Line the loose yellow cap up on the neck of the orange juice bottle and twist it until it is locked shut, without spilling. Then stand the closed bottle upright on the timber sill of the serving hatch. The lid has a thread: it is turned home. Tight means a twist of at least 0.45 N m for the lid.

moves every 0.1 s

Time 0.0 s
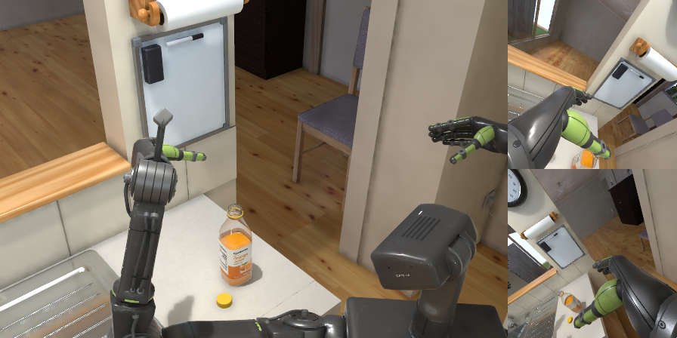C533 R603645495408539492491498600096t515488623i521606624m504606625r487607622l472604602e684697470 L462638475548540578587495450096t515512623i521394624m504394625r487393622l472396602e451689398

R501500500 L502499500t500499500i500501500m500501500r500501500l500501500
R497503502 L502503501498500501500t500489501i500512501m500512500r500512500l500509505
R489508505500498501500 L503510503495500503500t500488501i500514501r500512500l500508504
R479515508499497501500 L505519506492499505500t500486501i500513500m500512500r500512500
R471520511499496501500 L506525508490499506500i500501500m500507500r500507500l501508503
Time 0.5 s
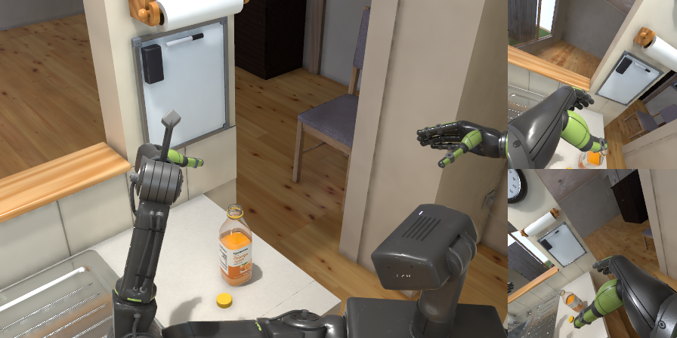C533 R596650497408538489488498599096t515488623i521606624m504606625r487607622l472604602e682699472 L463645477545549575587495451074t515497625i521410625m504408625r488407622l473407608e451690398

R465524514499496502500 L507531509487499507500t500489501i500505501m500503500r500507500l500505502
R462527515499495502500 L508536510485499508500t500496500i500505500m500505500r500505500l500504501
R460529515499495502500 L509539510484499509500i500504500m500505500r500504500
R459529515499495502500 L509540510484499509500i500502499
R459528515499495502500 L509540510484499509500t500488499i500505500m500503500e502494499
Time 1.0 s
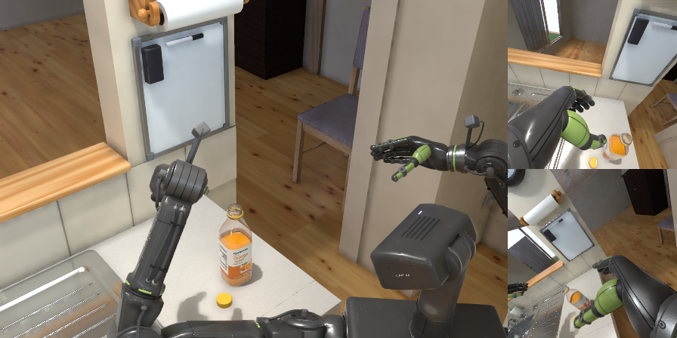C533 R574665505408535480478499598096t515488623i521606624m504606625r487607622l472604602e671709480 L467667482534574559589495455062t515492625i521415625m504414625r488414622l473412609e450690400

R460528515499495502500 L509540510484499509500t500499500i500501500m500501500e506486492
R460528515499495503500 L510540509484499508500t500502500i500499500e506485493
R459528514499495503500 L511541508485499508500t500506500
R459528515499495502500 L511541507486499508500
R459528515499495502500e475508506 L510541506487499507500
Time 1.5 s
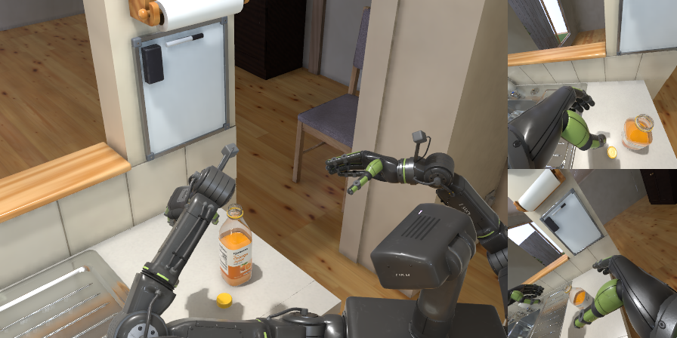C533 R551681513410531469468500595096t515488623i521606624m504606625r487607622l472604602e656720485 L471690486520591535591497458061t515491625i521415625m504415625r488414622l473412609e453684399

R459528515499495502500e475507505 L511541505488499506500
R460528514499495502500 L512541503489499506500
R460530513499495502500 L513541502489499506500
R460531513499495502500 L513541501490499506500
R461533511499493503500e467512499 L513541500491500505500
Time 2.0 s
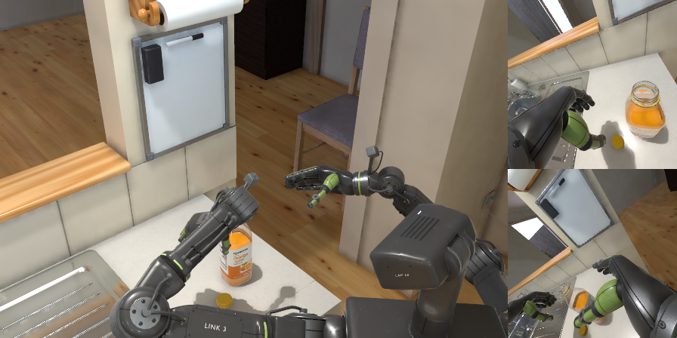C533 R528697521413527459458501591096t515488623i521606624m504606625r487607622l472604602e639726487 L476714487508598516592499460061t515491624i521415625m504415625r488414622l473412609e453680406

R463534509499492503500e471505499 L514542499491500504500
R466537506498492503500e473502499 L514540498492499504500
R469538504498491504500e470504497 L513536498494499504500
R474535501498491504500e470506495 L512530497495500503500
R480531499499491503500e471505494 L510525497496500502500
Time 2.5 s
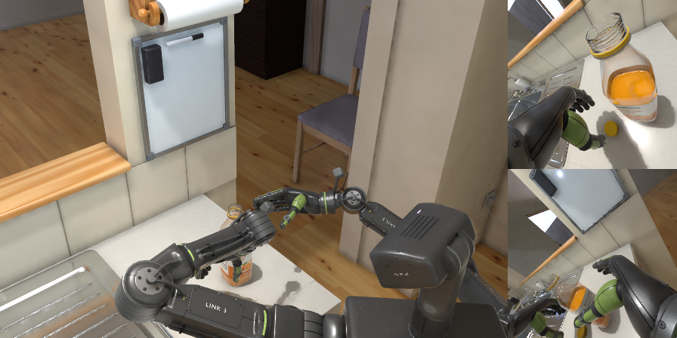C533 R512715523419520445444501583096t515488623i521606624m504606625r487607622l472604602e623729485 L482733486501600504592500461062t515491624i521415625m504415625r488414622l473412609e453678418

R486526497499492503500e476504494 L508520497497500501500
R491518496499494502500e483501495 L506514497498500501500
R496510497500497501500e490499498 L505508498
R500503498
hold
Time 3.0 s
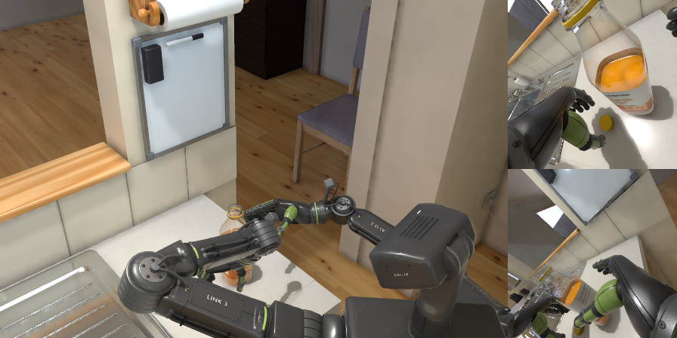C533 R507724522424517437436500577096t515488623i521606624m504606625r487607622l472604602e616730483 L484740485500600500592500461062t515491624i521415625m504415625r488414622l473412609e453677423

hold
hold
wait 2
R502497498 L502498499
L502497499
hold
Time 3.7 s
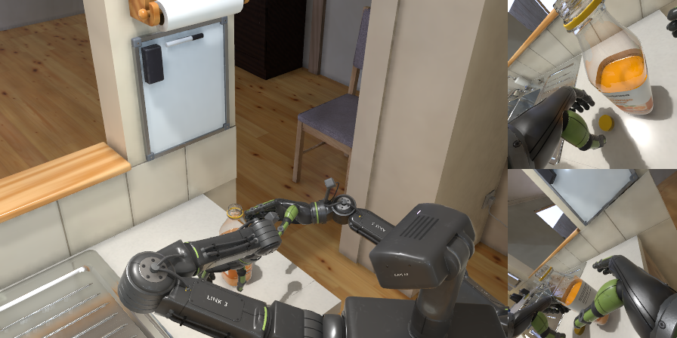C533 R507724522424517437436500577096t515488623i521606624m504606625r487607622l472604602e616730483 L484740485500600500592500461062t515491624i521415625m504415625r488414622l473412609e453677423

hold
R500499498 L501500499
R496500495 L501503499
R491501491e495496500 L501508499499501500500
R485503486e495494500 L501513500499502500500
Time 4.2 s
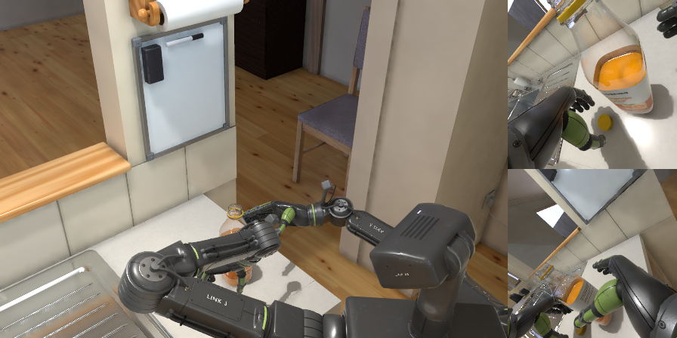C533 R505725519424517437436500577096t515488623i521606624m504606625r487607622l472604602e616730483 L484742485500600500592500460062t515491624i521415625m504415625r488414622l473412609e453678424

R481504483e491496499 L501516500500503500500
R479506481e488496499 L501518500500503500500
R479505481t500505501i500495501m500495500r500495500l500497502e487494499 L500518500500503500500
R481504483e487497497 L501517500
R484503486500500500500t500504501m500495500r500496500l500497502e487499496 L501513500501502500500t500496500i500504500m500504500r500504500l500504500
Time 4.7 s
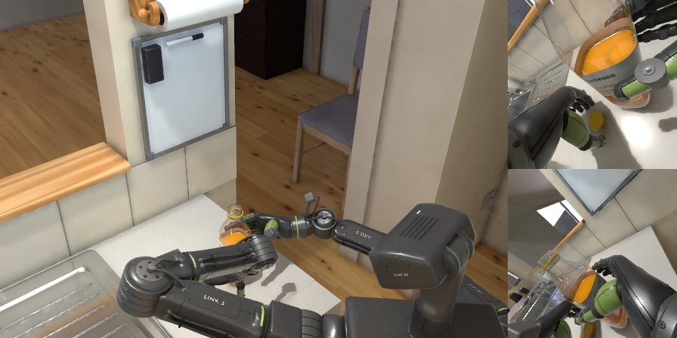C533 R494728511424517437436500577095t515492624i521601625m504602625r488602622l472602604e611728483 L483751486500600499590500456062t515491624i521415625m504415625r488414622l473412609e451683426

R489503489i500499500m500498500e490501496 L501510500t500492500m500502500
R493501492r500499500e492501497 L501506500500501500500t500497500m500503500
R497500495e494501498 L501503499t500490499i500506500m500504499
Re496498500 Lt500502500i500501500m500501500
hold
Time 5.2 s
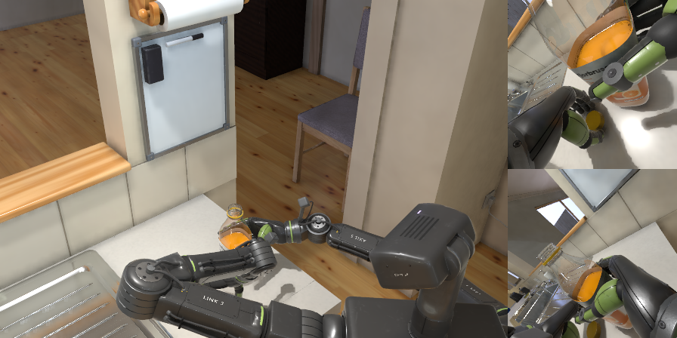C533 R490729508424517437436500577092t515493624i521600625m504601625r488601622l472601604e608728481 L483755486500600500589500455050t515484624i521419625m504420625r488418622l473416609e451685427

R501499500t500505500i500495500m500495500r500495500l500497502 Lt500497500i500505500m500504500r500505500l500504500
Lt500496500
Rt500504500i500495500m500495500r500495500l500496502 Lm500505500r500505500l500504500
Rt500504500i500495500m500495500r500495500l500495502 Lt500496500i500505500m500504500r500505500l500504500
Rt500504500i500495500m500495500r500495500l500495502 Li500505500m500504500r500505500l500504500
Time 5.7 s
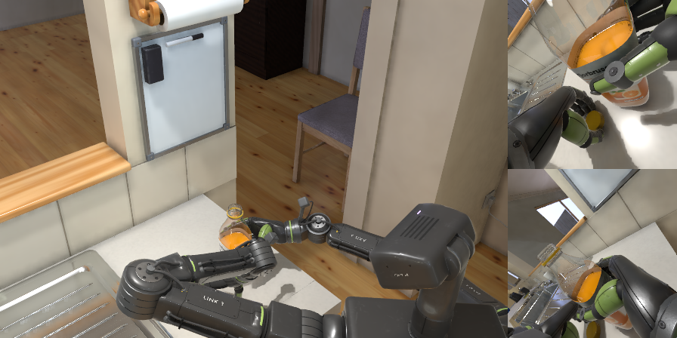C533 R490729508424517437436500577078t515500625i521592625m504593625r488593622l472594608e608728482 L483755486500600500589500455042t515481624i521422625m504426625r488425622l473423609e451685427

Rt500504500i500495500m500495500r500495500 Lt500496500i500505500m500504500r500505500l500504500
Rt500504500i501500500m500495500r500495500l500492501 Lt500496500i500505500m500504500r500505500l500504500
Rt500504500i500501500m499500500r500495500 L502501499t500496500i500505500m500504500r500505500l500504500
Rt500504500m500501500r500501500l500494500 Lt500500499i500505500m500499500r500505500l500505500
Rt500505500i499496500m500498500r500499500l501500500 Li500506500r500505500l500505500
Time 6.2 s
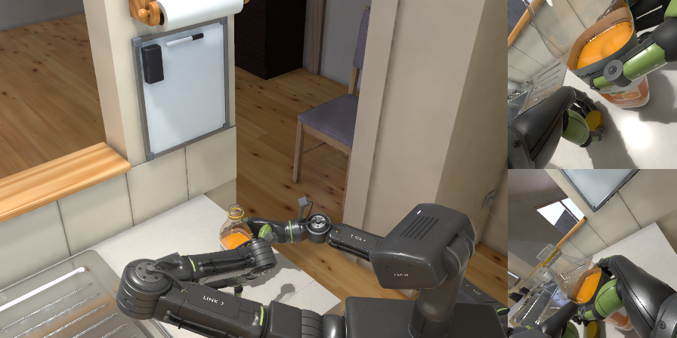C533 R490729508424517437436500577072t515504625i521591625m504591625r488590622l472586609e608728482 L483754486500600500589500455038t515480624i521427626m504428625r488433622l473429609e451685427

Rt500517500i500489501m500494500r500498500 Li500506500r500505500l500505500
Rt501529497i500484500m500491499r500496500 Li500506499r500505500l500505500
Rt502532496i500484499m500491499r500495500l500499501 Li500507499r500505500l500505500
Rt502532495i499483499m500490499r500495500l499496501 Lt500495500i500504499m500501500r500497500l500499500
Ri499481498m500488498r500495500l500498500 Lt501482497i500509498m500504499
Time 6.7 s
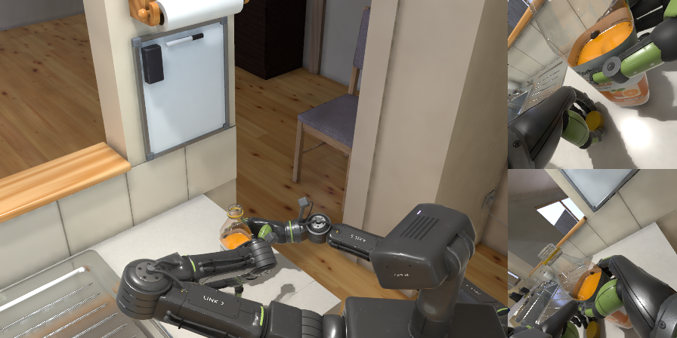C533 R490729508424517437436500577062t516510625i521587626m504587625r488587622l472586610e608728482 L483755486499600500589501455037t515481624i521430625m504427625r488439622l472435609e451685427

Rt501530494i500481498m501488498r500494500 Lt503471492i499515496m500507498
Rl501499500 Lt503470491i499517495m500508498
Lt503471491i499519495m500510497r500501500l500501500
Rm500490499r500495500
Li499520495
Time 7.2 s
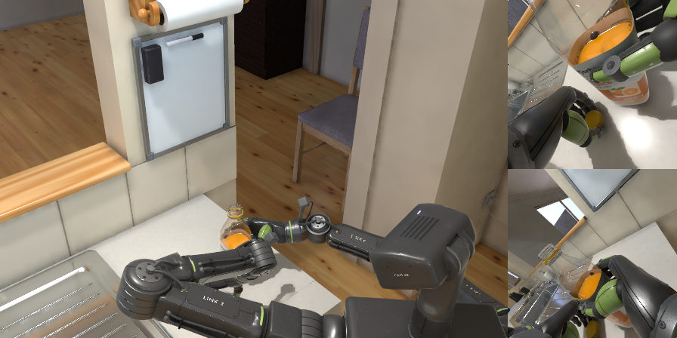C533 R490729508424517437436500577058t515512624i521585625m504585625r487585622l473584609e608728482 L483754486500600500589501455032t515476624i521430625m503428625r488435622l472433609e451685427

hold
L502499499
L502491499
L502479500
L501465501500501500500t502479494i499515496m501508498
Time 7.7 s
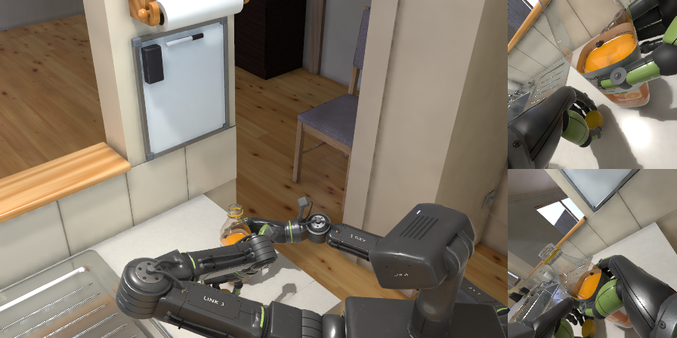C533 R490729508424517437436500577058t516512624i521585625m504585625r487585622l473584609e608728482 L483751486500600500589500455032t515476624i521430626m503428625r488436622l472434609e451683425

L501456501t502481495m501507498
L502449501500501500500
L502446503500501500500t502479494m501508498
L502444505500502501500t502480495i499514496m501507498
L502444506t502477494i499516496m501508498
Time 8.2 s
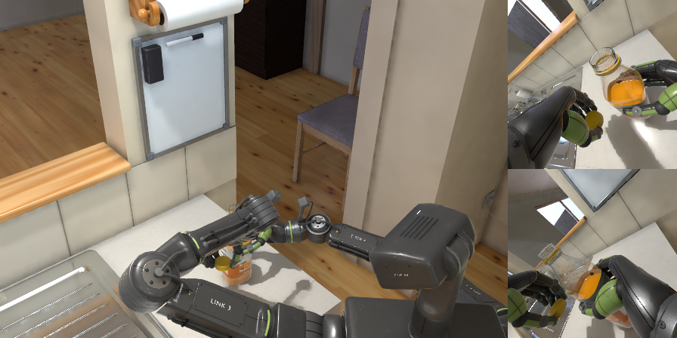C533 R490729508424517437436500577058t516512624i521585625m504585625r487585622l473584609e608728482 L484721488500600500588500452032t515477624i521430626m504428625r488436622l472434609e456671418

L503445507500502500500t502479494i499515496
L503446508t502480495i499514496m500507498
L504446510500502500500
L505448514500503500500
L507457524500503500500
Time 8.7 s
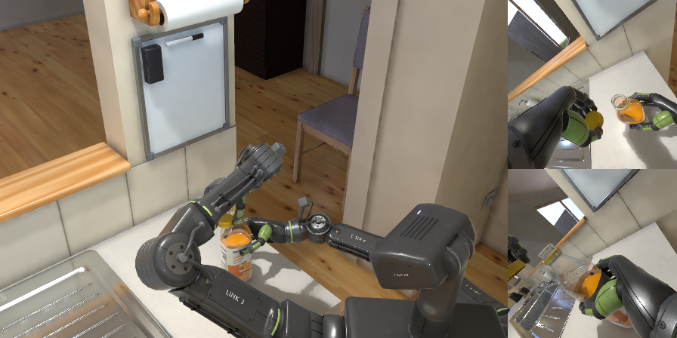C533 R490729508424517437436500577058t515512624i521585625m504585625r487585622l473584609e608728482 L486692494500600500586500448032t515477624i521431626m504429625r488436622l472434609e466658417

L510470532500503500500t503478494i499514496
L511490533500503500500t503475492i499516495m501508497
L509506529501503500500t503472491i499518495m501509497
L505514518501502500500t503470490
L503514506t503471490
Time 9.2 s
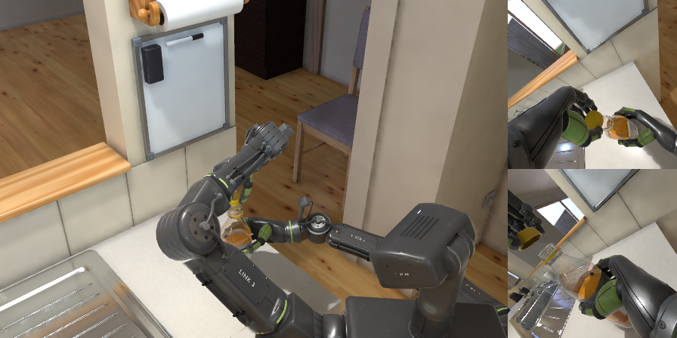C533 R490729508424517437436500577058t516512624i521585625m504585625r487585622l473584609e608728482 L490691509500600499583499444032t515476624i522430626m504429625r488436622l472434609e473651428

L502509500t503474492i498517495
Lt502481495i498514496m500507498
hold
hold
L502500499501500501500t502478494i500516496m501508498
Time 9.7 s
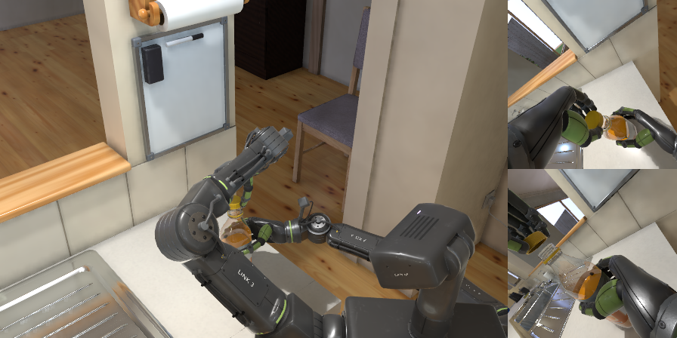C533 R490729508424517437436500577058t516512624i521585625m504585625r487585622l473584609e608728482 L490693509500600500583500444032t515477624i521430626m504429625r488436622l472434609e473652429

Rr501495499 L503502499t502477494
L504503499502500502500
L504505499
L503506499501500501500
L502507499
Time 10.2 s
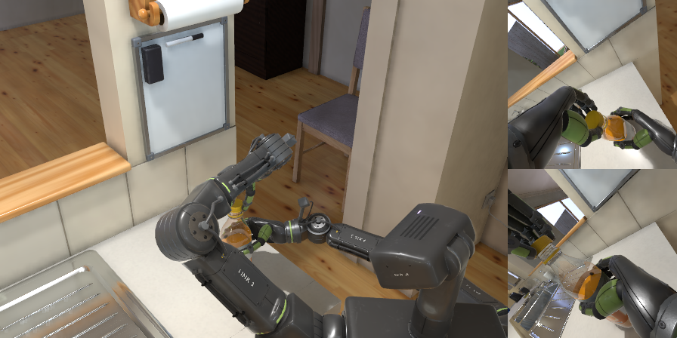C533 R490729508424517437436500577058t516512624i521585625m504585625r488585621l473584609e608728481 L491697509498600502583503444032t515477624i522430626m504429625r488436622l472434609e473651429

L501506499
L501505499
L501503499
L501503499500502500500t503475492i498516495
L501503499500510500500t503472491i498518495m500509497
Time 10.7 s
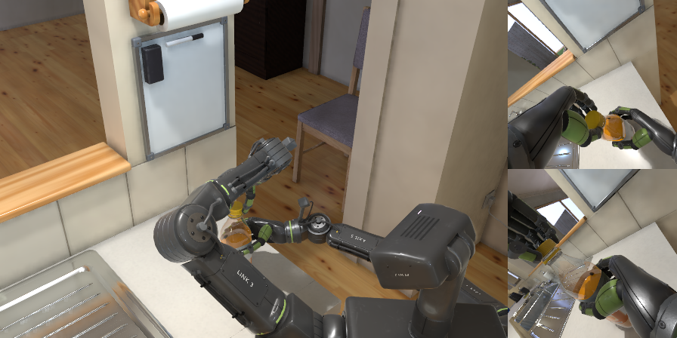C533 R490729508424517437436500577058t516512624i521585625m504585625r488585621l473584609e608728481 L491698509498600502582503443032t515477624i522430626m504429625r488436622l472434609e472652429

L501502499500521500500t503469489i499520494m500510497
L501502499500533500500t503467488i499521494m501510497
L501503498500543500500
L502503498499548500500
L502503499499549500500
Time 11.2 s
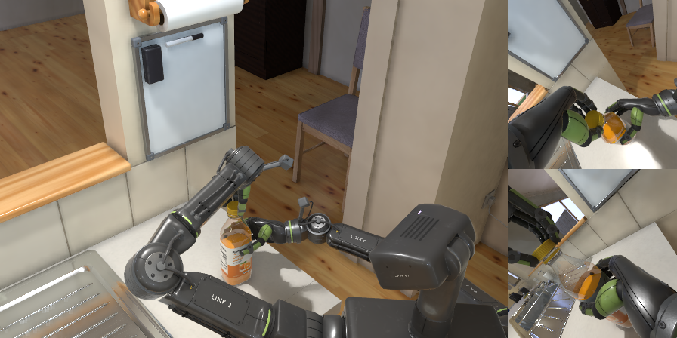C533 R490729508424517437436500577058t516512624i521585625m504585625r488585621l473584609e608728481 L492699509500600503533503406031t516476624i521430626m504429625r488436622l472434609e457670423

L502503499500549500500
L501503499500549500500
L500503499500548500500
L500504499499548500500t501468488
L500504499499549500500
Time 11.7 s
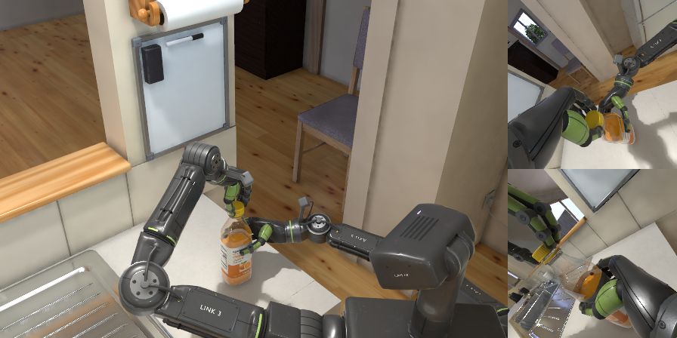C533 R490729508424517437436500577058t516512624i521585625m504585625r488585621l473584609e608728482 L492699508501600501440502420031t517476624i521430626m504429625r488436622l472434609e451684427

L499504499500549500500
L499504499500549499500
L499504499499547499500
L500504500499539500500
L500503500500528500500t500476492i499516495m501508497
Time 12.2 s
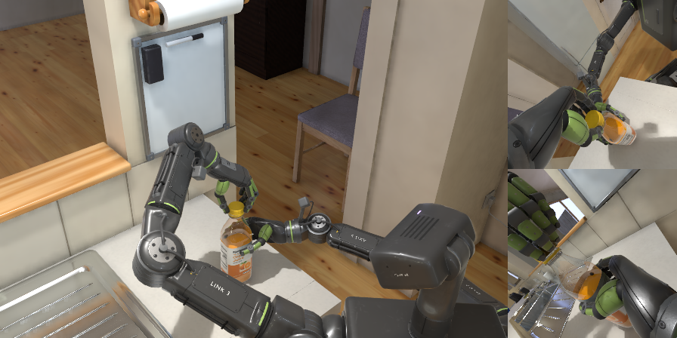C533 R490729508424517437436500577058t515512624i521584625m504585625r488585621l473584609e608728482 L491699508502600500401502488031t517476624i521430626m504429625r488436622l472434609e457677439

L500503500500515500500t500491498i500506499m500503499
L500503499500506500500t500501500i500499500m500499500r500499500l500499500
L501503499t500502500i500497500m500496500r500496500l500496500
Lt499504500i500495500m500494500r500494500l500494500
Lt498508500i500491499m500492500r500487500l500487500
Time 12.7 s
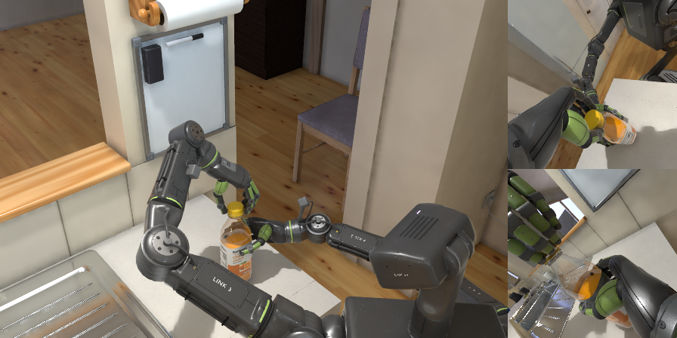C533 R490729508424517437436500577058t516512624i521584625m504585625r488585621l473584609e608728482 L491700508502600500400502497041t517481624i521425626m504424625r488431622l472428609e458676442

Lt498508500i500494499m500496500
Lt498504500
L501498498500498500500t499503500i500498500m500498500r500495500l500495500
L501498498500489500500t500501500
L501498499500478500500
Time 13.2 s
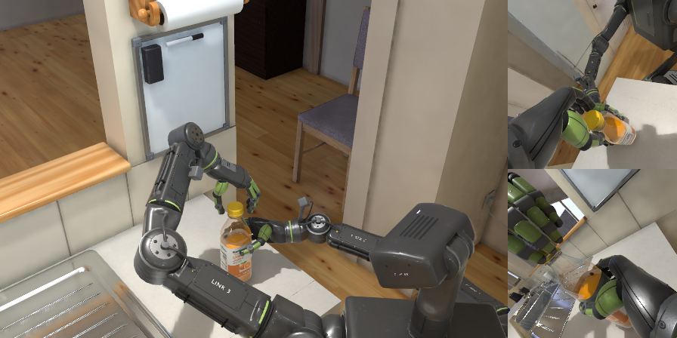C533 R490729508424517437436500577058t516512624i521584625m504585625r488585621l473584609e608728482 L491700508503600499401503490053t515488624i521419625m504419625r488419622l472417610e457677440

L502498498500465500500
L503498498500454500500
L503497499500450500500e487521475
L503497500500449500500
L503498500500448500500
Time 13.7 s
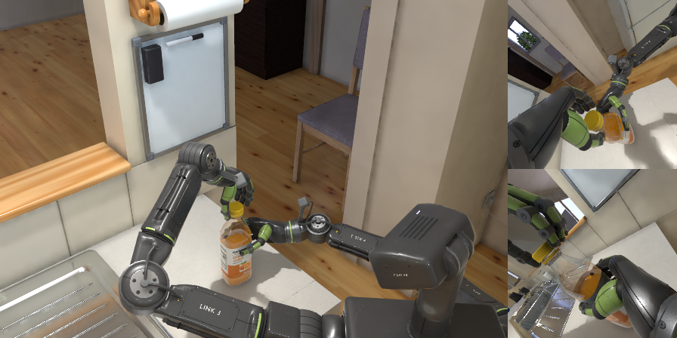C533 R490729508424517437436500577058t516512624i521584625m504585625r488585621l473584609e608728482 L491699508502600501447502415054t515488624i521419625m504419625r488418622l472416610e451685427

L502497500500448500500
L502497500500449500500
L501497500499449500500e514465494
L501497500499448500500
L500497500499448500500
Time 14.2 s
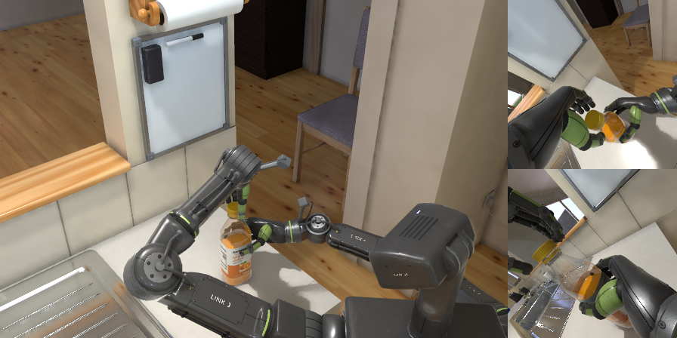C533 R490729508424517437436500577058t515512624i521584625m504585625r488585621l473584609e608728482 L491699509501600501540501408054t515488624i521419625m504419625r488418622l472416610e457670423

L500498499499448501500
L500498499500450501500e537460519
L500498499500459501500e526478523
L500498500500471500500
L500498499500485500500
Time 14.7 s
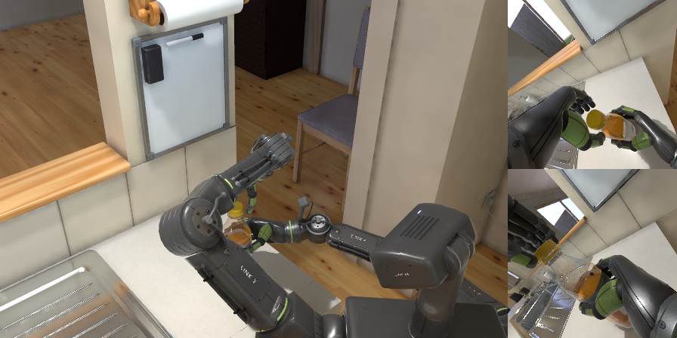C533 R490729508424517437436500577058t516512624i521584625m504585625r488585621l473584609e608728481 L491699509500600500590501457054t515488624i521419625m504419625r488418622l472416610e474651431

L501498498500495500500
hold
L501499499
Lt500496500i500504500m500504500r500504500l500504500
L502499499t500490500m500502500
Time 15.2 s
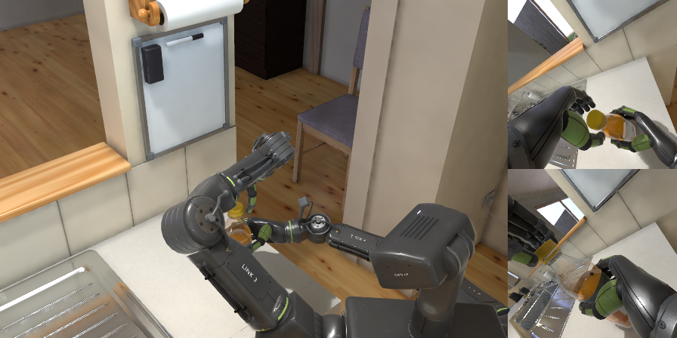C533 R490729508424517437436500577058t516512624i521584625m504585625r488585621l473584609e608728482 L491698509500600500592501461052t515487624i521420625m504420625r488419622l472417610e475650432

L503499499t500495500i500504500m500504500r500504500
Lt500496500i500505500m500504500r500505500l500503500
Lt500497500m500504500r500505500l500504500
Li500504500m500504500r500506500
Lt500497500i500499500m500504500r500506500l500504500
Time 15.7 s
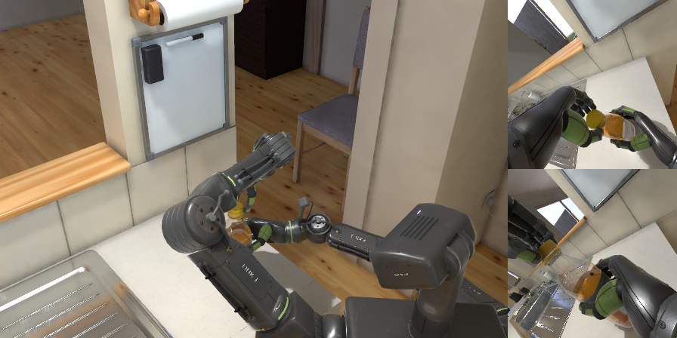C533 R490729508424517437436500577058t515512624i521584625m504585625r488585621l473584609e608728482 L491698509500600500592501461037t515479624i521426625m504427625r488428622l472424610e476650432

Lt499497500m500504500r500506500l500504500
Lt500501500i500500501m500499500r500503500l500505500
Lt501489498i500507499m500502499r500500499
Lt502477494i500513497m500506498r500499500
Lt502471491i499516496m500509498
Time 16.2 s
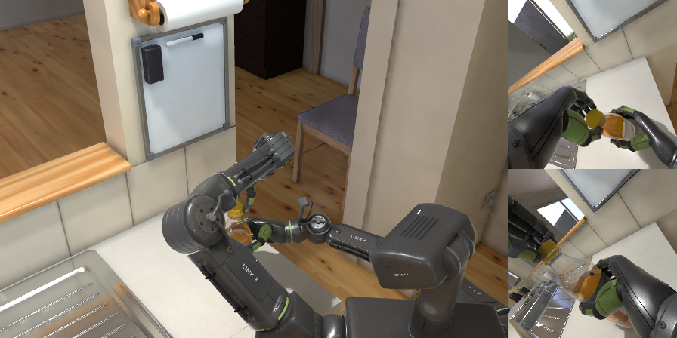C533 R490729508424517437436500577058t516512624i521584625m504585625r488585621l473584609e608728482 L491699509500600500592500460034t515476624i521427625m504427625r488432621l472429610e475650432

Lt502478493i499513497m500507498
Li499514497m501508498r500502500l501502500
Lt502478494
Lr500501500
hold
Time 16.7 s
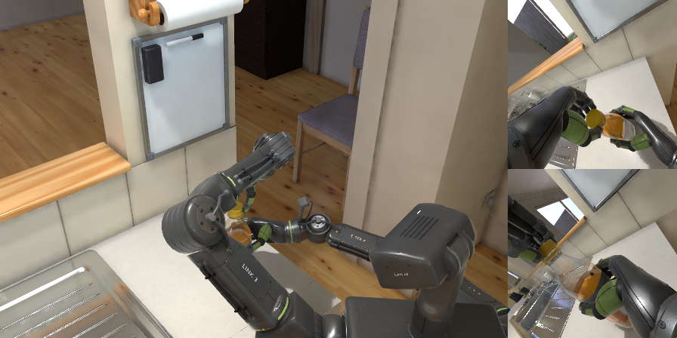C533 R490729508424517437436500577058t516512624i521584625m504585625r488585621l473584609e608728482 L491699509500600500592501460033t515475624i521427625m504428625r488433622l473431610e475650432

hold
hold
L501498499500509500500
L501499499500519500500
L501499499500530500500
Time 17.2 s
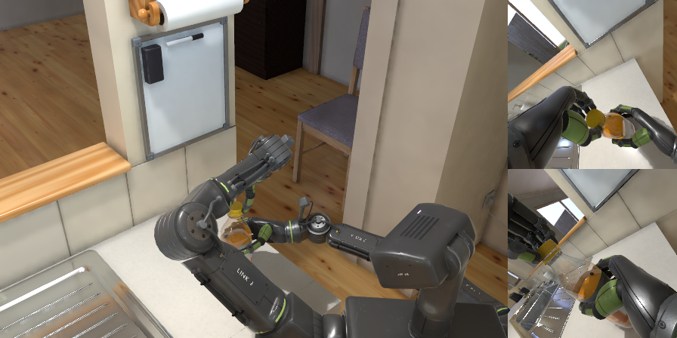C533 R490729508424517437436500577058t516512624i521584625m504585625r488585621l473584609e608728482 L491699509500600500586500448033t516475624i521427625m504428625r488433622l473431610e472653430

L501499499500538500500
L501499499500541500500
L501499500501542500500
L502499500501543500500
L501499499500542500500t501476492i500515497m500508498
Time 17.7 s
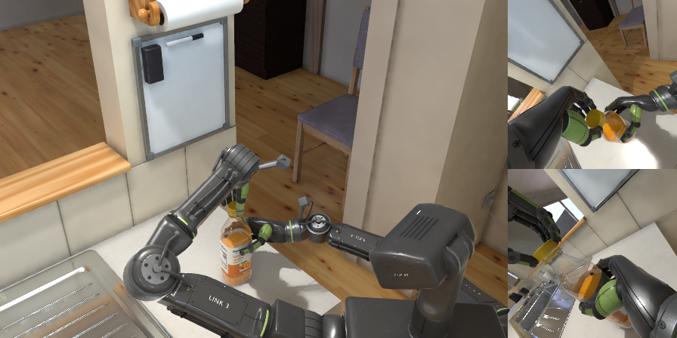C533 R490729508424517437436500577058t516512624i521585625m504585625r488585621l473584609e608728482 L491699509500600500527500404033t516475624i521427625m504428625r488433622l473431610e456672424

L501500499500542500500t502473491i500517496m500509498
L501500500500543500500t502469489i499519495m500510497
L501500500500542500500t502468488i499519495
L501500500500542500500m501510497
L501500499500540500500
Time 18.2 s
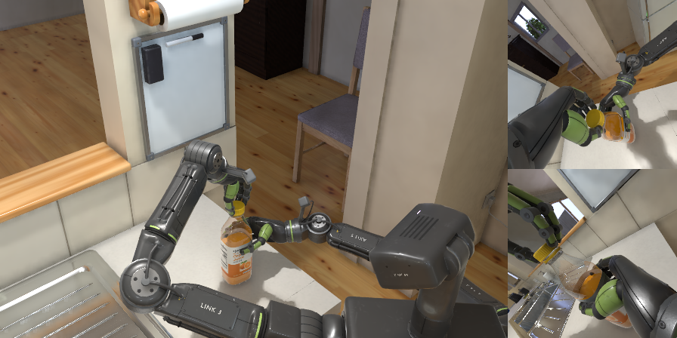C533 R490729508424517437436500577058t516512624i521585625m504585625r488585621l473584609e608728482 L491699509500600500444500417032t516475624i522427625m503428625r488433622l473431610e451684428

L501500499500537500500
L501501499500534500500
L501501499500531500500
L502500499499528500500
L502500499499525500500t495469488i499520494
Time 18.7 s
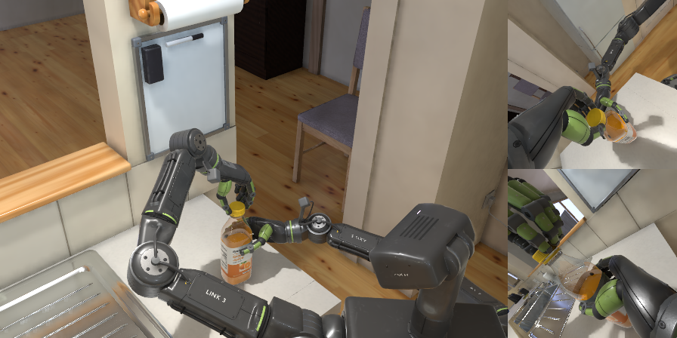C533 R490729508424517438437500577058t516511624i521584625m504584625r488584621l473584609e609728482 L491699509501600500408501461030t524474624i521427625m503431625r488433622l473431610e454680435

L502500499499522500500t492470488
L502500498499518500500
L503500498500511500500t488470489i501521495
hold
Lt486471489
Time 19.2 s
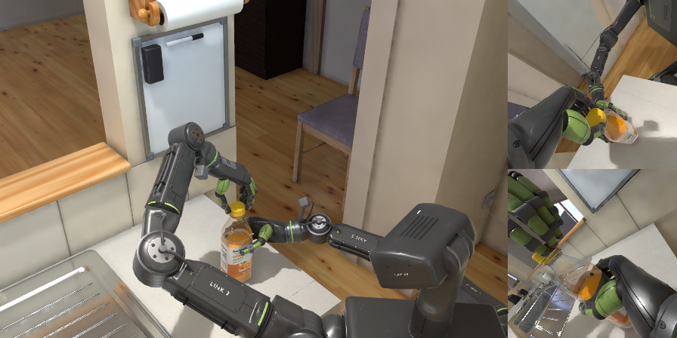C533 R490729508423517438437500578058t516511624i521584625m504584625r488584621l473584609e609728482 L491699510502600501402502479029t525473623i520426625m503431624r488433622l473431610e456678439

L502500497499502501500t485471488m502508497
hold
L503500498499503501500t483471488
L503500498499507501500
L502500498499512501500
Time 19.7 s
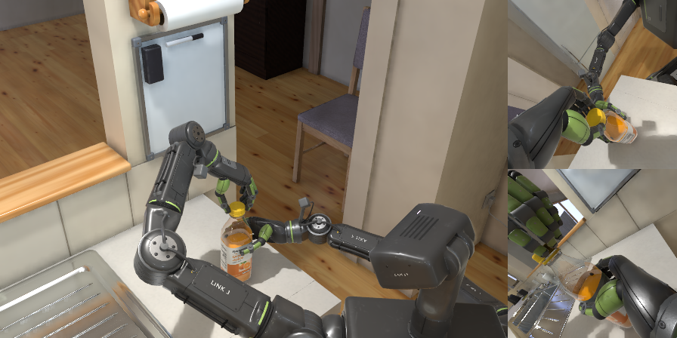C533 R490729508423517438437500578058t516511624i521584625m504584625r488584621l473584609e609728482 L491699509501600500402501482030t523473623i520426625m503430625r488433622l473431610e457677440

L502500498500510500500
hold
hold
L502500498499496501500t490476492i500516496m502506498
Rt500522497i499488499m501494499r500497500 L503500498499490501500t495492498i500506499m501502499
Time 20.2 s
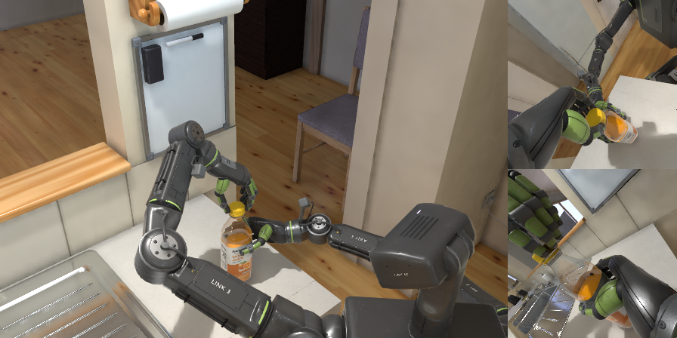C533 R490729508423517439438500578058t516511624i521584625m504584625r488584621l473584609e609728482 L491699510501600500402501483030t524473624i520426625m503430625r488433622l473431610e457677441

Rt500508500i500496500m500498500r500499500 L503500498499489501500t500501500i500499500m500499500r500499500l500499500
Rt500499500i500501500m500501500r500501500l500501500 L502500498500490500500t500503500i500497500m500497500r500496500l500496500
Rt500497500i500503500m500503500r500503500l501500501 L502500499500492500500t499504500i500495500m500495500r500494500l500494500
Rt500496500i500505500m500505500r500505500l500505500 L501498499499494500500t495518500i500484500m500483500r500481500l500481499
Rt500484499i500516500m500516500r500512500l499513496 L501490499499496500500t492530500i500475500m501479502r500472500l499474496
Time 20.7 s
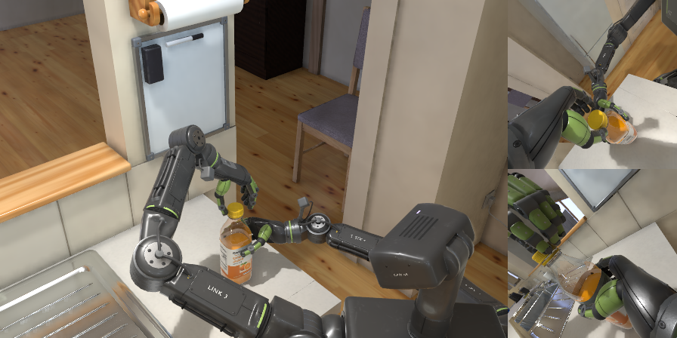C533 R490729508424517437436500577069t516506625i521590625m504589625r488589621l473588610e608728482 L491698509501600499406501467057t522488624i520414626m503418625r488419622l472416610e455679437

Rt500476497i500520498m500520500r500517500l499516494 L499482499498497498500t491535497i501476499m501474501r500471500l499474492
Rt500483498i500513499m500514500r500512500 L495480499494495494500t495521498m501480500r500481499
Rt500494499r500506500l499508496 L491484500489491490500t498507499r500491499
Rt500501500r500504500 L487491501485488487500t500499500
Rt500502501 L485495501484487485500t500498501
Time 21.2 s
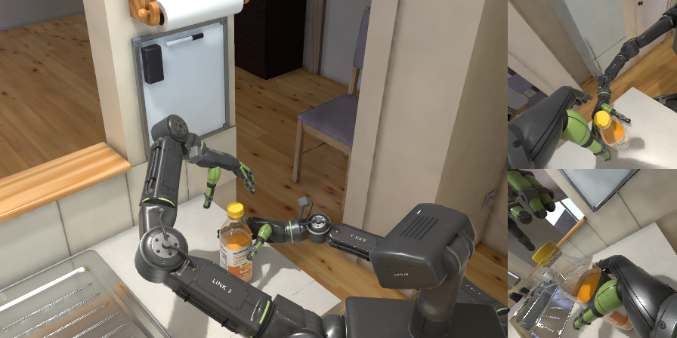C533 R490729508424517437436500577096t516486622i521604625m504607625r488606621l472604602e608728482 L487691509519597483413509452096t515514622i521396625m504394626r487394622l472399604e458676440

L485497501484487484500
L486497500483486484500
L486497500483486485500e497514509
R503498499 L486497500484487485500e495519508
R509497505 L486498500484487484500e494521507
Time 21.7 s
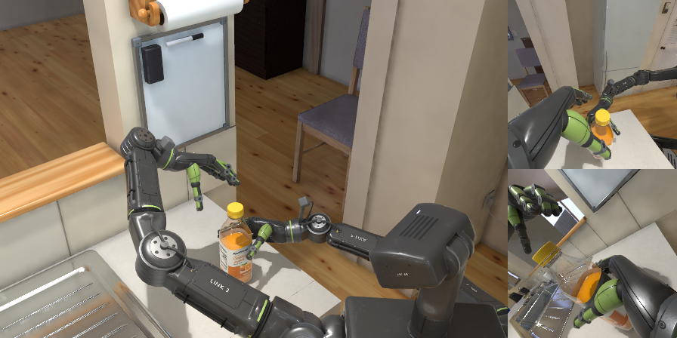C533 R490729508424517437436500577096t516488623i521604625m504607625r488607621l472605602e609728482 L480689510553577465431514429096t515512623i521396625m504394626r487394622l472399604e456682444

R516495512 L486498499484486484500e493519504
R526493519 L486499498483486485500e494518499
R533491522e517493507 L487500498484486485500e493519496
R539490521e524492508 L489504497486485484500e489524488
R542490518e528495507 L489511495487484484500
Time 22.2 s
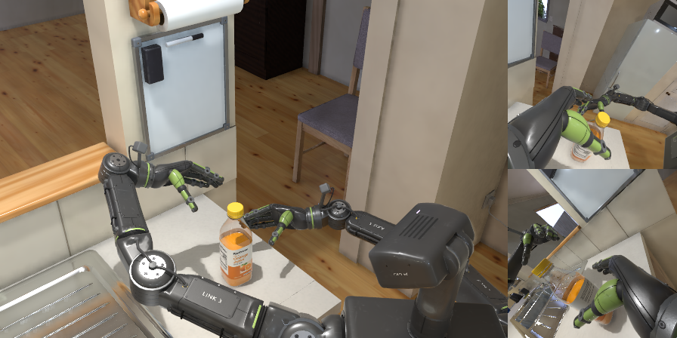C533 R504726518424517437436500577096t516488623i521604625m504607625r488607621l472605602e618725485 L473689510579549463454508412096t515512623i521396625m504394626r487394622l472399604e452693442

R540490511e529497506 L490521493489482486500
R535491505e527499504 L493531492491480487500
R526493502e520499502 L497540490494478489500
R518495501e512499501 L500546489497478491500
R510497500e504499501 L501547489500479493500
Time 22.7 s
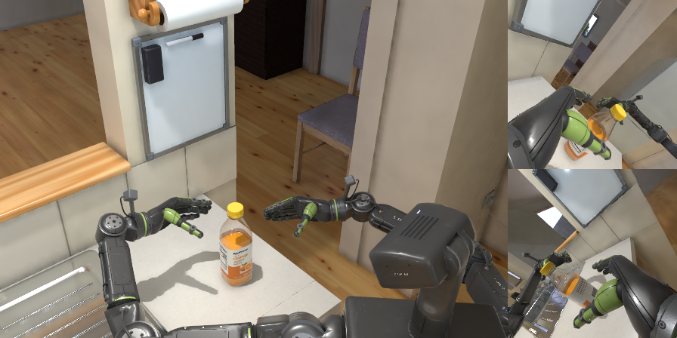C533 R521722522424517437436500577096t516488623i521604625m504607625r488607621l472605602e632724487 L470709506597523495495501400096t515512623i521396625m504394626r487394622l472399604e447719419

L501545489500480495500
L502539491500483496500e515544466
L503532493500486497500
L503524495500490498500
L501517495500493498500
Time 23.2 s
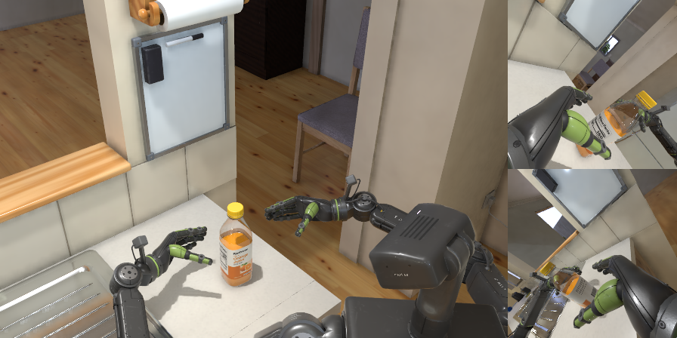C533 R521722522424517437436500577096t516488623i521604625m504607625r488607621l472605602e633724487 L471727504596516521521500402096t515512623i521396625m504394626r487394622l472399604e454740401

L501508497500496499500
hold
hold
L507499500500500501500
L513500501500499502500
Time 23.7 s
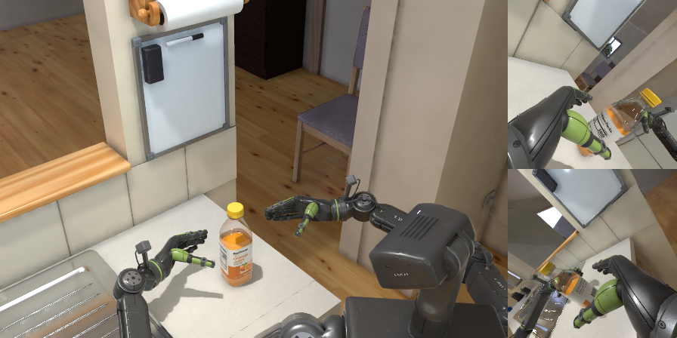C533 R521722522424517437436500577096t516488623i521604625m504607625r488607621l472605602e633724487 L472729504596516524524500403096t515512623i521396625m504394626r487394622l472399604e455742399

L519501503500498502500
L524502504499498502500
L527503505499498503500e499495495
L527502505499497503500e498492496
L525501504500498503500e498493497
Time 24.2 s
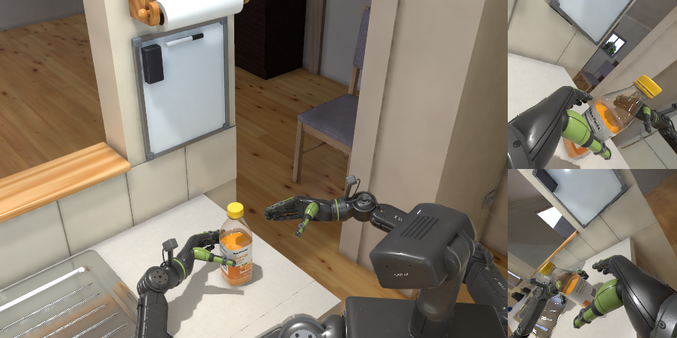C533 R521722522424517437436500577096t516488623i521604625m504607625r488607621l472605602e633724487 L485731507594521527528500404096t515512623i521396625m504394626r487394622l472399604e455740397

L521501503500498503500t500496501i500501500m500504499r500503500l500499500
L516501502t500492502i500503501m500502500
L511500501500499501500t500497501i500501500m500503500
L506499500i500498499r500501500
hold
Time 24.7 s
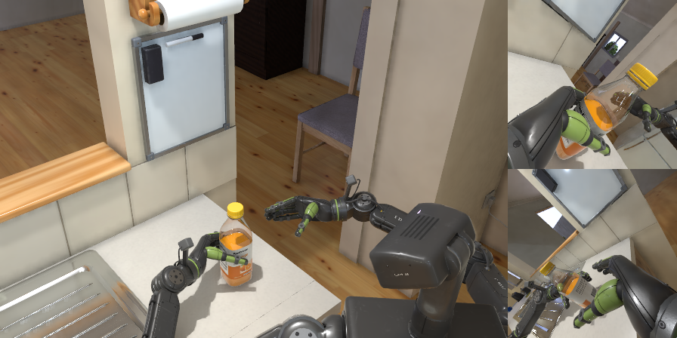C533 R521722522424517437436500577096t516488623i521604625m504607625r488607621l472605602e633724487 L491732509593523529530500405093t515508624i521402626m504398625r488397622l472398603e454738396

Li500496499
Lt500495500i500494498m500505500r500505500l500501501
hold
L501499499t500495500m500505500r500505500l500502501
Lt499496500m500505500r500505500l500504502
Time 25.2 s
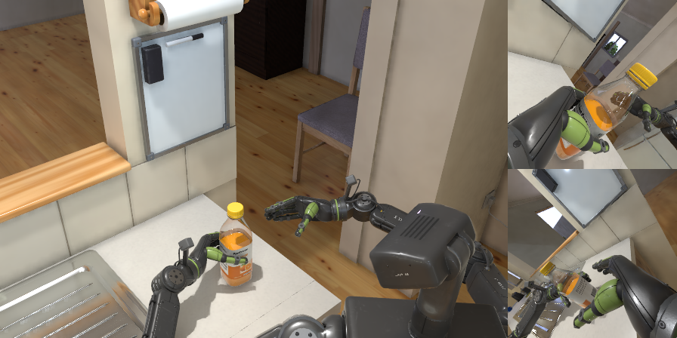C533 R521722522424517437436500577096t516488623i521604625m504607625r488607621l472605602e633724487 L491732509593524529530500405086t516503624i521399626m504403625r488403622l472401605e454738396

Lt499495500m500505500r500505500l500505502
Lt500495500m500505500r500505500l500505502
Lt500496500m500505500r500505500l500505502
Lt500496500m500501500r500505500l500506501
Lt500496500r500505500l499505500
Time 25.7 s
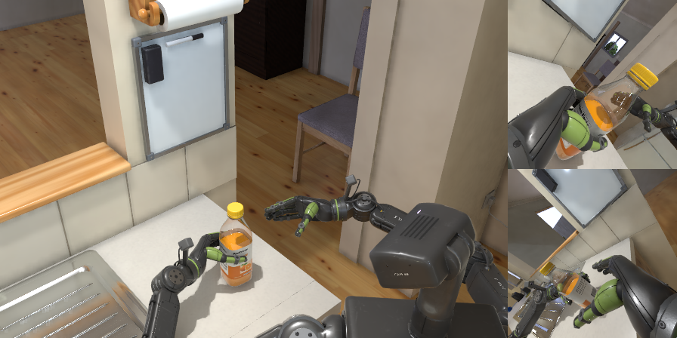C533 R521722523424517437436500577096t516488623i521604625m504607625r488607621l472605602e633724487 L491732509593523529530500405078t515497624i521399626m504408625r488410622l473412609e454738397

Lt500499500m500499500r499500500
Lt500488500i500504501m500505500r500497500l499492497
Lt501474498i500511502m500508499
Lt502464494i500516502m500511499r500499500
Lm500512499r500503500
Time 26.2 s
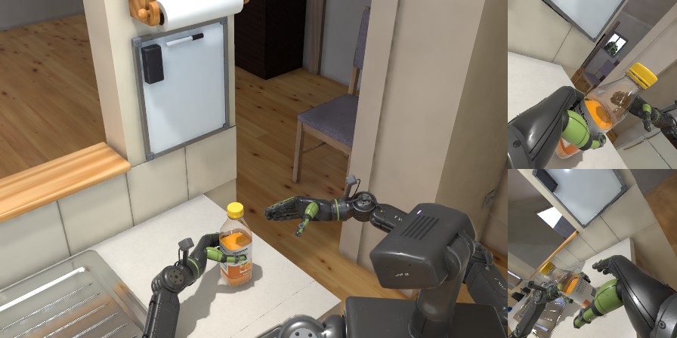C533 R521722522424517437436500577096t516488623i521604625m504607625r488607621l472605602e633724487 L491732509593523529530500405067t515490624i521406628m504410625r487408622l472406607e454738396

Lt503465493i500514501m500514499r500505500l500503501
Li500513500r500505500
Lr500505500
L500496500m500512498r500501500
L499487500500499500500
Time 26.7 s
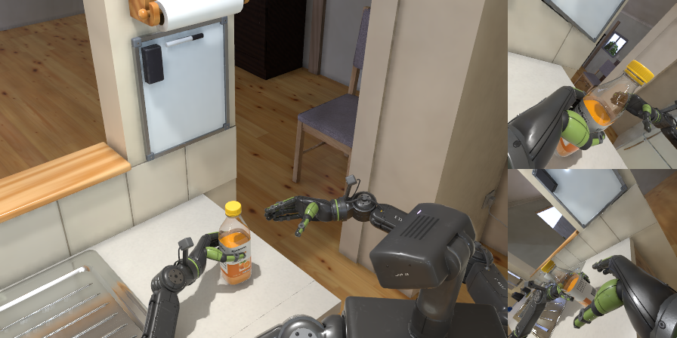C533 R521722522424517437436500577096t516488623i521604625m504607625r488607621l472605602e633724487 L491732509593524529530500405060t515485624i520410627m503411625r487412621l472409608e454738397

L497474500500497500500t501468492i500512500m501518497r501506500l500503501e498496503
R502498498 L493460501500496500500t503467492i500516499m501520497l500506502e496495506
L487450501501495500500e494490509
L477446502501494500500
L468448503500492500500
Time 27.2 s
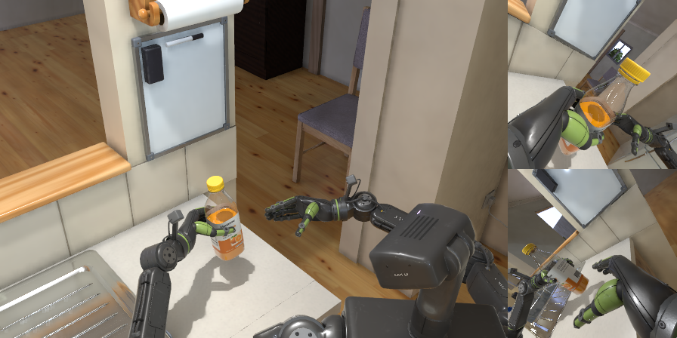C533 R521722522424517437436500577096t516488623i521604625m504607625r488607621l472605602e633724487 L482709510590524537539500408058t514485624i520412626m503412625r488413622l472415610e451733400

L459454504500491500500
L453461504501491500500
L449465504501491500500e494484514
L448468504500491500500
L449469505500491501500
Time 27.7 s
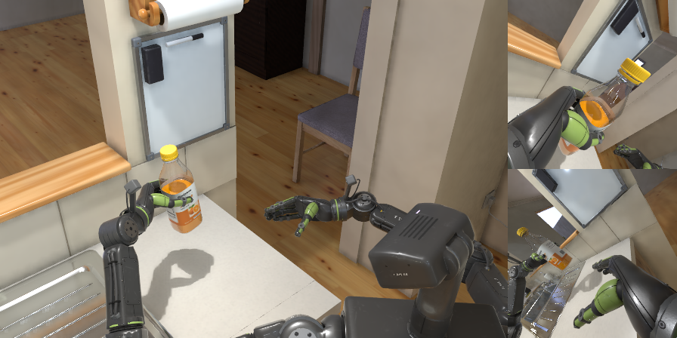C533 R521722522424517437436500577096t516488623i521604625m504607625r488607621l472605602e633724487 L455691514582524552553499415058t514485624i520412626m503412625r488413622l472415610e448725407

L448468505501490501500
L448468505500489500500
L448469505500489500500
L449471507500487501500
L448472509501485501500
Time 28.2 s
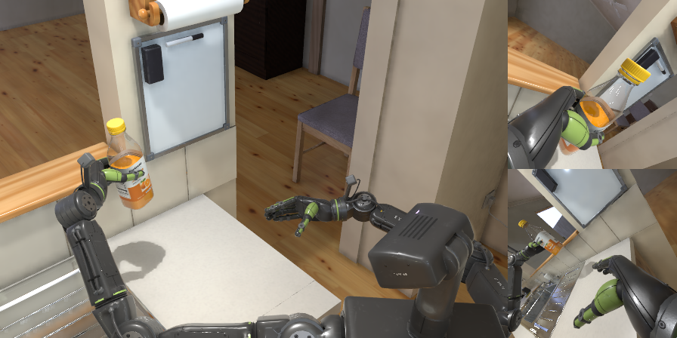C533 R521722522424517437436500577096t516488623i521604625m504607625r488607621l472605602e633724487 L425675519570524568570499429058t514485624i520412626m503412625r488413622l472415610e446714419

L449473511501482501500t504466491i500512499r500505500l500499500
L450474512500480501500
L453478514500478501500
L457482517501476501500t503466491i501512500l500499500
L464487518500475501500
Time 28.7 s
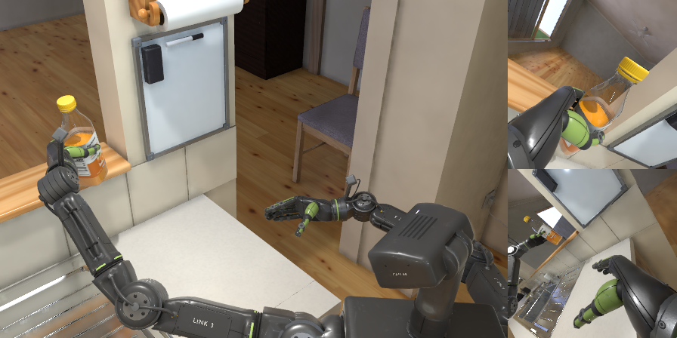C533 R521722522424517437436500577096t516488623i521604625m504607625r488607621l472605602e633724487 L397665528539523589592499460058t515485624i520412626m503412625r487414622l472413610e448700431

L470491518500474501500
L475494518500474501500l500498499e506491518
L478495519501475502500
L480496520501476502500
L481496519500477501500
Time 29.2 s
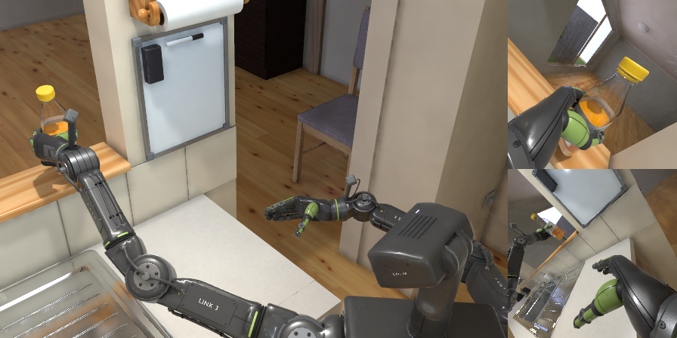C533 R521722523424517437436500577096t516488623i521604625m504607625r488607621l472605602e633724487 L381664539496524597600499505058t515485624i520412626m503412625r487414622l473414610e452693441

L484497516500480501500
L488498513500483502500
L492502509500487502500
L496504505500492501500
L500503501500496501500t501466491m502518497
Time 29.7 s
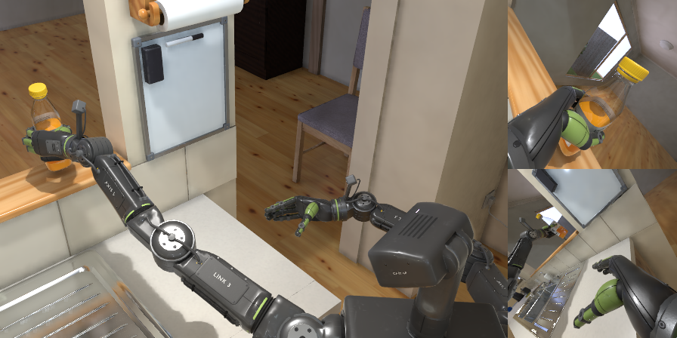C533 R521722523424517437436500577096t516488623i521604625m504607625r488607621l472605602e633724487 L373667545473524593596499528058t515485624i520412626m503412625r487414622l473414610e461686457

hold
hold
hold
L504497497
hold
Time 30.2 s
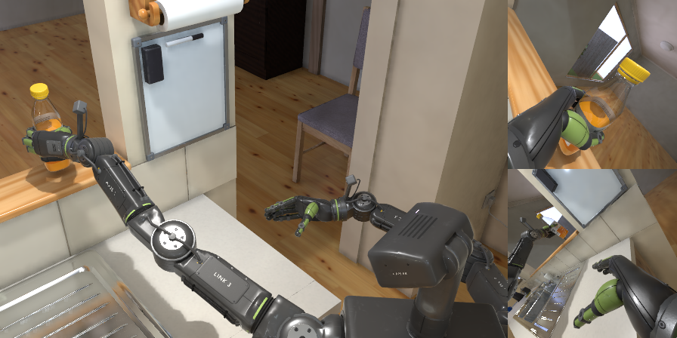C533 R521722522424517437436500577096t516488623i521604625m504607625r488607621l472605602e633724487 L373667545472523593596500529058t514485624i521412626m504412625r487413622l473414610e461686457

L504499497499499500500
L505501496496499500500
L506503495494499499500
L506505494492498499500
L506507495492498499500
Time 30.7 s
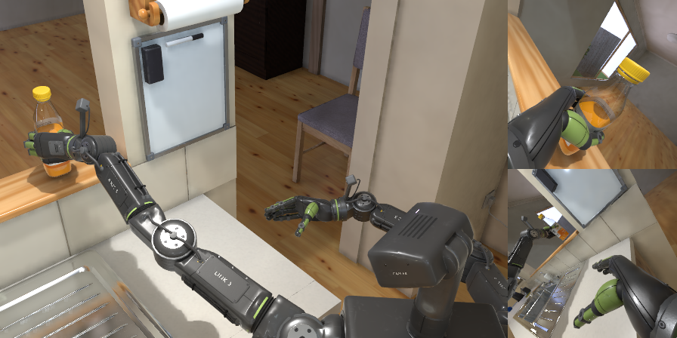C533 R521722522424517437436500577096t516488623i521604625m504607625r488607621l472605602e633724487 L374670544470533589595502531058t514485624i521412626m504412625r487413622l473414610e462685457

L505508496495499499500
L504508497497499500500
L503507496t503466491
L503505496
L503505496
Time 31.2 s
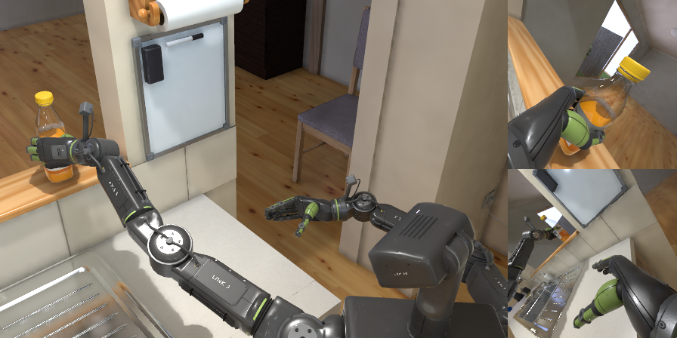C533 R521722522424517437436500577096t516488623i521604625m504607625r488607621l472605602e633724487 L375674544469536588595503532058t516485624i521412626m505412625r488413622l473414610e460687455

L502505498499500499500
hold
hold
Lt498468491i499514500
hold
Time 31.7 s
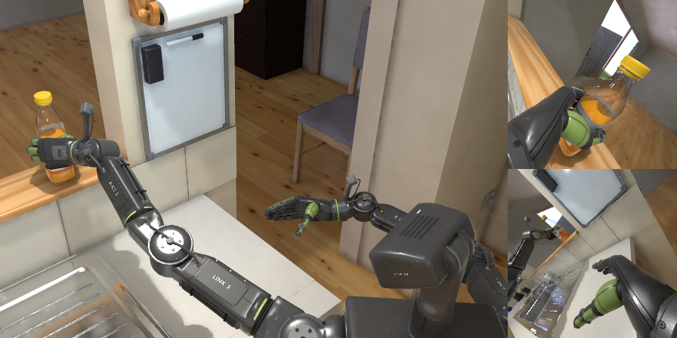C533 R521722522424517437436500577096t516488623i521604625m504607625r488607621l472605602e633724487 L375674544469537588595503532058t518484624i522411626m505412625r488413622l473414610e460687455

Lt498483497i499507500m500510499r500502500l500499500
L501503498t501500500i500501500m500501500r500500501l500500501
Lt500502500i500498500m500498500r500498500l500498499
Lt499503500i500496500m500497500r500496500l500496499
Lt498514500i500491500m500491500r500491499l499489496
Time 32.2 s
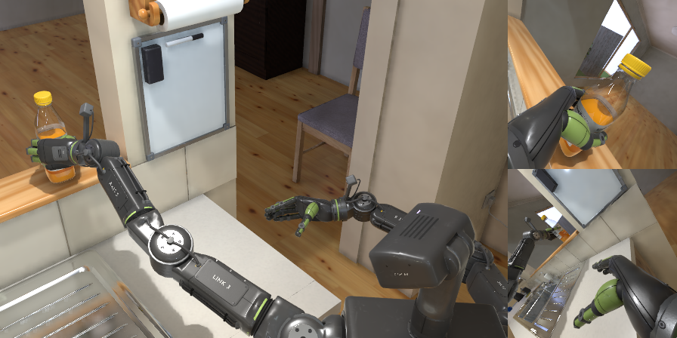C533 R521722522424517437436500577096t516488623i521604625m504607625r488607621l472605602e633724487 L375675544469537588595503532067t519489624i522406626m505407625r488409622l473412610e460687455

Lt497523499i499490499m499485499r500484499l499484494
L502500497t497520499i499492499m499485500r500490500l499489495
Lt498509500i499495499m499496500
Lt499500500i499500500m499504500
Li500503501r500501500
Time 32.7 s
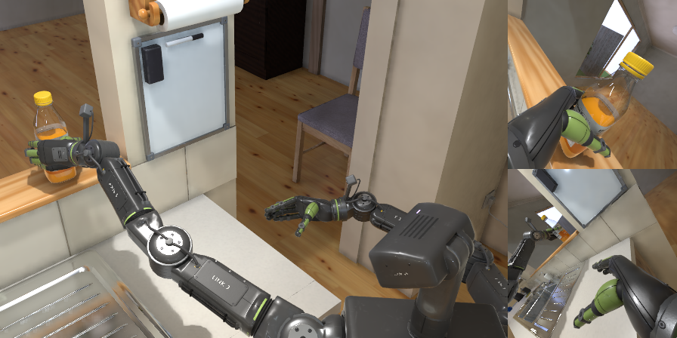C533 R521722522424517437436500577096t516488623i521604625m504607625r488607621l472605602e633724487 L375676544469537588595502532096t515510624i521398625m504397625r488398622l473403606e459688455

Lm500503500
Ll499496498
L504496494t500504499i500495498m500496500r500495500l499494497
L507493486i500494498l499494497
L511490475i500494498l499495497
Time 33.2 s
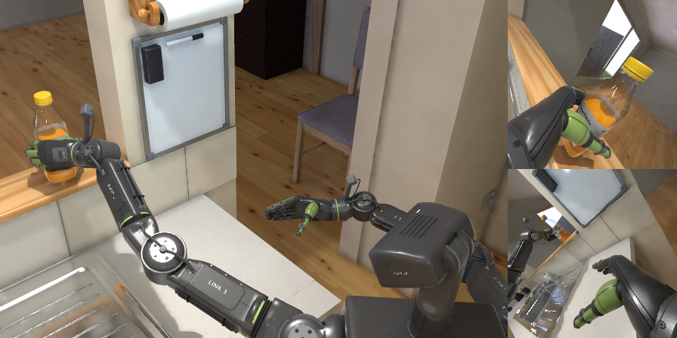C533 R521722523424517437436500577096t516488623i521604625m504607625r488607621l472605602e633724487 L376674540469537587595503532096t515512623i521395625m504395625r488393622l472397603e457689451

L515487466i500497499
L519487461
L523488460
L524491463i500501500
L523493468
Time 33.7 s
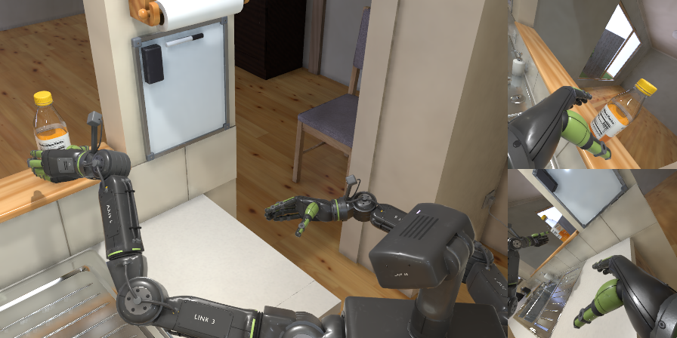C533 R521722522424517437436500577096t516488623i521604625m504607625r488607621l472605602e633724487 L387669520469537587594503533096t515513623i521395624m504394625r488393622l472399604e448699432

L519495475
L514496482
L509497488
hold
L502498498501500500500
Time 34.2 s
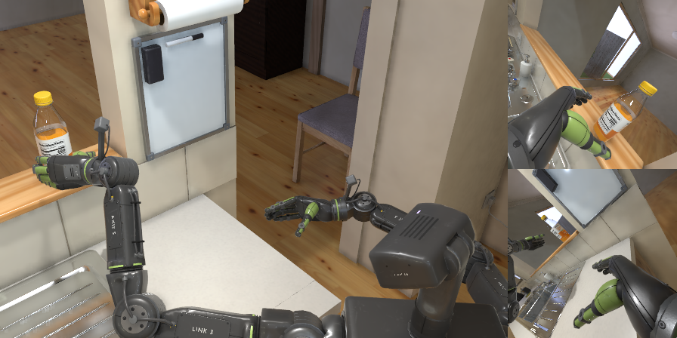C533 R521722522424517437436500577096t516488623i521604625m504607625r488607621l472605602e633724487 L391668514469537587595503532096t515513623i521394624m504394625r488393622l472399604e447705427

L501498499
L501499499500500500500
hold
hold
hold
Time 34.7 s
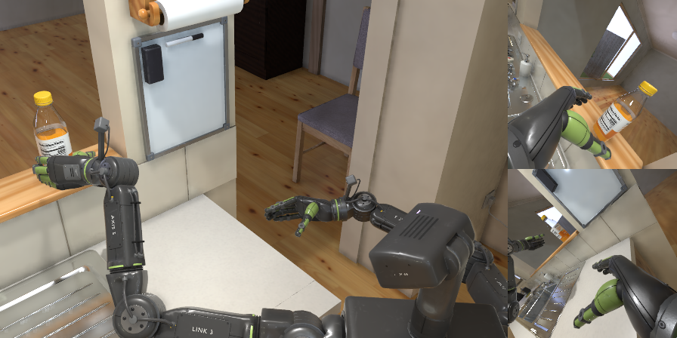C533 R521722522424517437436500577096t516488623i521604625m504607625r488607621l472605602e633724487 L391668514469537588595502532096t515513623i521394624m504394625r488393622l472399604e447705427

hold
hold
hold
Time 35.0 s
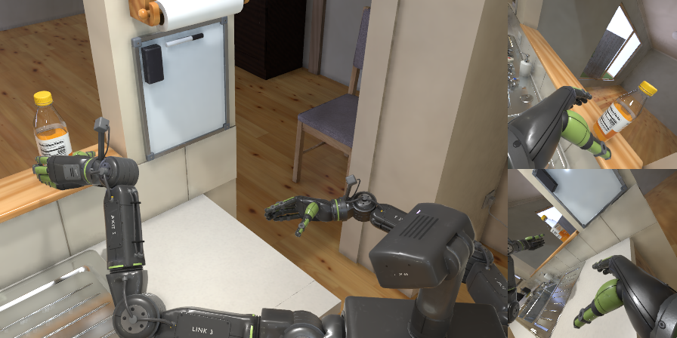C533 R521722522424517437436500577096t516488623i521604625m504607625r488607621l472605602e633724487 L391668514469537588595502532096t515513623i521394624m504394625r488393622l472399604e447705427

hold
hold
hold
hold
hold
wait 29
done
